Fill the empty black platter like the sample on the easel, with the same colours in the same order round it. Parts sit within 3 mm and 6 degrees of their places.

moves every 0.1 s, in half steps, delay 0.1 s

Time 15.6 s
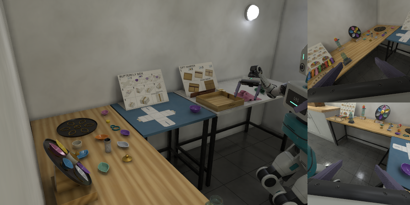C522 R661649644456562436420506560128e742659704 L644595455415552500507511599128e735625436

hold
R500496500 L500496500
R500484500e500484500 L500484500e500484500
R500468500e502468499 L500468500e500468500
R500456500e498456501 L500454500e500454500
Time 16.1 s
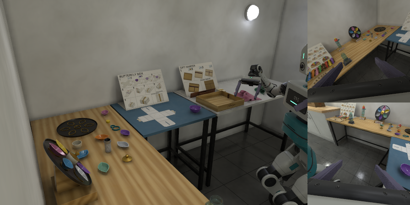C522 R661646644456562435421506560128e742658704 L644593455415552500507511599128e735623436

R500448500e495452504 L500448500e503446501
R500452500e497454503 L500452500e503452501
R500460500e500460500 L500460500e500462500
R500462500e501462497 L500462500e500464500
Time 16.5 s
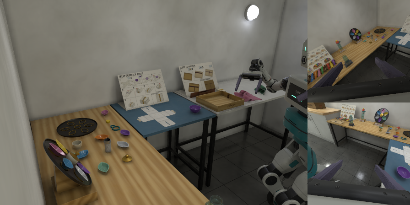C522 R661636644456563436421506560128e741647705 L644582455415552500507511599128e735612436

R500460500e500460500 L500460500e500460500
R500462500e500462500 L500462500e500462500
R500464500e502464499 L500464500e500464500
R500470500e505468496 L500472500e497472499
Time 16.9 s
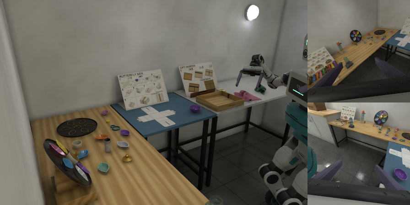C522 R661627644456562436421506560128e741639705 L644573455415552500507511599128e735603436

R500484500e507480495 L500484500e497486499
hold
hold
hold
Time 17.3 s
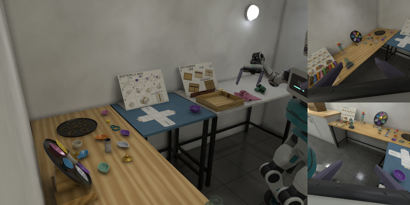C522 R661624644456562436420506560128e742634704 L644571455415552500507511599128e735600436

hold
hold
L500500500 B502500500
B506500501
B513500502
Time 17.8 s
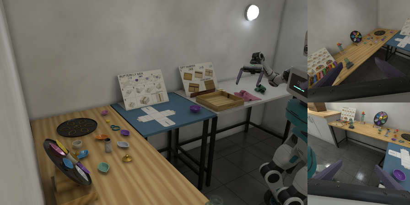C522 R661624644456562436420506560128e742634704 L644570455415552500507511599128e735600436

B519500502
B525500503
B530500504
B535500504
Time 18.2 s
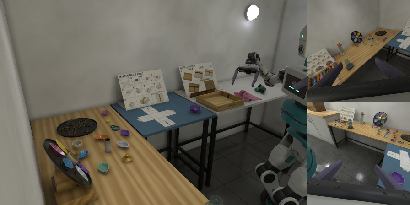C522 R651624643456562435420506560128e733634704 L636570454415552499506511599128e728600435

B541500504
B546500505
B550501506
B554501507
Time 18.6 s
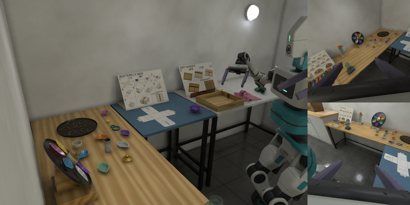C522 R631624641457562435419506559128e714634703 L618570452415552498504511599128e712600435

B557500507
B561500507
B564500508
B567501508
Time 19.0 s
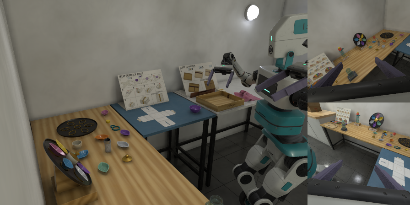C522 R604624637459562434418506557128e686634701 L595570448415552496502511599128e690600433

B569501508
B570501509
B571500509
B572500509
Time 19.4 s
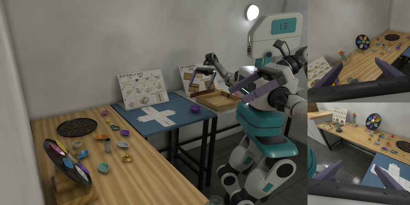C522 R571624632461563433416506554128e652634698 L568570443415552494500511599128e663600430

R500500500 B572501509
B572501508
B571500508
B570500508
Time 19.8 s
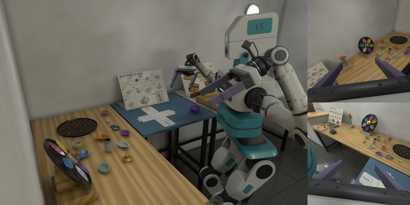C522 R537624626463563432415506552128e617634695 L539571436415552492497511599128e635600427

B568501508
B565501508
B562501508
B559500507
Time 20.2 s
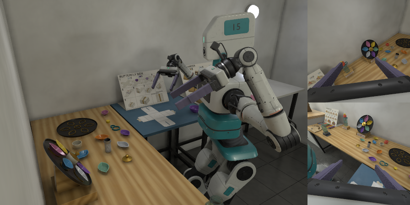C522 R506624619464563431414506550128e583634690 L513571430415552490494511599128e608600423

B556500507
B552500507
B547500506
B542500505
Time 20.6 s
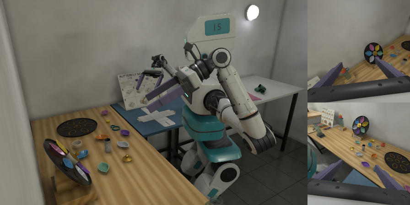C522 R481624614466563430413506548128e556634686 L491571425416552488492511599128e586600419

B538500504
B533500504
B527500503
B521501502
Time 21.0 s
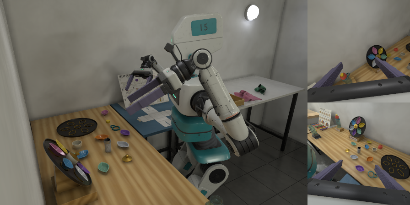C522 R464624610467563429412506547128e537634683 L477571421416552487491511599128e571600416

B515501502
B509500502
hold
B500500508
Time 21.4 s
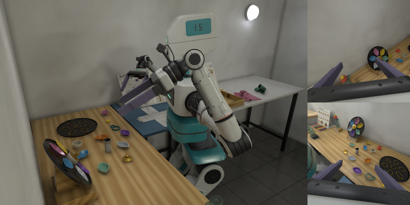C522 R458624608467563429412506547128e529634681 L472571419416552486490511599128e565600415

B500500519
B500500523
B501500515
hold
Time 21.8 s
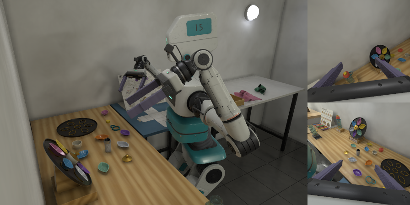C522 R456624603471563428409506542128e523634680 L480571415417552482485511598128e572600415

hold
hold
hold
hold
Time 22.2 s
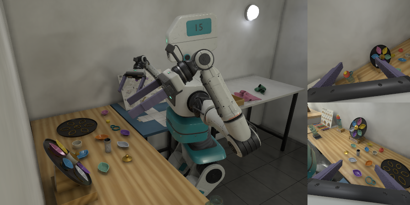C522 R456624603471562428409506542128e522634679 L480570415417552482485511598128e572600415

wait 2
R497502499
R492504497499502498500e495506498
R488506497496504495500e489510494
R483506496496504495500e486512493
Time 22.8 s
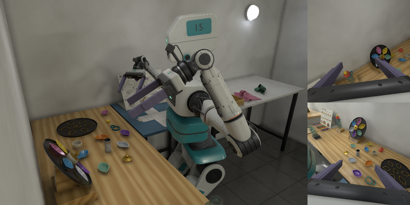C522 R455625602471562427410507543128e521635679 L480570415417552482485511598128e572600415

R478508494496506495500e483512492
R475512491495506493500e481514491
R473514488494506492500e476516489
R469516483494508492500e470516487
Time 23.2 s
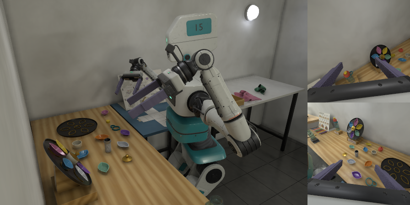C522 R450627601471561426412514546128e518637677 L480570415417552482485511598128e572600415

R465518480496508491500e467518484
R464520476495506489500e464516483
R461522471495506489500e461516480
R460524467498508490500e458514479
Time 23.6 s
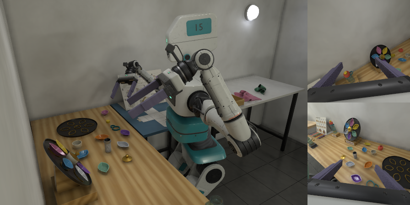C522 R442631596472560425416523549128e510640674 L480570415417552482485511598128e572600415

R461524464501508491500e456510478
R461524460502506490500e450508475
R462524455502506490500e448504474
R463524455505506491500e450500474
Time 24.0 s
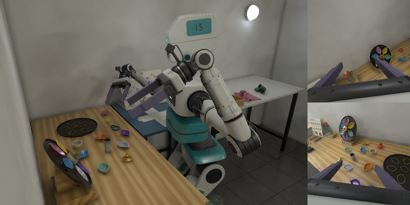C522 R433637587474563427421529553128e500643669 L480570415417552482485511598128e572600415

R463524455508506492500e450496474
R463524455508506494500e450490474
R465524454512506497500e452486475
R467522458513506499500e452482475
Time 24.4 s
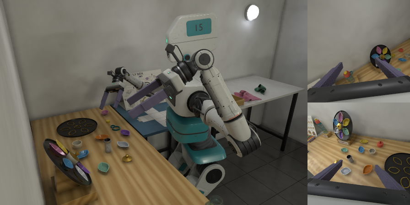C522 R425643577475569432425530558128e488641664 L480570415417552482485511598128e572600415

R467520462513506499500e456478478
R469520468515506500500e458474479
R470518471517506504500e464474481
R471516478515506505500e466472482
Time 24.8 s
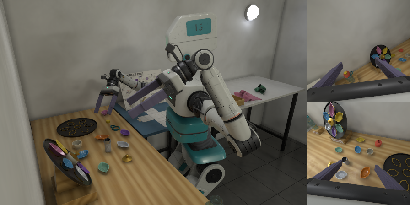C522 R418647569473577442427523565128e478636658 L480570415417552482485511598128e572600415

R471512482515508505500e470472485
R471510488514508507500e474472485
R475508491514506507500e477474488
R477506492511506506500e480474489
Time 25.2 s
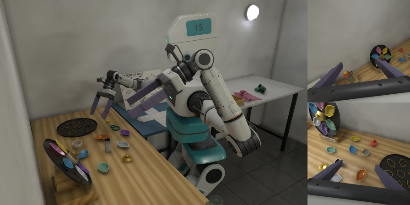C522 R411650566467582453430512571128e470630654 L480570415417552482485511598128e572600415

R479504496511506506500e483476490
R482504499509504505500e488482492
R487502501506502504500e491486493
R490502502503502503500e494488496
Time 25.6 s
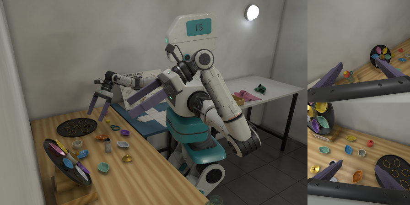C522 R407651565462584461433504574128e466625651 L480570415417552482485511598128e572600415

R494500501503502501500
hold
hold
R497504497501500502460
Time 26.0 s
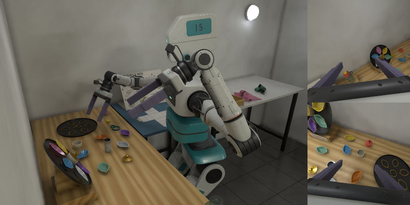C522 R406651565461584463433502575128e465624651 L480570415417552482485511598128e572600415

R492510492500502500460
R483518486502502499460
R474528479504504498460
R467540473503508497478
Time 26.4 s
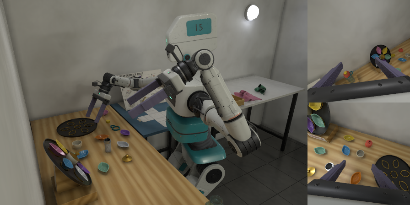C522 R403654563461585464434501575092e464624649 L480570415417552482485511598128e572600415

R460548467505510496500
R454558463507512495500
R451562462507512495500
R457562466507512495500
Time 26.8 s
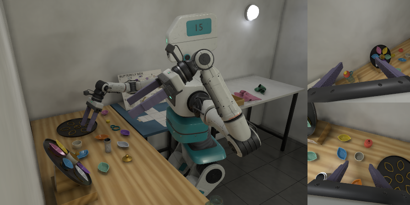C522 R394666555462588471440501580081e459627637 L480570415417552482485511598128e572600415

R464556472505510496500
R474546479503508497500
R480536484502506499500
R487526490
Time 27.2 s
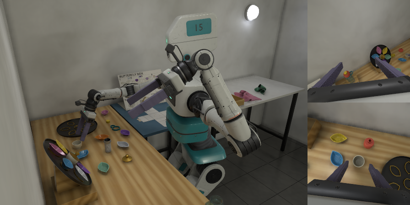C522 R386677550464590476446500584081e456630625 L480570415417552482485511598128e572600415

R493516494500502500500
hold
hold
hold
R496510500
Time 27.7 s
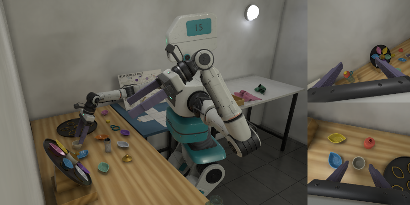C522 R385680548464590477447500585081e456631622 L480570415417552482485511598128e572600415

R492520497
R490528491
R489532489
R488530492
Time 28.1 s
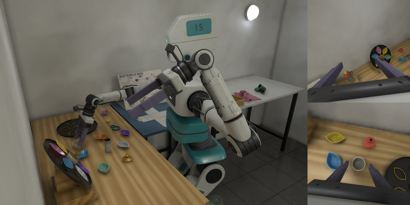C522 R384684548464590477447500585081e456632620 L480570415417552482485511598128e572600415

R490524496
R494516496
R497508497
hold
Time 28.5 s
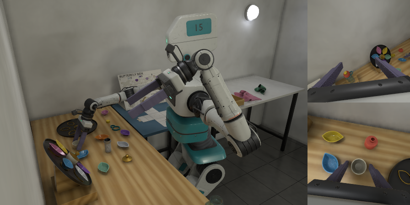C522 R382690546464590477447500585081e456633617 L480570415417552482485511598128e572600415

R500500500
hold
hold
R500500500502500499469
hold
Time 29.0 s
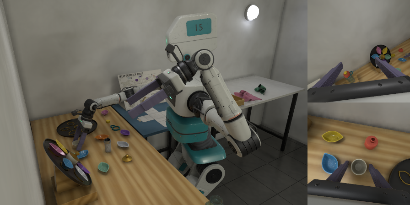C522 R381690546464590477447500585081e456633617 L480570415417552482485511598128e572600415

hold
R500500500
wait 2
R500498500500500500494
R500492500
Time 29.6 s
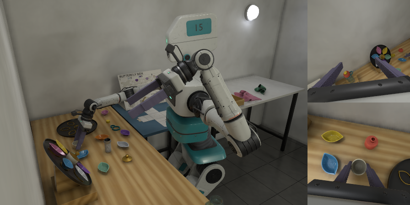C522 R381690546464591478447500585054e456633617 L480570415417552482485511598128e572600415

R500484500
R500470500
R499456503
R498444505500504500500
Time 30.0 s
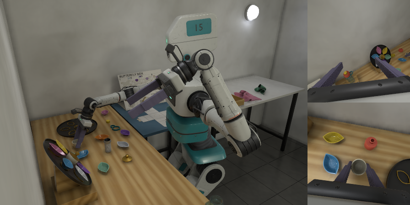C522 R381686546464590478447500585053e456632617 L480570415417552482485511598128e572600415

R497438508500508500500
R495444513500508500500
R493458518500508500500
R488478529500508500500
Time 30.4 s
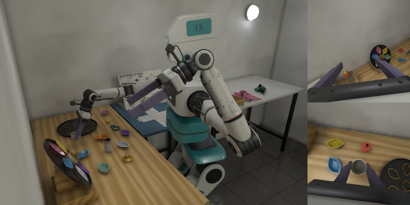C522 R381674548462590479451500587053e454626618 L480570415417552482485511598128e572600415

R480492541498508501500
R476500551498508501500
R475502558500508500500
R477500553500508500500
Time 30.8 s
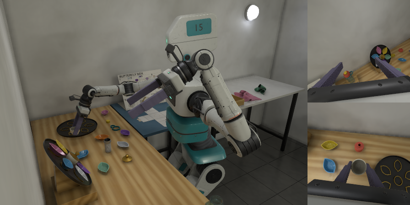C522 R377671557461590481456500590053e454625623 L480570415417552482485511598128e572600415

R481498543500508500500
R487500530
R491500519
hold
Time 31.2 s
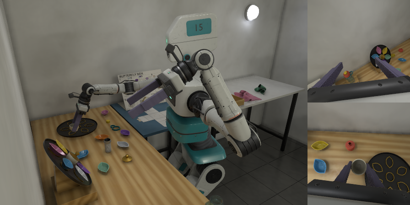C522 R373671566460590483461500592053e455624627 L480570415417552482485511598128e572600415

hold
hold
B495500500
R500500500 B483500500
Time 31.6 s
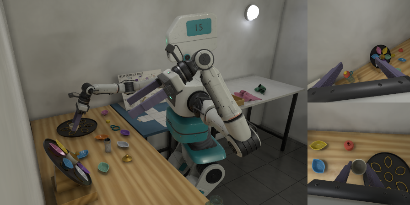C522 R372671567460590483461500592053e455624627 L480571415417552482485511598128e572600415

B468500500
B458500500
B459500500
B470500500
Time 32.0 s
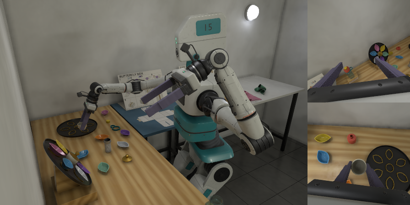C522 R387670571460590483461500592053e467624630 L494570419417552482485511598128e584600418

B488500499
B499500490
B503500474
R499500503 L496500502 B502500457
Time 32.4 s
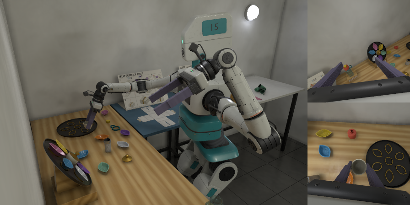C522 R392671576460590484463500593053e475624633 L496571421416552484487511599128e590600420

R502498506 B500500444
L499500503 B499500438
B499500439
R500500500500502500500 B500500446
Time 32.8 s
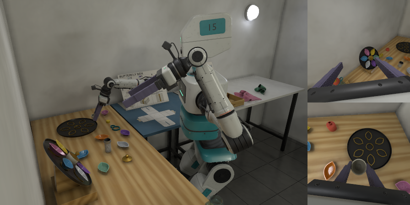C522 R398671607458590491479500598053e488624648 L473570437415552498504511599128e568599419

B500500458
R499500498 B500500475
L501500497 B502500495
R498498496 L503500497 B509500515
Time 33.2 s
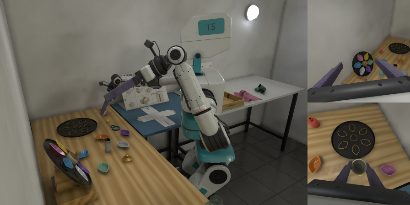C522 R404671626457590496491501600053e501624659 L461570449415552507515511598128e550599421

B520501534
R496502495502498499500 L498502496 B531501549
B537502557
R498502496 B538502559
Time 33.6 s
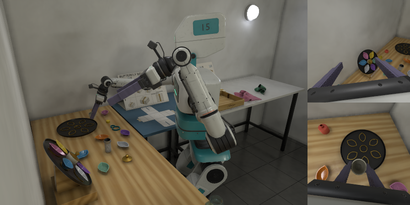C522 R387671605458590491479500598053e484624651 L464570436415552497504511599128e554600419

L502500499 B534502554
B527501542
R502498504 B516500525
L502498504
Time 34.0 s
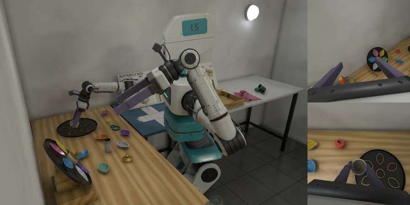C522 R368671576460590485465499593053e454624634 L470571420416552485489511599128e562600418

R502498506 L500498504
R503498503498500501500
R500500500
hold
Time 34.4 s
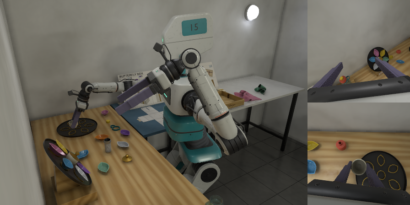C522 R368671577459590484464500593053e453624634 L470570421416552485489511599128e563600418

hold
hold
hold
R499500507
R497500519500502500500
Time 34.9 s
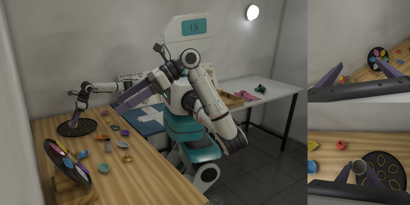C522 R368671577459590484464500593053e453624634 L470571420416552485489511599128e563600418

R491502536500506500500
R488504553500510500500
R485508572500514500500
R482514586500518500500
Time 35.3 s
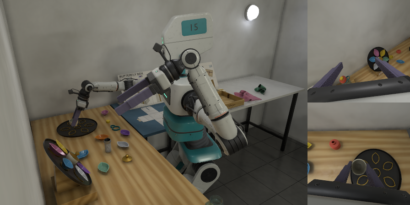C522 R366671586459590487469500595053e454624637 L470571420416552485489511599128e563600418

R480524587500518500500
R483532579500518500500
R487534562500514500500
R491532545500510500500
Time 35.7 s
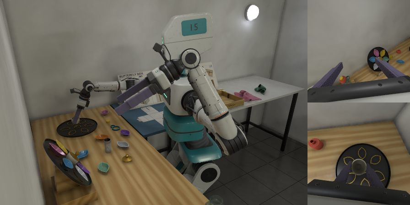C522 R362677604458590492483501598053e457625644 L470571421416552485489511599128e563600418

R495524528501506502500
R495516515501504502500
R498508505
hold
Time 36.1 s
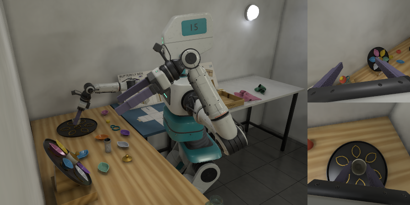C522 R361682610457590494487500599053e458627646 L470571421416552485489511599128e563600418

hold
R502504499
R502510499
R502516499
R500520500
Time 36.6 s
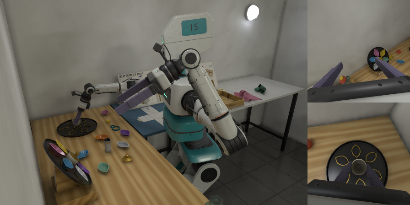C522 R361683610457590494487500599053e458627646 L470571420416552485489511599128e563600418

R499520498
R499516498
R500514500
R501510502
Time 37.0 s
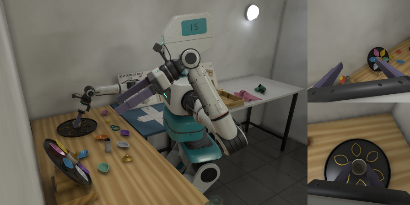C522 R361687609457590494487500599053e459629645 L470571421416552485489511599128e563600418

R500506500
R498502501500500500517
hold
hold
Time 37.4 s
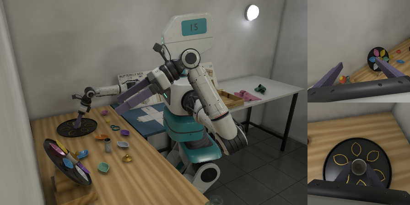C522 R361689609457590494487500599054e459629645 L470571421416552484489511599128e563600418

hold
hold
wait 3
R502492499
R502480499
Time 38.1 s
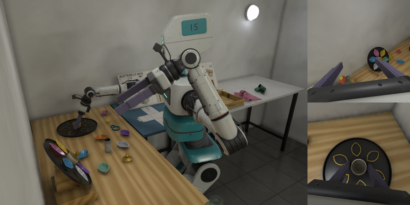C522 R361689609457590494487500599070e459629645 L470571421416552484489511599128e563600418

R506464499499502498500
R514452496499506498500
R533446490499512498500
R554450488501518497510
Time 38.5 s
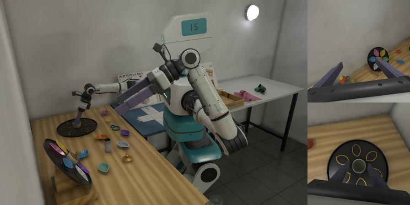C522 R363681609457590494489501599070e459627646 L470571421416552484489511599128e563600418

R575468481500522496500
R592486476499526494500
R600496475499530494500
R600500475501534493500
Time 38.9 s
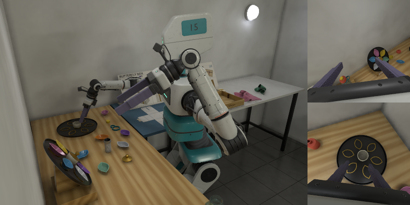C522 R378673605459591501505501600081e462626653 L470571421416552485489511599128e563600418

R600504475501534493500
R600504475499534492500
R600504475499534492500e499510492
R599502473499534492500e491490493
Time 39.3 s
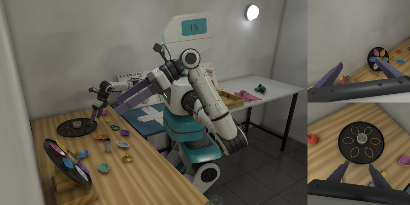C522 R400673599463592511530501595080e464629654 L470571420416552485489511599128e563600418

R599506473497534493500e487476495
R600508475497534493500e485474491
R602514474497534493500e483474486
R601520472498532494500e480470483
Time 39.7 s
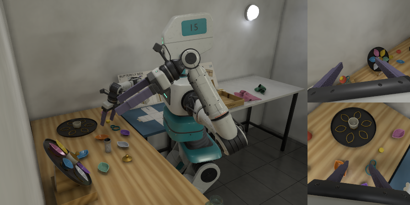C522 R422674593471594517553501585080e462626652 L470571421416552484489511599128e563600418

R595524473498528494500e479474476
R585528475498524494500e480476478
R568528482498518494500e484480478
R553522486498514494500e488484481
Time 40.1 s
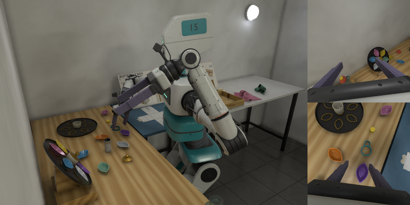C522 R442679587477595521570501571080e457620648 L470571420416552484489511599128e563600418

R535516490498510496500e491490484
R521510493e493492490
R509506496
hold
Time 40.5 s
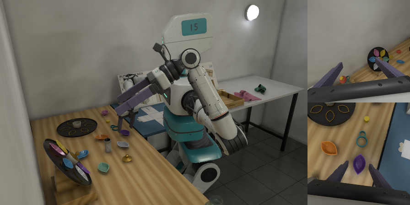C522 R451683585480595522575500566080e455617645 L470571420416552484489511599128e563600418

R500500500
hold
hold
R499508503
R497516503
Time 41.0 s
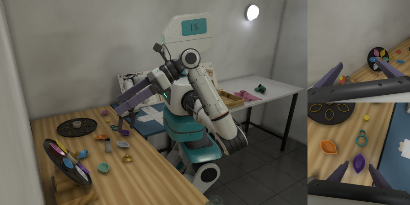C522 R451683585480596522575500566080e455617645 L470571420416552485489511599128e563600418

R496522506
R496526506
R496526506
R495520504
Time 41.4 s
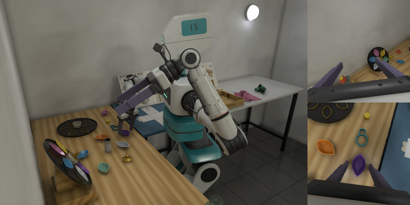C522 R450688586481596522575500566080e456619646 L470571421416552485489511599128e563600418

R497512503500502500500
R501508502
R500504500
hold
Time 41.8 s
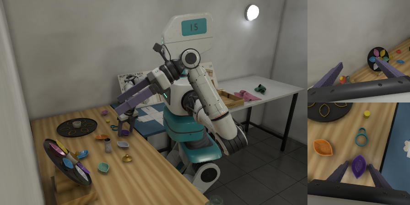C522 R450691587481596522576500565080e457621647 L470571420416552485489511599128e563600418

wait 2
R500498500500500500470
hold
R500500500
hold
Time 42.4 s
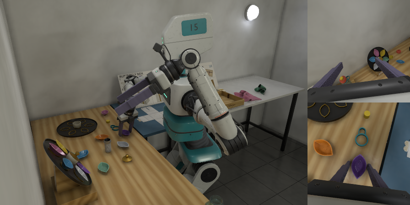C522 R450691587481596522576500565057e457621647 L470571420416552484489511599128e563600418

hold
hold
R500496500500498500494
R500490500
R498476501
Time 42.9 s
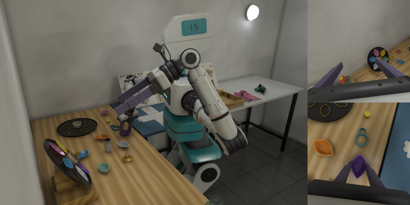C522 R450690587481596522575500566055e457621647 L470571421416552485489511599128e563600418

R496460502500498500500
R489444505500492500500
R478434509500482500500e502452519
R463438516502474499500e506440530
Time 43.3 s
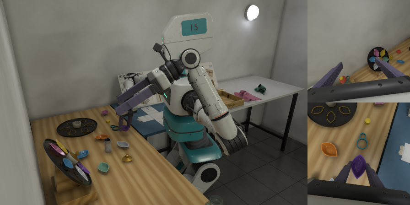C522 R448680588479596521572500570055e456616648 L470571420416552484489511599128e563600418

R448454522502470499500e515450535
R437474527500468500500e524472542
R430488530498466501500e529488542
R428496530498464501500e530494539
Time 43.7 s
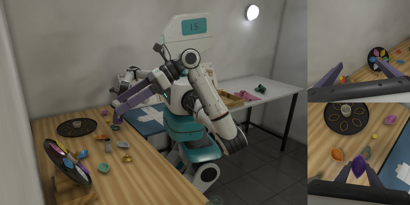C522 R436671593476596516554500584055e460606656 L470571420416552484489511599128e563600418

R432500529500464500500
R432502529501464502500
R435502530501464502500
R434500528499464503500
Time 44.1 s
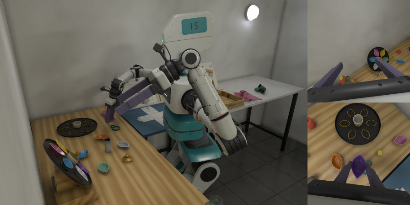C522 R421671599473596509529500596055e465605663 L470571421416552485489511599128e562600418

R436500527499464503500
R436502527500464500500
R434504528500464500500
R432508529501464502500
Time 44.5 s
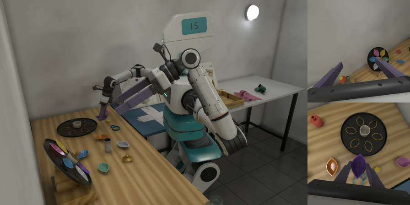C522 R406672606472596500501500600055e469605667 L470571421416552485489511599128e563600418

R431514532501464502500
R432518529498466501500
R436522527499470503500
R445522523501476502500
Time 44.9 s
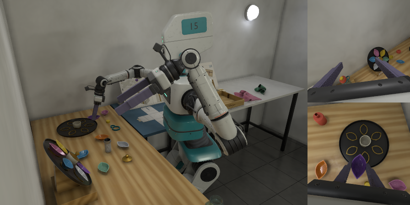C522 R391675613472596492476501597055e468607666 L470571421416552485489511599128e563600418

R454520520501482502500
R467514514501486502500
R478510509501492502500
R489506505500496500500
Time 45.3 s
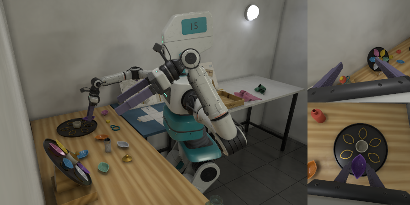C522 R382679617473596489463500593055e465609662 L470571421416552484489511599128e563600418

R496502502500498500500
hold
hold
R500508500
R500516500
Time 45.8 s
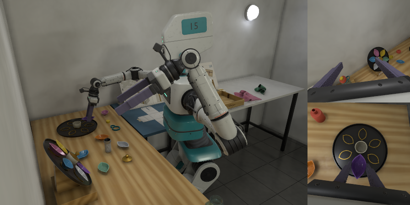C522 R381680617473596489462500592055e464609661 L470571421416552484489511599128e563600418

R500524500
R500528500
R501530502
R500526500
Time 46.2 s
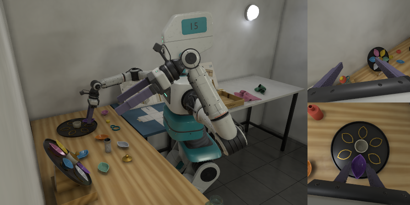C522 R381684617473596489462500593055e464611661 L470571421416552485489511599128e563600418

R500520500
R500514500
R500508500
R500504500500500500512
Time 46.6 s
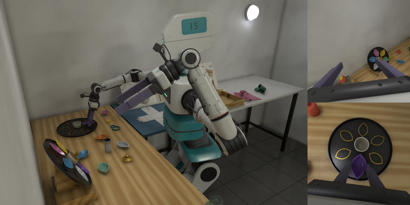C522 R381689617473596489462500593055e464613660 L470571421416552485489511599128e563600418

hold
hold
hold
hold
hold
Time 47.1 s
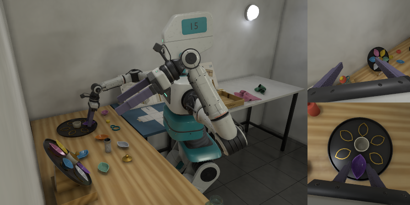C522 R381690617473596489462500593067e464613660 L470571420416552484489511599128e563600418

hold
hold
R501492497
R501482497
R504464498502498499500
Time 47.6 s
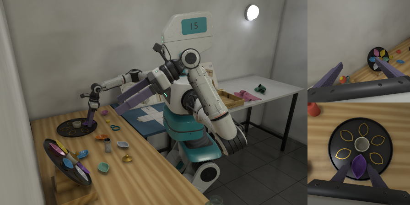C522 R381689617473596489462500592067e464613660 L470571421416552485489511599128e563600418

R508452494501494497500
R521448482501484497500
R534450473501474497503
R547462463502462495500
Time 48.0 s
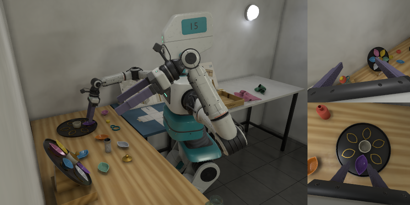C522 R385678614475596487454500589067e465609662 L470571420416552484489511599128e563600418

R558474452505454491500
R565484444506448493500
R568488441506444493500
R570494444506444493500
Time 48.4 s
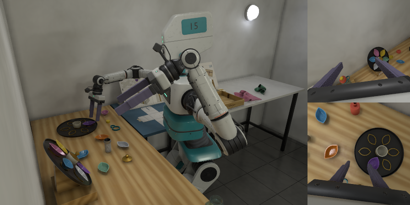C522 R398673603485597484425499566070e465607663 L470571420416552484489511599128e563600418

R571496442507444495500
R571498442507444495500e487492484
R570498444507444495500
R568498445507444497500
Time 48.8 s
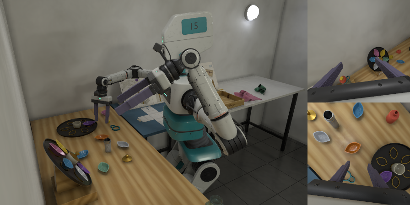C522 R413672590495599485404499529070e463606660 L470571421416552484489511599128e563600418

R568500445508444499500
R567500443506444499500
R565502444506444499500
R565506442507444501500
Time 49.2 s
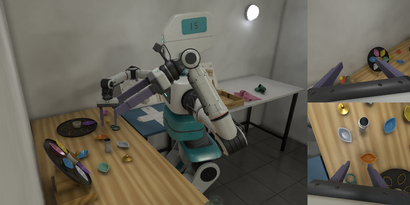C522 R428672578501599490401499485070e459606654 L470571420416552484489511599128e563600418

R562510441507444501500
R561516439505444502500
R559522438505444502500
R549526440505450502500e476504434
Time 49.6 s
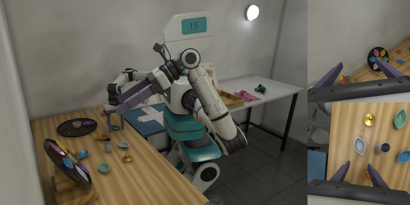C522 R442675564502600496417499445070e453607643 L470571421416552484488511599128e563600418

R538530447503456503500
R528528453503464503500
R521524463503474501500
R511516474501484502500
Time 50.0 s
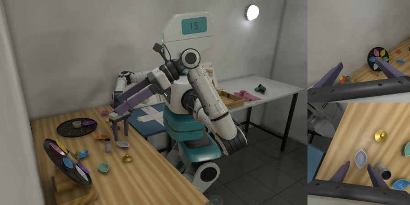C522 R450681553501600500438501421070e449609629 L470571421416552484488511599128e562600418

R505512485498490501500
R504506494
R501502497500498500500
hold
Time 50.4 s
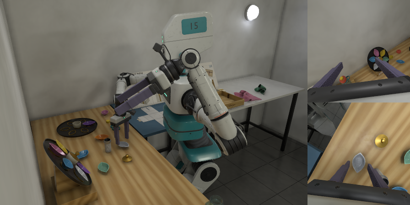C522 R451683550500600500443500418070e448610625 L470571421416552484489511599128e562600418

R500498500
hold
hold
R500508500
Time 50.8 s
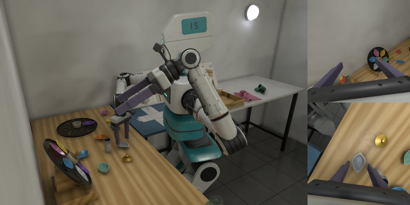C522 R451683550500600500444500417070e448610625 L470571421416552484489511599128e562600418

R500518500
R501526502
R501528502
R500526500
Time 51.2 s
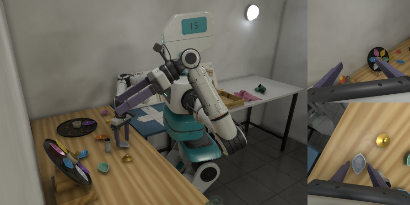C522 R451687550500600500444500417070e448612625 L470571421416552485489511599128e562600418

R500522500
R500514500
R500506500
hold
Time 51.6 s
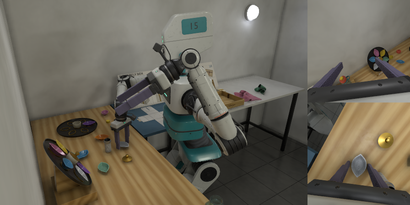C522 R451691550500600500444500417070e448614625 L470571421416552485489511599128e562600418

hold
R500500500500500500480
hold
hold
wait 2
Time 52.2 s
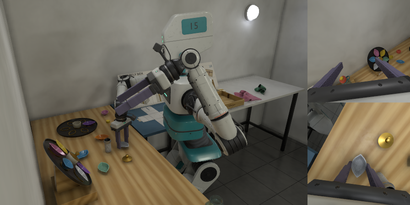C522 R451691550500600500444500417055e449614625 L470571421416552484489511599128e562600418

hold
R500498500500500500494
R500492500
R500482500500502500500
R500466504500504500500
R499452509500508500500
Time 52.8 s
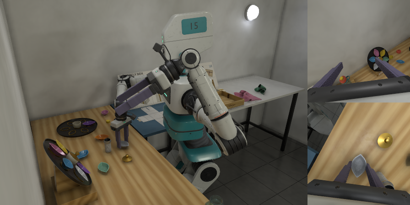C522 R451689550500600500443500418055e448613625 L470571421416552485489511599128e562600418

R502446519500520500500
R500446530502532499500
R495458539501542497500
R486470543499550498500
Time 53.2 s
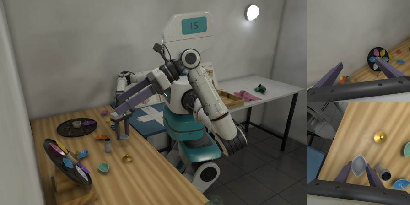C522 R451678555500600500432500427055e449608630 L470571420416552485489511599128e562600418

R475480543500556500500
R466486538502558499500
R459490532502558499500
R454494530501558502500
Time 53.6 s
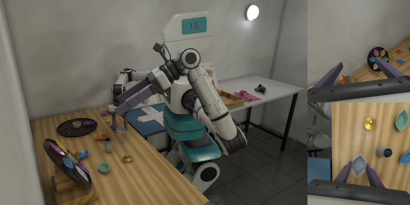C522 R446673564501600500408501461055e451606639 L470571421416552485489511599128e562600418

R452496529501558502500
R449496528501558502500
R448496526501558502500
R448498526501558502500
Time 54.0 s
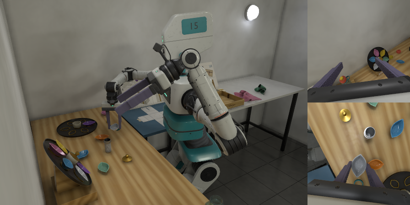C522 R435671570501600500400501505055e453605643 L470571421416552485489511599128e562600418

R448498526500558500500
R448498526500558500500e504494509
R448498526501558502500e503494507
R447498525501558502500e502494504
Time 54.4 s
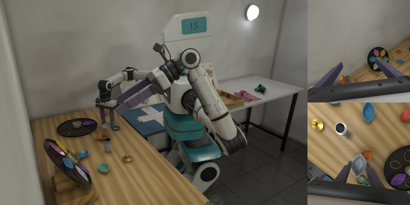C522 R424671576501600500413501549055e454605645 L470571421416552485489511599128e562600418

R447500525501558502500
R447500525501556502500
R447500525501556502500
R447500525500558500500
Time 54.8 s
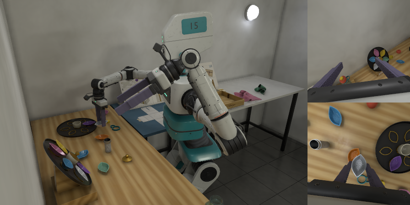C522 R412671582500600500442500582055e453604645 L470571421416552485489511599128e562600418

R447502525500558500500
R447504525501558502500
R447506525501558502500
R447510525501558502500
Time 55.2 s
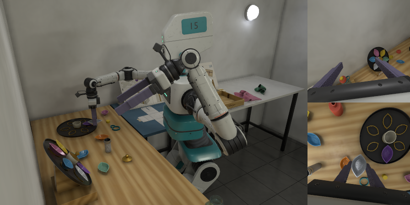C522 R401671588501600500484500599055e452605642 L470571421416552484489511599128e562600418

R446516525501558502500
R447518523501556502500
R450520521501552502500
R456522519501546502500
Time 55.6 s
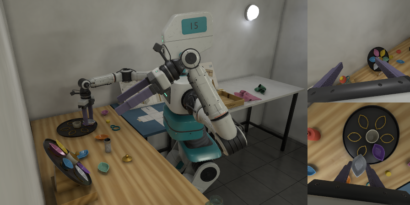C522 R389674593501600500528500596055e450606636 L470571421416552484489511599128e562600418

R466520517501538502500
R472518512501530502500
R482512508501520502500
R489508505501512502500
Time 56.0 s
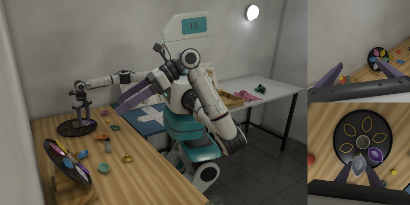C522 R381679597500600500556500583055e448608629 L470571421416552484489511599128e562600418

hold
hold
hold
R498508501
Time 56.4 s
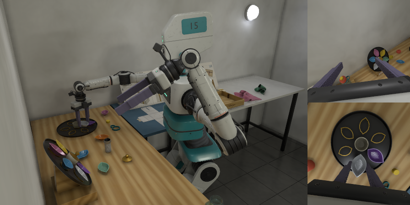C522 R379680598500600500560500580055e448608628 L470571421416552484489511599128e562600418

R498516501
R500524500
R500530500
R500530500
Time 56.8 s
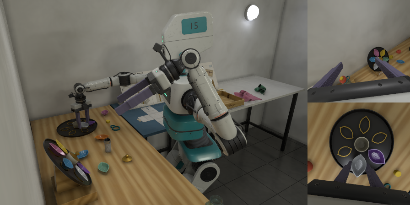C522 R379684598500600500560500580055e448610627 L470571421416552485489511599128e562600418

R500526500
R500520500
R500514500
R500508500e498510501
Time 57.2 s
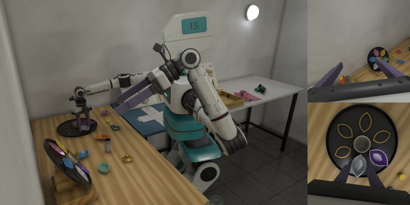C522 R379689598500600500560500580055e448612626 L470571421416552485489511599128e562600418

R500504500500500500512
hold
hold
hold
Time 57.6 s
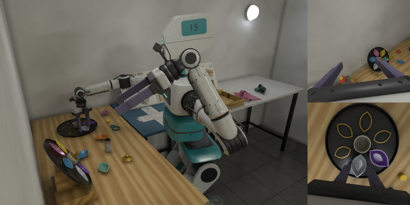C522 R379690598500600500560500580055e448614626 L470570420416552485489511599128e563600418

hold
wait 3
R500492500
R500482500
R502466504501496502500
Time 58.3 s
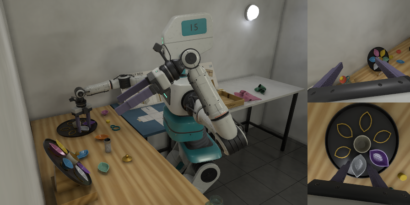C522 R379689598500600500560500580067e448613626 L470571421416552484489511599128e563600418

R503454512501490502500
R506446524501476502500
R509448537502460504513
R512462554502450506500
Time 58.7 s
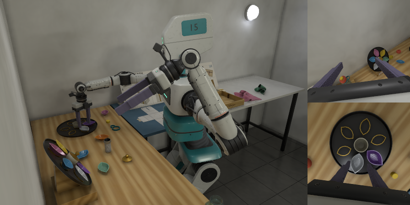C522 R380680600498600501552500585067e449609632 L470571420416552485489511599128e563600418

R514478564502444506500
R517490565502442506500
R516498563501442506500
R515502561501442506500
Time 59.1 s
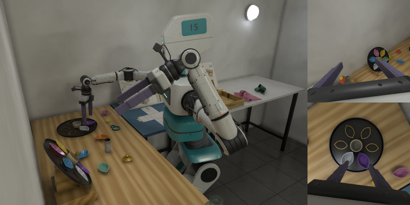C522 R383674613493600501513500599080e455606647 L470571421416552485489511599128e563600418

R516500558499444507500
R515500557498444505500
R515500557498442505500
R515500555496442506500
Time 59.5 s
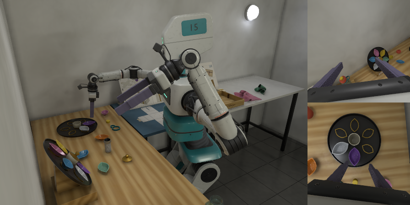C522 R387674626488599496470500595080e463607660 L470571421416552485489511599128e563600418

R515500555496442506500
R515500557496442506500
R517502556495442504500
R519508555494442502500
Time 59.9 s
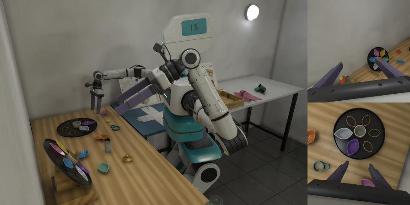C522 R390674639486598488431499573080e471607669 L470571421416552485489511599128e563600418

R520510557493440503500
R519514559493440503500
R519518561494444502500
R521520559494448502500
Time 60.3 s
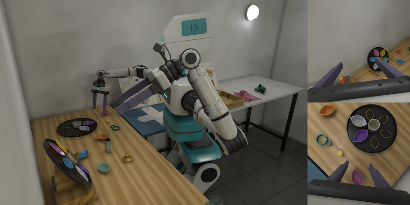C522 R394676652492597477407500536080e475609672 L470571421416552485489511599128e563600418

R519522555494452502500
R515520546496462500500
R514520538497472499500
R509514527500480500500
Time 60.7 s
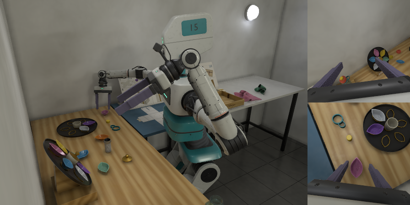C522 R399681664500596471400500501080e473611670 L470571421416552485489511599128e563600418

R504508516500488500500
R503504507
hold
hold
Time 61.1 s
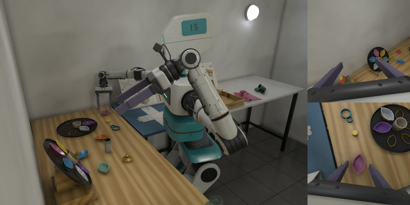C522 R400683667503595470400500491080e471612668 L470571420416552485489511599128e563600418

hold
R499506498
R498514496
R499524494
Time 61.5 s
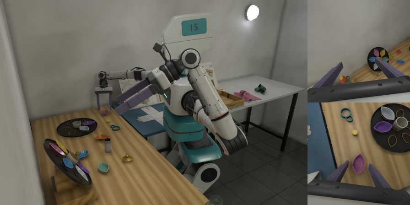C522 R400684667503596471400500491080e471612668 L470571420416552485489511599128e563600418

R501528491
R501526493
R500520496
R501512497
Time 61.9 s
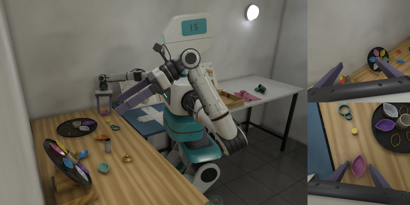C522 R400689666503596471400500491080e470614667 L470571421416552485489511599128e563600418

R499506498
hold
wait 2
R500500500500500500470
hold
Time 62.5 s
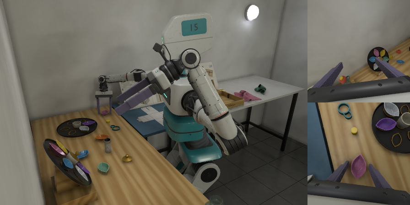C522 R400691665503596471400500491080e470615667 L470571421416552484489511599128e563600418

hold
hold
hold
hold
R500496500500500500494
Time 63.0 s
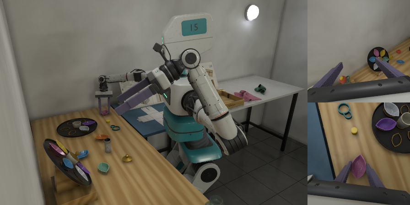C522 R400691665503596471400500491055e470615667 L470571420416552484489511599128e563600418

R500490500
R500478500
R500466500500502500500
R500462500500510500500
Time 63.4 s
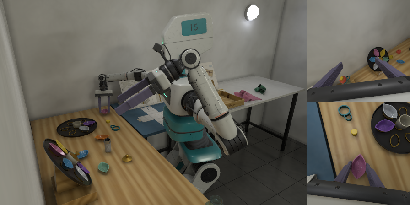C522 R400687665503596471400500491055e471614668 L470571421416552484489511599128e563600418

R498462501500522500500
R496460502500534500500
R496458502500542500500
R496460502498542501500
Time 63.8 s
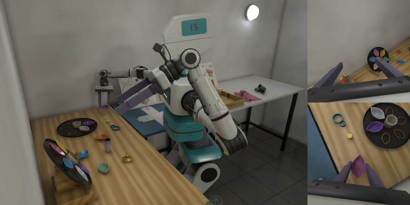C522 R400678666497596472401500511055e475610672 L470571421416552484489511599128e563600418

R494466502498538501500
R492476508497532499500
R490486513500528500500
R486492517500526500500
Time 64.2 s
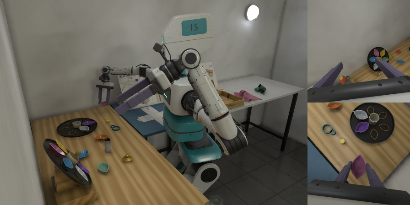C522 R398672667489595472408500538055e480608676 L470571420416552484489511599128e563600418

R483496522500524500500
R485500521500520500500
R489502515501514502500
R493500509501508502500
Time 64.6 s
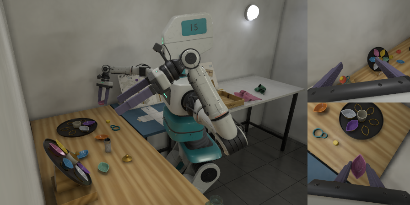C522 R395671671484595475415500553055e480608676 L470571421416552484489511599128e563600418

R497500503502504499500
R498500501
R500502500500500500500
hold
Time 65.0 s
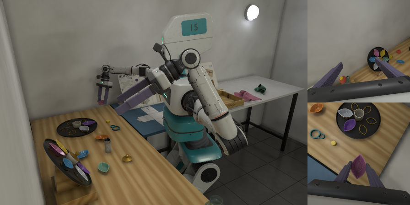C522 R394671672484596476417500556055e479608676 L470571420416552485489511599128e563600418

hold
B499500505
B496500518
R499498498 L502500499 B493500536
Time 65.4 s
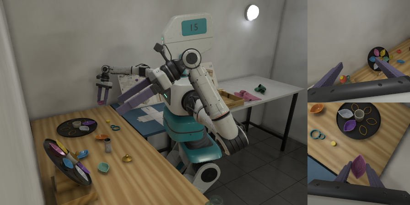C522 R393672670484596475416500555055e479608676 L472571420416552483487511599128e564600418

B490500551
R498498496 L504500498 B489499558
B489499558
B490499552
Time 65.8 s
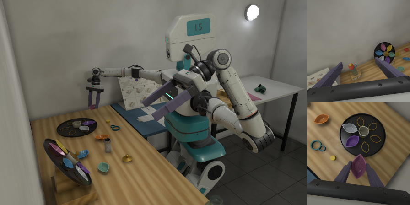C522 R381671645488596473409500541055e467608665 L499571410420552471472511595128e587600422

B493500539
B497500520
R499502503 L496500500 B503500511
R500502504 B512500520
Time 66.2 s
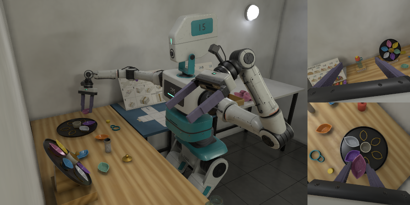C522 R376671629490596472405500532055e457608655 L516571407423552463463511592128e606600429

R500502500 B521501537
R499500494 L500504496 B526501549
B525501548
B519501536
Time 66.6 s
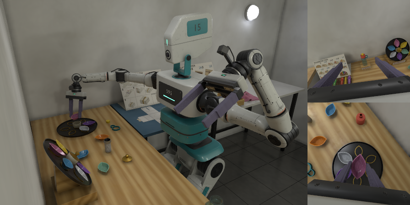C522 R361671602494596471402500520055e441608641 L526571398428552454452511587128e611600431

L501498502 B509500516
R500500504 L499498503
R501500506
hold
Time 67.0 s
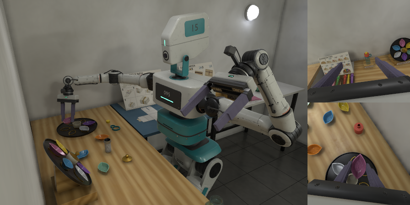C522 R356671592495596471401500516055e431608631 L529570396430552451448511585128e615600432

hold
hold
L500500500
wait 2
R496500502500504500500 L500500500
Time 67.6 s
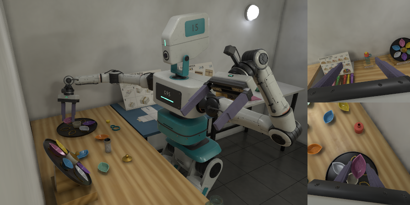C522 R356671593495596471401500516055e432608632 L530571396430552451448511585128e615600432

R493500505500508500500
R490500507500516500500
R487502510500526500500
R482504514500534500500
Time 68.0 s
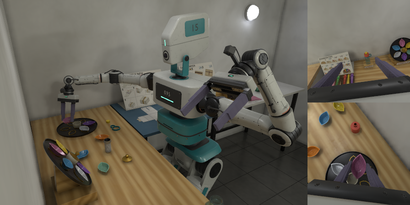C522 R354671594493596472403500525055e432608632 L529571396430552451448511585128e615600432

R478506516501542502500
R478508516501550502500
R478510516500552500500
R478514516500554500500
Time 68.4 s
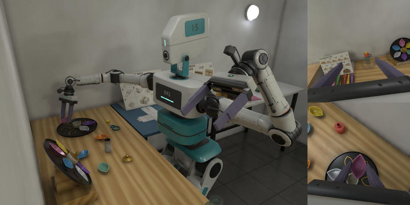C522 R350673597483596476417500556055e433608634 L530571396430552451448511585128e615600432

R480516515500554500500
R485516515501548502500
R488516512501542502500
R491516508500534500500
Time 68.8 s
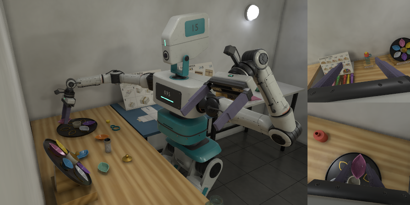C522 R346676600475596484444499583055e434608635 L530571396430552451448511585128e615600432

R492514506500526500500
R496512506500518500500
R499508503500510500500
hold
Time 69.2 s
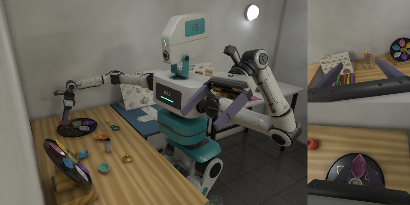C522 R344679602473596489460499592055e433609634 L529571396430552451448511585128e615600432

hold
R500500500500500500500
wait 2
R500506500
R499516498
R499524498500502500500
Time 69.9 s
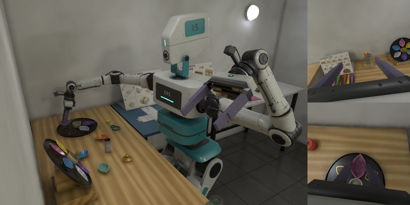C522 R344681602473596489461499592055e433609634 L530571396430552451448511585128e615600432

R500530500
R500530500
R500524500
R500518500
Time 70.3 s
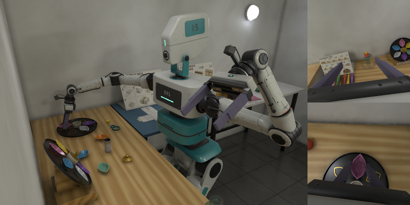C522 R344687602473596489462499593055e433611633 L529571396430552451448511585128e615600432

R500514500
R500508500
R500504500499500498512
hold
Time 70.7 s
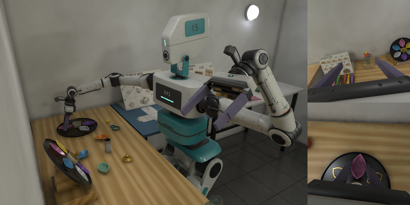C522 R344689602473596489462499592055e433612633 L529571396430552451448511585128e615600432

hold
hold
hold
hold
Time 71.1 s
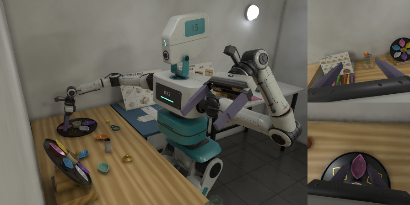C522 R344689602473596489462500593067e433612632 L530571396430552451448511585128e615600432

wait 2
R500494500
R500482500
R500466496500502500500
R503454488500504500500
R512448471499512498500
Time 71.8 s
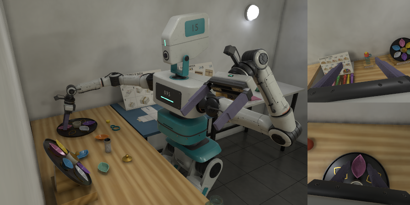C522 R344686601473596489462500593067e433611633 L529571396430552451448511585128e615600432

R517448454499520498503
R524462433500526496500
R530478418499528494500
R530492413498532494500e481494467
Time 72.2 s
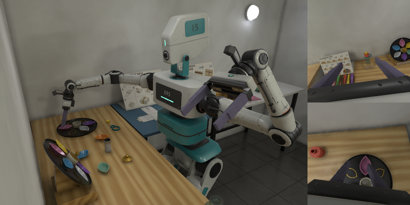C522 R348675591473596492476501597070e432608632 L530571396430552451448511585128e615600432

R530498413498534494500
R529500416498534494500
R530502418498534494500
R528502418496534495500
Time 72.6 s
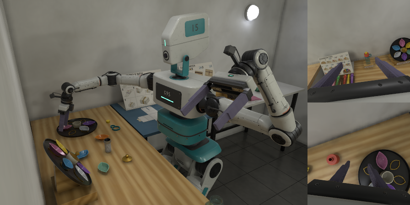C522 R354674572476597497501503600070e427608623 L530571396430552451448511585128e615600432

R528500418496534495500
R529500420496534495500
R529500420496534495500
R528502418496534495500
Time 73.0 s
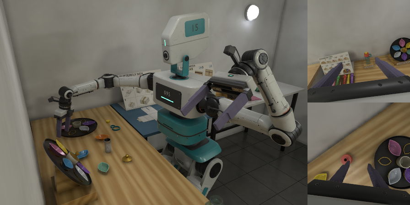C522 R361674554479598500527505596070e423609611 L530571396430552451448511585128e615600432

R528502417494534496500
R530504418495534498500
R529506416495534498500
R530512413495534498500
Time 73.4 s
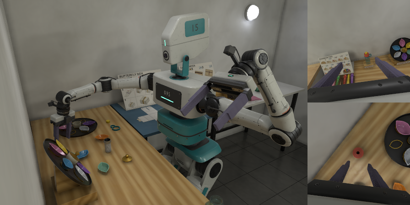C522 R367675536482598502551508586070e421610596 L529571396430552451448511585128e615600432

R530518413495532498500
R528520418495528498500
R525520426496524500500
R520520439496518502500
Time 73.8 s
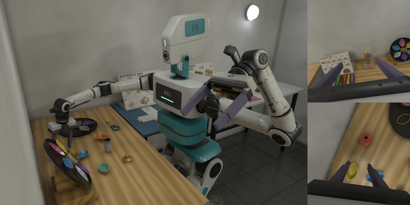C522 R373678517485599502571509570070e423612579 L530571396430552451448511585128e615600432

R515520454498512501500
R510514472497508499500
R506508482498504501500
R502504490498502501500
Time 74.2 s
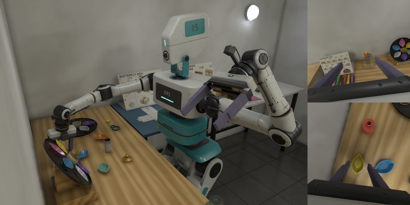C522 R377682506485599502578510562070e425614569 L530571396430552451448511585128e615600432

hold
hold
hold
R498508501
R496516500500502500500
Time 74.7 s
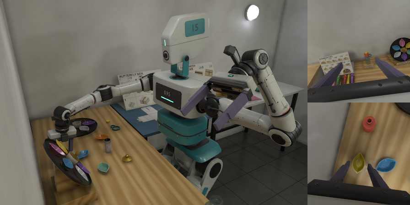C522 R377682505485599502579511561070e425614569 L530571396430552451448511585128e615600432

R496524500500504500500
R496528500
R496526500
R496520500
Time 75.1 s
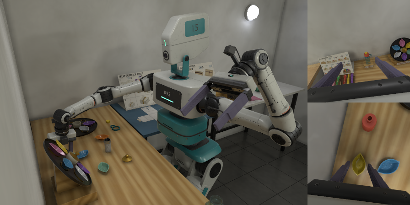C522 R376687505485599502580511559070e426616567 L530571396430552451448511585128e615600432

R498512501
R500506500
hold
hold
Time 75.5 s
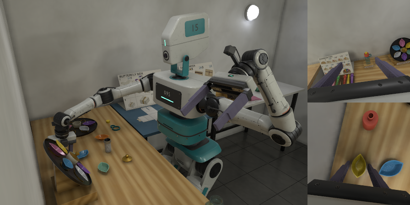C522 R376690505485599502580511560070e427617567 L530571396430552451448511585128e615600432

hold
R500500500500500500480
hold
hold
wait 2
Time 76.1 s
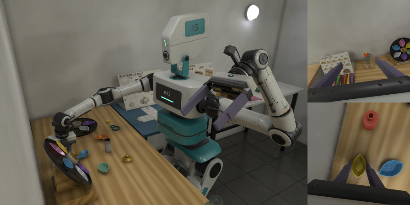C522 R376691505485599502580511560055e427617567 L530571396430552451448511585128e615600432

hold
R500496500500500500494
R500488500
R499472503
R497456508
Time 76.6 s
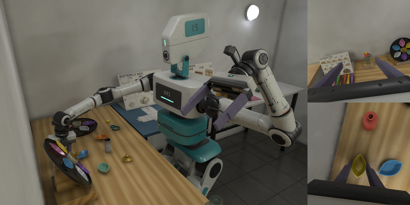C522 R376689505485599502580511560054e427617567 L529571396430552451448511585128e615600432

R493446525
R488446544502498499500
R480452565502496499500
R472464583499494498500
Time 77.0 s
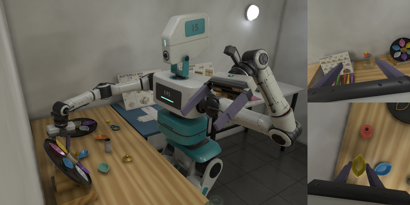C522 R374677512485599502579511561054e424612573 L530571396430552451448511585128e615600432

R470474598499494498500
R470482604502494499500e494488587
R468488605502492499500e498486581
R468492603500492500500
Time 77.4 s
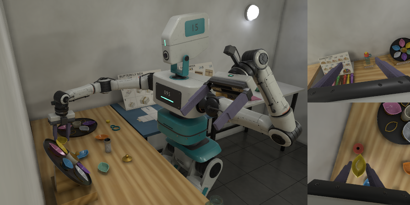C522 R367672534485599501576511564054e421609592 L529570396430552451448511585128e615600432

R468492603500494500500
R466492604500494500500
R467494605502494499500
R468496605502494499500
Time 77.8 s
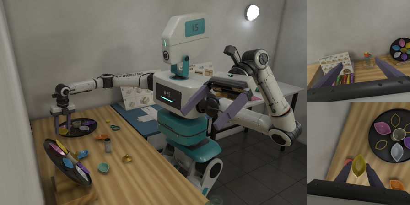C522 R360670557485599500572511568054e423608609 L530571396430552451448511585128e615600432

R468496605500494500500
R468496605500494500500
R468498605501494502500
R468502605501494502500
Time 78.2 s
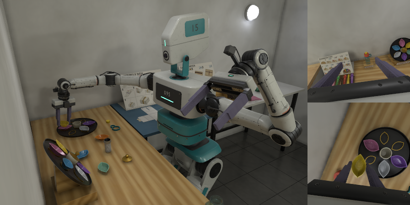C522 R353669581485599500569511572054e426607620 L530571396430552451448511585128e615600432

R471504606501494502500
R474508607502492499500
R479516600502492499500
R486526591501494502500
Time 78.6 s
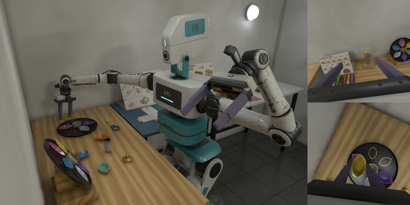C522 R347671604485599499564510576054e429607626 L530571396430552451448511585128e615600432

R495530576501496502500
R502528560500496500500
R504524540
R502518525500498500500
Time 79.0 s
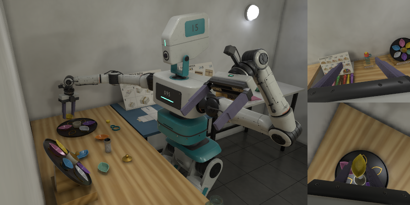C522 R347677619485599498562511578054e431609630 L530571396430552451448511585128e615600432

R503510512
R502504504
hold
hold
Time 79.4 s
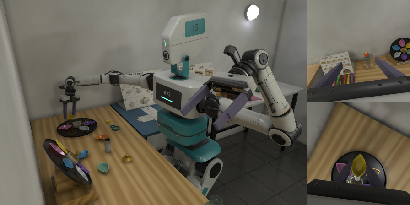C522 R347679622485599498561511578054e432609632 L530571396430552451448511585128e615600432

R499508498
R497516499497502499500
R498524501
R500530500498500501500
R500528500
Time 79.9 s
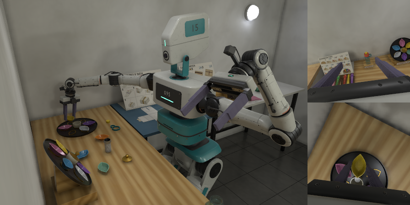C522 R347682622486599497562511578054e431610631 L529571396430552451448511585128e615600432

R501524502
R500520500
R500514500
R500508500
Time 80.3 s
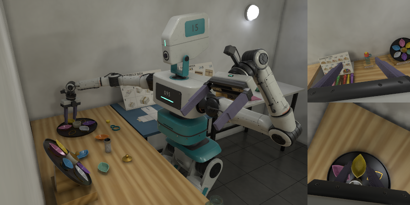C522 R347688622485599497562512578054e431612630 L529571396430552451448511585128e615600432

R500504500500500500513
hold
hold
hold
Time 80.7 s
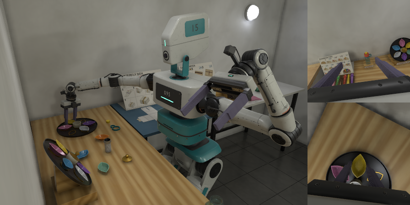C522 R347689622485599497562512578054e431613630 L530571396430552451448511585128e615600432

hold
hold
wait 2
R500492500
R501482497
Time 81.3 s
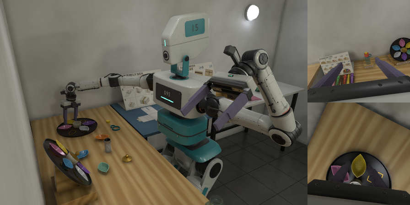C522 R347689622485599497562512578067e431613630 L530571396430552451448511585128e615600432

R506466493500496500500
R511452485500490500500
R522446469503480501500
R536452448503470503513
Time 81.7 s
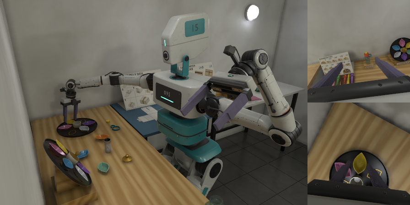C522 R348682620485599496559512580067e433610633 L529571396430552451448511585128e615600432

R548468430503462503500
R556484417503454503500
R558494412503450503500
R558500412503448503500
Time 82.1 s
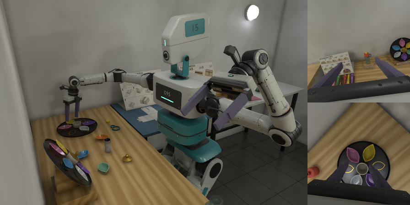C522 R358674606483598495534510594080e438607640 L530571396430552451448511585128e615600432

R556502413502446504500
R557502415502444504500e502494504
R555500416502444504500
R555500416500444504500
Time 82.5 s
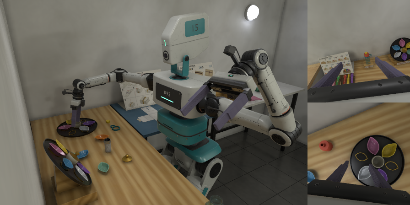C522 R370674586482598491493508599080e439607642 L529571396430552451448511585128e615600432

R556502417498444505500
R554502418498444505500
R554500418498444505500
R554500418498444505500
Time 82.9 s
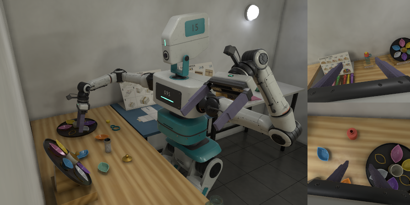C522 R382674568483597484451506587080e438607640 L530571396430552451448511585128e615600432

R555500420498444505500
R555500420495442504500e482502473
R556500417495442504500
R556502417495444504500
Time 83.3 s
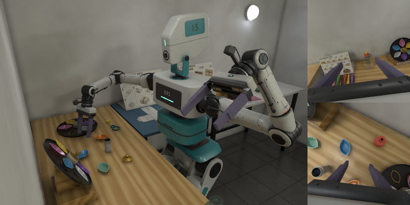C522 R395674550488596475419504558080e434609635 L530571396430552451448511585128e615600432

R559504419495446504500
R561504418493446503500
R562506415493446503500
R560508416494446502500
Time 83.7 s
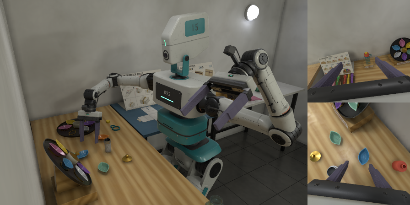C522 R407675531496595468402502519080e429612625 L530571396430552451448511585128e615600432

R562512415494448501500e479514435
R562516415494452501500e482514432
R558520421494456501500e487518427
R551520431494462501500
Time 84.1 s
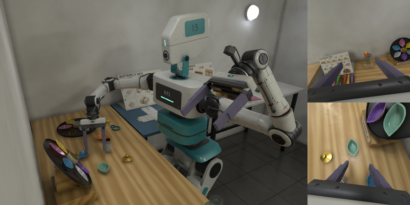C522 R421677512509593465402501479080e424615610 L530571396430552451448511585128e615600432

R542520445496472500500
R532520458497480499500
R521516472497486499500
R513510484498492501500
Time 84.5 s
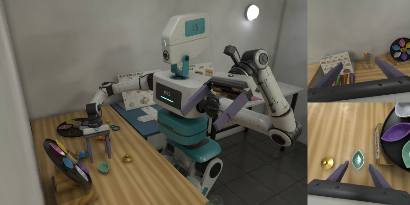C522 R430682500517592466410500456080e423619598 L530571396430552451448511585128e615600432

R506504493
hold
hold
R501506497
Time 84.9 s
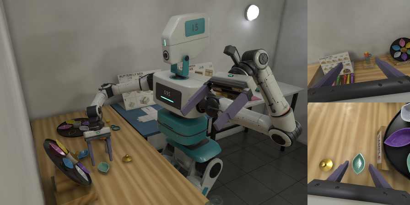C522 R432683497518592466412500453080e423620596 L530571396430552451448511585128e615600432

R504514494
R505522491
R504526490
R505524491
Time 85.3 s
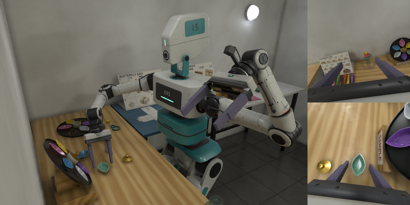C522 R433687496518592466412500453080e423621594 L530571396430552451448511585128e615600432

R504520494
R502512495
R501506497
hold
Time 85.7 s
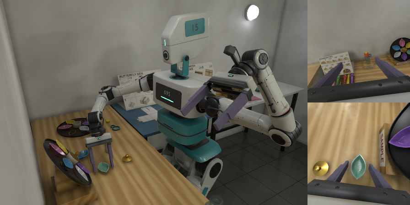C522 R434690494518592466412500453080e424623593 L530571396430552451448511585128e615600432

hold
hold
R500500500499500498470
hold
R500500500500500500500
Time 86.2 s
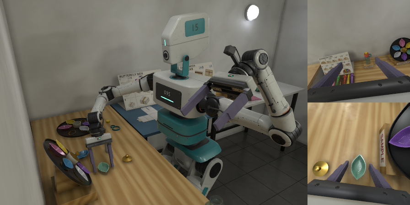C522 R434691494518592465412500453080e424623593 L530571396430552451448511585128e615600432

hold
hold
hold
R500496500
R500488500500500500494
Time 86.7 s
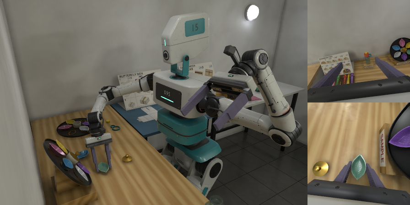C522 R434691494518592465412500453055e424623593 L530571396430552451448511585128e615600432

R497472503500502500500
R494456507500506500500
R486446519500516500500
R474446535500530500500
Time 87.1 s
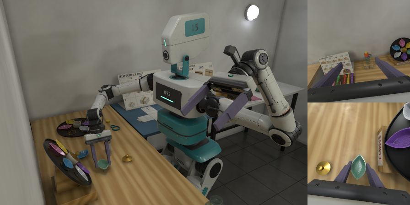C522 R433685495517592465411500455055e423621594 L529571396430552451448511585128e615600432

R461454551500542500500
R453466563500552500500
R449474569500558500500
R448482572502558499500
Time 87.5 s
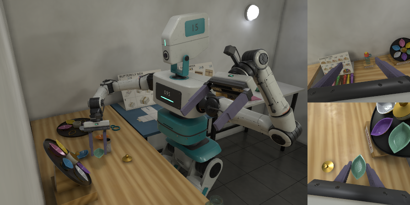C522 R425675506505592461401499485055e423616607 L529571396430552451448511585128e615600432

R451488573502558499500
R451490575500560500500
R452492577500560500500e522480562
R455494578500560500500
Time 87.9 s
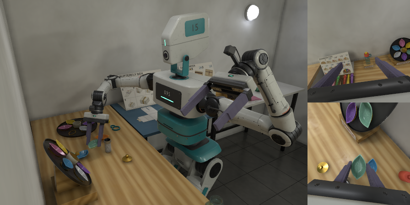C522 R414671522488592462405500530055e428613623 L529571396430552451448511585128e615600432

R457494579500560500500
R460494580502558499500
R461496582502558499500
R461496582502560499500
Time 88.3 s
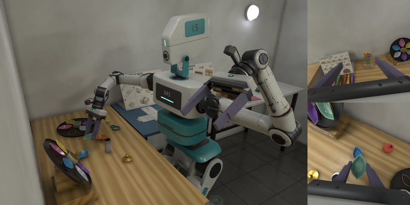C522 R405670540473592471427500569055e433609634 L530570396430552451448511585128e615600432

R463496581500560500500
R463496583500560500500
R464496585502560499500
R464498585502560499500
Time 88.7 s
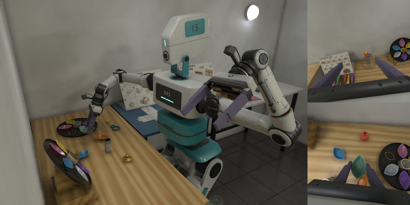C522 R397669558463592486466501594055e438608641 L530571396430552451448511585128e615600432

R466498584503560501500
R468496583503560501500
R468496583501558502500
R468498583500558500500
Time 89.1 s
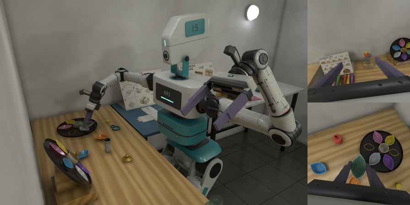C522 R389668577461592505511500599055e441606645 L530571396430552451448511585128e615600432

R470500582500560500500
R470500582502560499500
R471500580503560501500
R472502577501560502500
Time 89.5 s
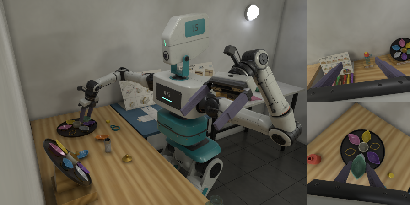C522 R382668596468592521554500584055e443606646 L530571396430552451448511585128e615600432

R471506575501558502500e493498494
R471508575502558499500e488498488
R469512570502558499500e484502483
R469518565501560502500
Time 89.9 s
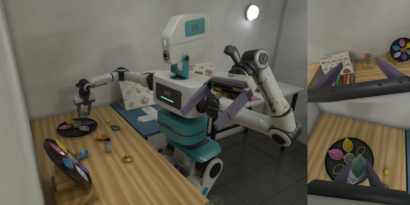C522 R376669613481592534586499551055e441606645 L530570396430552451448511585128e615600432

R470524558501558502500
R473528548501552502500
R474530537501544502500
R479528526501534502500
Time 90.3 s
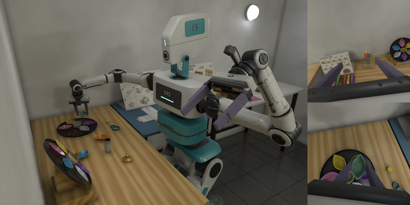C522 R370674626497592539600499509055e436608638 L530571396430552451448511585128e615600432

R484522518501524502500
R489514509500516500500
R493508503500508500500
hold
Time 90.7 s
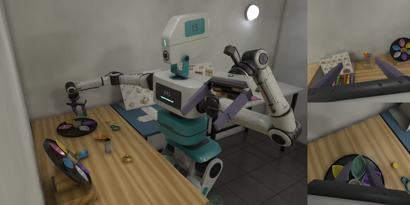C522 R366679630506592538599499488055e432611632 L530571396430552451448511585128e615600432

R500500500
hold
hold
R500508500
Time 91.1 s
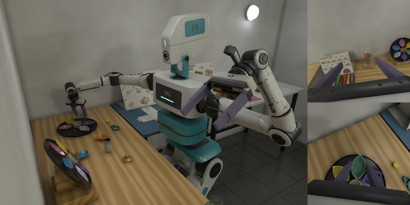C522 R366679631506592539599499487055e432611632 L530571396430552451448511585128e615600432

R500516500
R500524500
R500530500
R500530500
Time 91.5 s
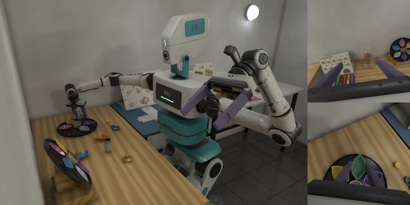C522 R366683631506592539599499487055e432612631 L530571396430552451448511585128e615600432

R500524500
R501518502
R500514500
R500510500
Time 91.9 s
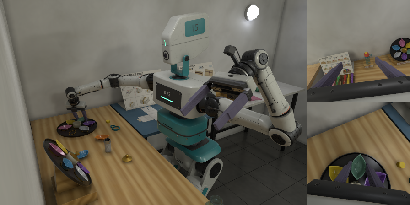C522 R366688631506592539599499487055e432613631 L530571396430552451448511585128e615600432

R500504500500500500512
R500502500
hold
hold
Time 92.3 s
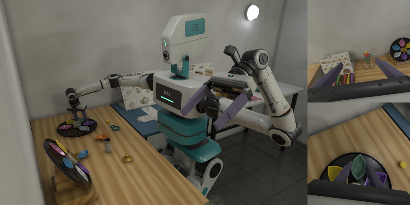C522 R366689631506592539599499487059e432614630 L530571396430552451448511585128e615600432

hold
hold
R500492500
R499482498
R500466496500498500500
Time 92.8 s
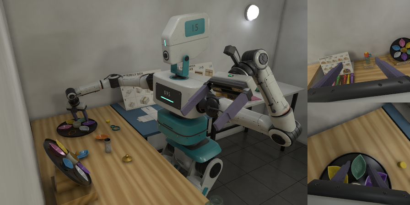C522 R366689631506592539599499487067e432614630 L529571396430552451448511585128e615600432

R503454488500492500500
R508448473500476500500
R512448456500460500513
R514460442500450500500
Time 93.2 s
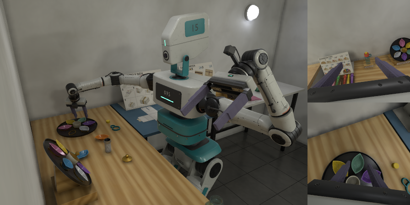C522 R367678626500592539600500500067e433611633 L529571396430552451448511585128e615600432

R518476429500446500500
R519490427500444500500
R518498429499442498500
R519500431499442498500
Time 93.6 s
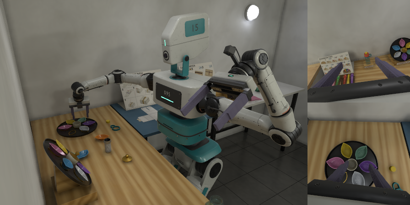C522 R371674611483592536591500542080e436609638 L530571396430552451448511585128e615600432

R517500432499444498500
R517500432499444498500
R517502432500442500500
R518502434500442500500
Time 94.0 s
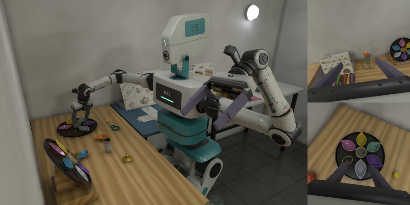C522 R375673596470592526564500577080e437608640 L529571396430552451448511585128e615600432

R518500436499444498500
R518500436499444498500
R520500435497442499500
R519500433498442501500e502492504
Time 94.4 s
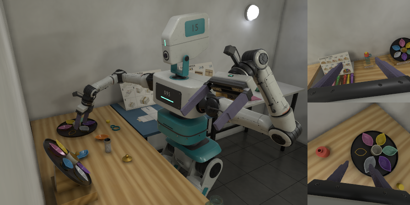C522 R379674581462592510525499597080e438608641 L529571396430552451448511585128e615600432

R519500433500444500500
R521500432499444498500
R524502433499442498500
R524504433498442501500
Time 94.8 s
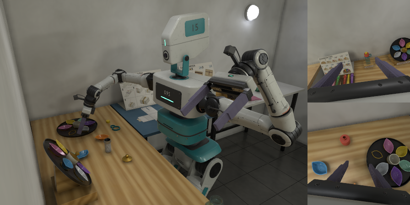C522 R383674566462592493481499598080e438608640 L529571396430552451448511585128e615600432

R525506431498442501500
R524508429499442498500
R526510428499444498500
R528514427500444500500
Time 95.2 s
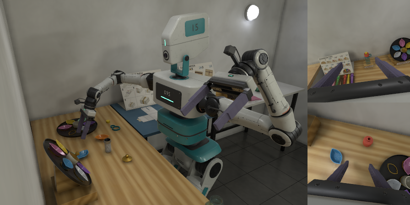C522 R388675551469592477440500580080e436609637 L530571396430552451448511585128e615600432

R530518428500444500500
R528520432498448501500e481508465
R525522437498454501500
R521520448500464500500
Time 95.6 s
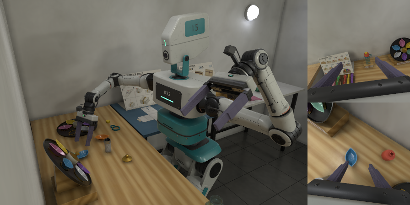C522 R395679535480592466413500550080e431612630 L529571396430552451448511585128e615600432

R518518460499474498500
R512512471498482501500
R507508482500490500500
R504504494500496500500
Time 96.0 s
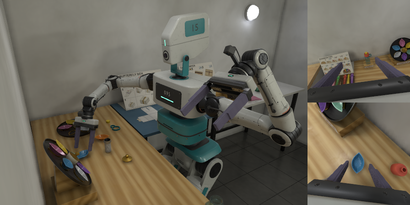C522 R398683527487592463405500533080e428614624 L529571396430552451448511585128e615600432

hold
R498500501
hold
R500502500
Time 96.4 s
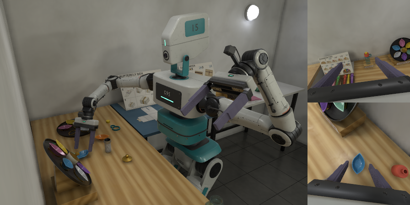C522 R398683526487592463405500532080e428614623 L530571396430552451448511585128e615600432

R501508497
R499514494
R496522491
R495526489
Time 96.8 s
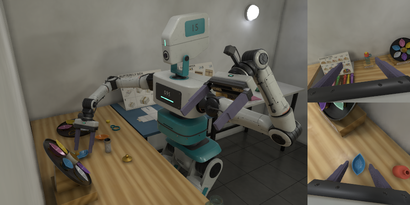C522 R398685525487592463405500532080e428615622 L530571396430552451448511585128e615600432

R496524491
R499520492
R498512496
R499506498
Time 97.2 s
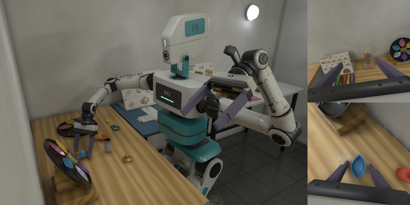C522 R397690523487592463405500532080e427617620 L530571396430552451448511585128e615600432

hold
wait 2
R500500500500500500470
hold
hold
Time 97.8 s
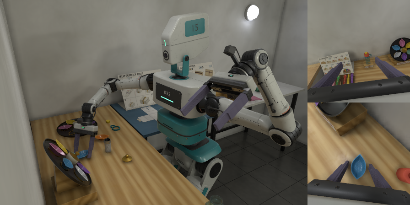C522 R397691523487592463405500532080e427618619 L530571396430552451448511585128e615600432

hold
hold
hold
R500496500500500500494
R500488500
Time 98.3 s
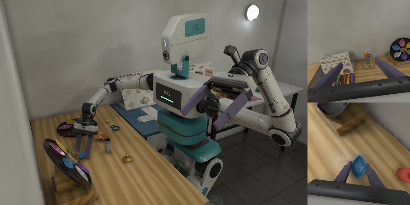C522 R397691523487592463405500532055e427618619 L530571396430552451448511585128e615600432

R498472501
R497456503
R494444511500498500500
R488434523500496500500
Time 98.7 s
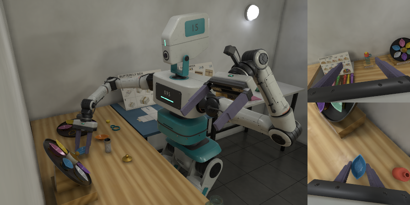C522 R397683524487592463405500532055e427616620 L529571396430552451448511585128e615600432

R479438537502494499500
R470454552502494499500
R461476567499494498500
R454490580499494498500
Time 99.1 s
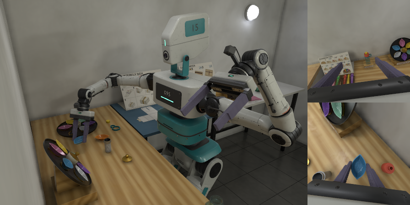C522 R392672533489592463404500528055e429611626 L530571396430552451448511585128e615600432

R449500589500494500500
R448500592501492502500
R448502592500492500500
R448502592500494500500
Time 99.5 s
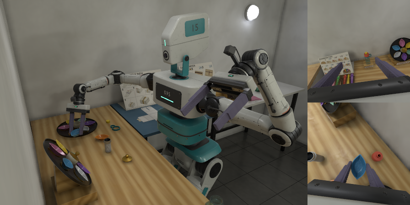C522 R381671553491592462402500522055e434609636 L530571396430552451448511585128e615600432

R448506592501494502500
R450514591503492501500
R451520584502492499500
R456526575500494500500e493498494
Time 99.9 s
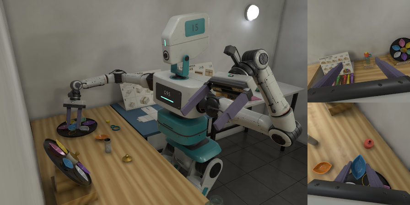C522 R369673574494592461401500517055e437609640 L530571396430552451448511585128e615600432

R462526564501496502500
R470520552
R481518536
R488512523501498502500
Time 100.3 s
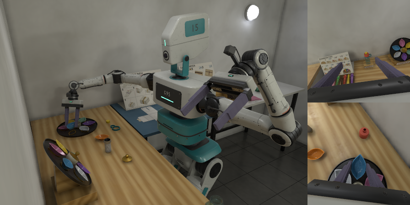C522 R362678587495592461401500514055e436609638 L530571396430552451448511585128e615600432

R492506512
R497502503
hold
hold
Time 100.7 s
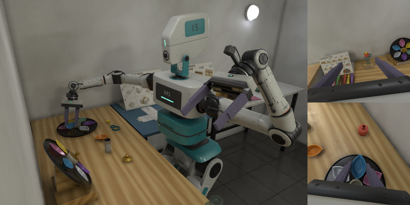C522 R361679589494592461401499513055e436610637 L529571396430552451448511585128e615600432

hold
R500508500
R500516500
R500524500
R498530501
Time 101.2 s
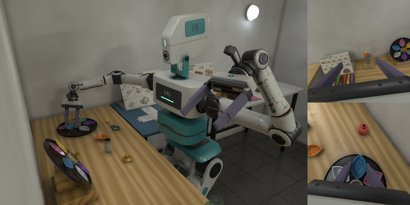C522 R361681589494592461401499513055e436610637 L530571396430552451448511585128e615600432

R500530500
R500524500
R500518500
R500514500
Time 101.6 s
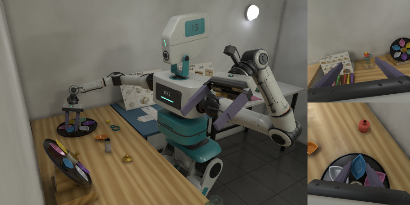C522 R361687589494592461401499513055e435612636 L529571396430552451448511585128e615600432

R500510500
R500504500500500500512
R500502500
hold
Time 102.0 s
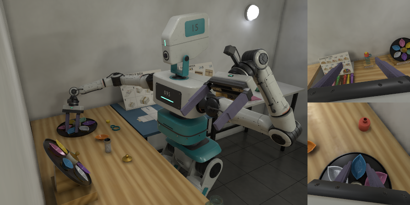C522 R360689589494592461401499513055e435613636 L529571396430552451448511585128e615600432

hold
hold
hold
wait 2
R500492500
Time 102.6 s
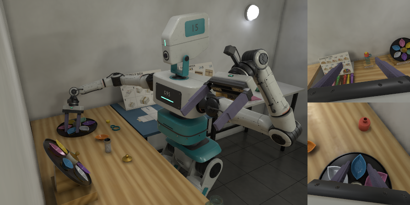C522 R360690589494592461401499513067e435613636 L530571396430552451448511585128e615600432

R502482499
R503466497
R508454492500498500500
R523446482500496500500
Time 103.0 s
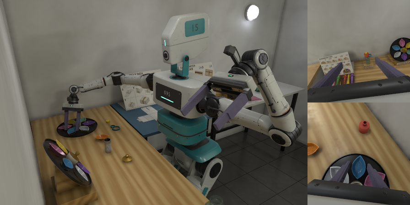C522 R361684588494592461401499513067e436611637 L529571396430552451448511585128e615600432

R538444471502492499477
R554450458501490497500
R566462446499488498500
R574472438500484500500
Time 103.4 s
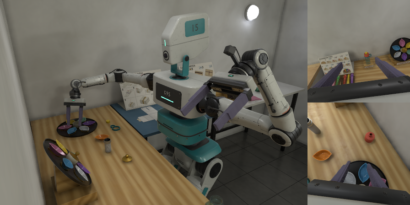C522 R371673581497592462400500507054e438608641 L530571396430552451448511585128e615600432

R579476436499484498500
R580480433499484498500
R580482433499484498500
R581484435499484498500
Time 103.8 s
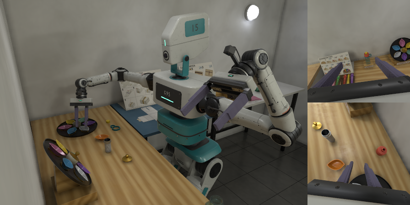C522 R388668566501592462400499495044e441606644 L530571396430552451448511585128e615600432

R581486435499484498500
R581486435499484498500
R581488435499482498500
R583490434499482498500e478498474
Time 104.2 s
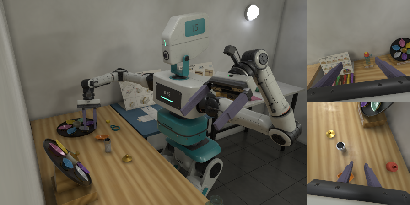C522 R406665552506592462401499483044e439607643 L530571396430552451448511585128e615600432

R583492434499484498500
R584496436500484500500
R585502438500484500500
R584510443499484498500
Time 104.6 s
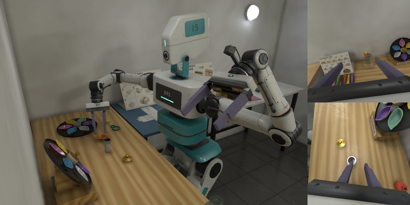C522 R424663537511593464404499471044e434607636 L530571396430552451448511585128e615600432

R584520447499484498500
R586532452500484500500
R585540460500484500500
R576544470502488499500
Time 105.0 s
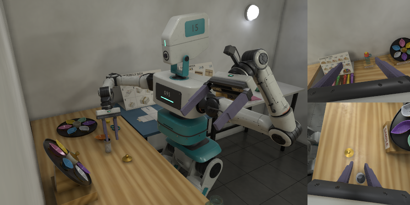C522 R443669526515593466409500459044e429611625 L530571396430552451448511585128e615600432

R566544476502490499500
R554536484500490500500
R541528489500492500500
R528520495
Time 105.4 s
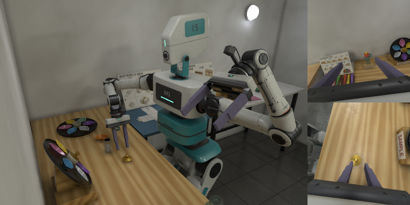C522 R457678521518593468412500452044e426616616 L529571396430552451448511585128e615600432

R516512497500498500500
R506506499
R502502499
hold
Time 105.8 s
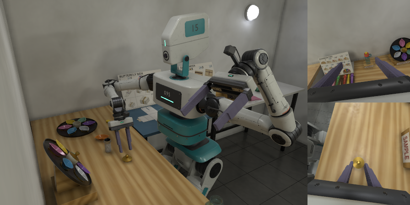C522 R460680520518593468413500451044e425618613 L530571396430552451448511585128e615600432

hold
R501506497
R502516495
R505524491
R507528491e498504486
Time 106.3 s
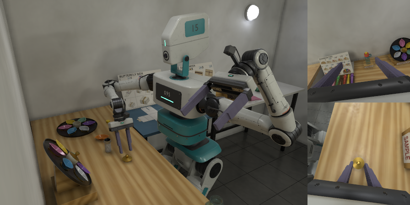C522 R460682520518593468413500451044e425619613 L530571396430552451448511585128e615600432

R505526491e499504487
R502520495e502510490
R503512497
R501506497500500500500
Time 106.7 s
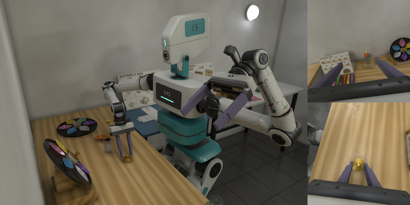C522 R461687518518593469413500451044e425621610 L530571396430552451448511585128e615600432

hold
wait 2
R500500500500500500469
hold
hold
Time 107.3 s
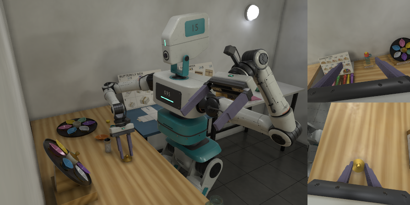C522 R461688517518593469413500451044e425622610 L530571396430552451448511585128e615600432

hold
hold
hold
R500496500
R500488500500500500495
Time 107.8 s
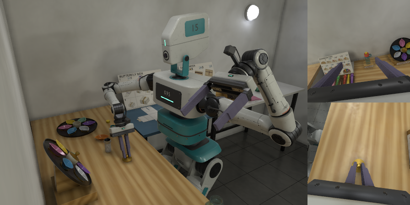C522 R461688517518593469413500451017e425622610 L530571396430552451448511585128e615600432

R499472503
R497456503500502500500
R489440509500506500500
R476428519502510499500
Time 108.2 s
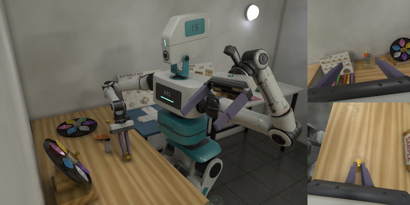C522 R461682518518593468413500451017e425619610 L529571396430552451448511585128e615600432

R461424532502516499500
R449428543502522499500
R438440554500528500500
R430454560500530500500
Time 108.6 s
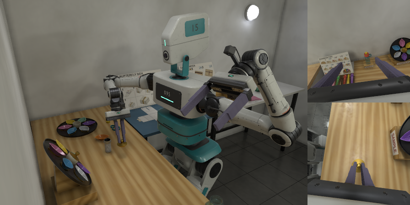C522 R453666525514593467407501463017e426611620 L529571396430552451448511585128e615600432

R427468564500532500500
R424480567500532500500
R423490570500532500500
R423498570502532499500
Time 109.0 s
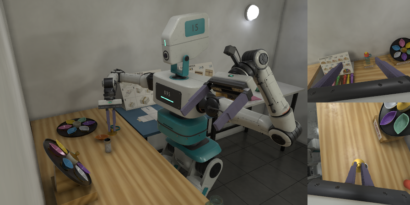C522 R437658539506593464401501486017e435606638 L529571396430552451448511585128e615600432

R421504570503532501500
R421508570501532502500
R421508570501530502500
R424510571501530502500
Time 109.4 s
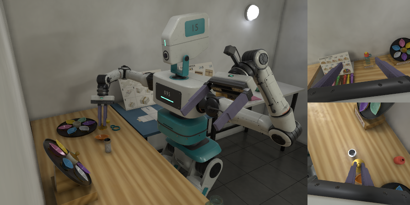C522 R420658555497593464401501510017e446603650 L529571396430552451448511585128e615600432

R424512571501532502500
R422512572500532500500
R422512572500532500500
R424512571503532501500
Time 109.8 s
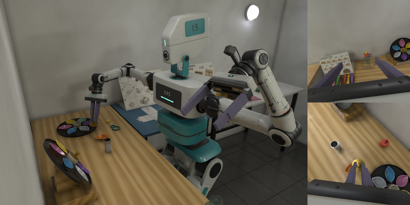C522 R403661571489593465406501534017e453601656 L530571396430552451448511585128e615600432

R424514571503532501500e505502507
R422516572501530502500e502506504
R422518572501530502500
R424522571501532502500
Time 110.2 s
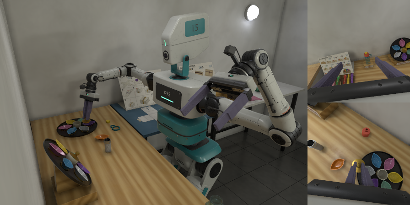C522 R386664587481593470416501555017e455601657 L530571396430552451448511585128e615600432

R431526568501530502500
R437528562501526502500
R446526551501522502500
R456524540501518502500
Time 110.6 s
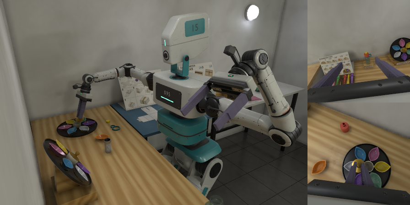C522 R370670602475593474431501572017e453601655 L530571396430552451448511585128e615600432

R470520528503512501500
R481512517503508501500
R489506509
R497502503500502500500
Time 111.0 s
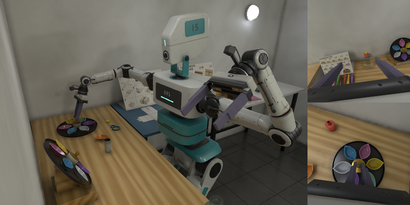C522 R363674609472593478438500579017e451603654 L529571396430552451448511585128e615600432

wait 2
R500500500
hold
R500504500
R500508500498500501500
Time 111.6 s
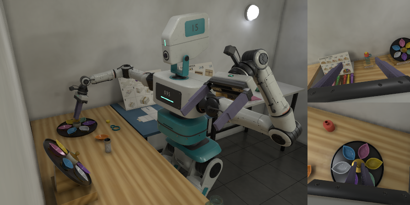C522 R363674609472593478439500579017e450603653 L529571396430552451448511585128e615600432

R500512500
R501516502
R500516500
R500512500
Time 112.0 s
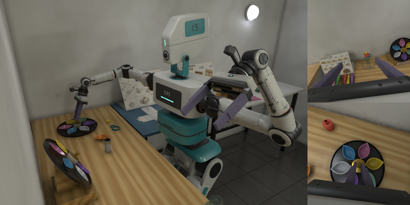C522 R363677610471593478439500579017e451603653 L530571396430552451448511585128e615600432

R500508500
R500506500
R500506500
R500504500500500500517
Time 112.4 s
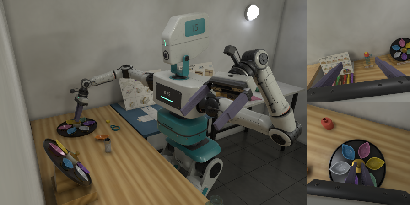C522 R363679610471593478439500579017e450603653 L530571396430552451448511585128e615600432

hold
hold
hold
hold
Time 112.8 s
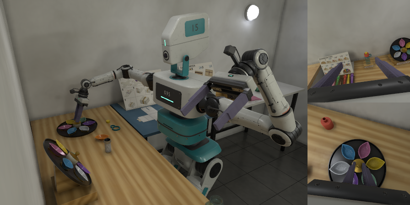C522 R363679610471593478439500579034e450603653 L530571396430552451448511585128e615600432

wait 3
R500492500
R500482500
R500468500
R500452500
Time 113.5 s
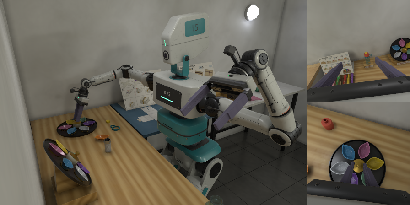C522 R363678609471593478439500579034e451603653 L529571396430552451448511585128e615600432

R502434499
R504422498500500500540
R507416497500500500540
R512418497500500500540
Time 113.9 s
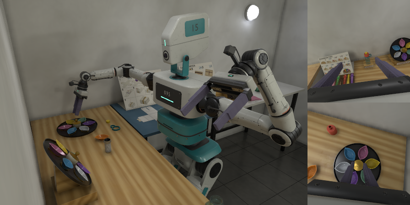C522 R363664609471593478439500579034e452602654 L530571396430552451448511585128e615600432

R516432497502500499540
R521448498501500497540
R529470496499500498531
R539488494
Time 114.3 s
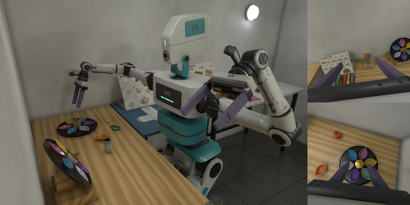C522 R367648609471593478439500579074e453601655 L530571396430552451448511585128e615600432

R553496493e534496525
R566500492e545500529
R574500490
R574502490
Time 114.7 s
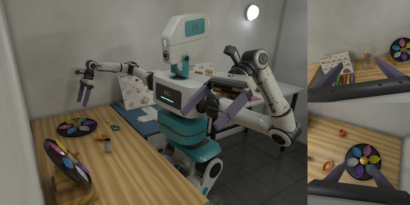C522 R378647607471593478439500579090e461600660 L529571396430552451448511585128e615600432

R564502492
R551500493
R534500494
R518500497
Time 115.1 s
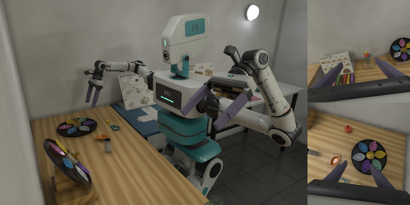C522 R392647605471593478439500580090e471598665 L530571396430552451448511585128e615600432

R508500499
hold
hold
hold
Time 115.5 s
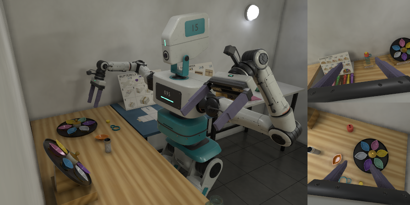C522 R395647605471593478439500579090e472598665 L530571396430552451448511585128e615600432

hold
hold
hold
hold
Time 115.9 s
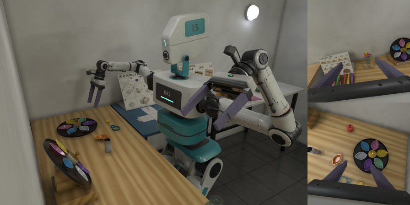C522 R395647605472593478439500579090e472598665 L530571396430552451448511585128e615600432

hold
hold
hold
hold
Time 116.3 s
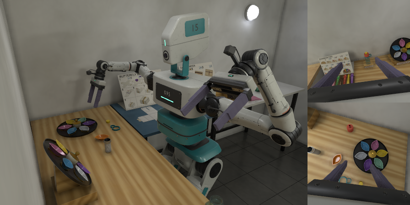C522 R395647605472593478439500579090e472598665 L530571396430552451448511585128e615600432

done
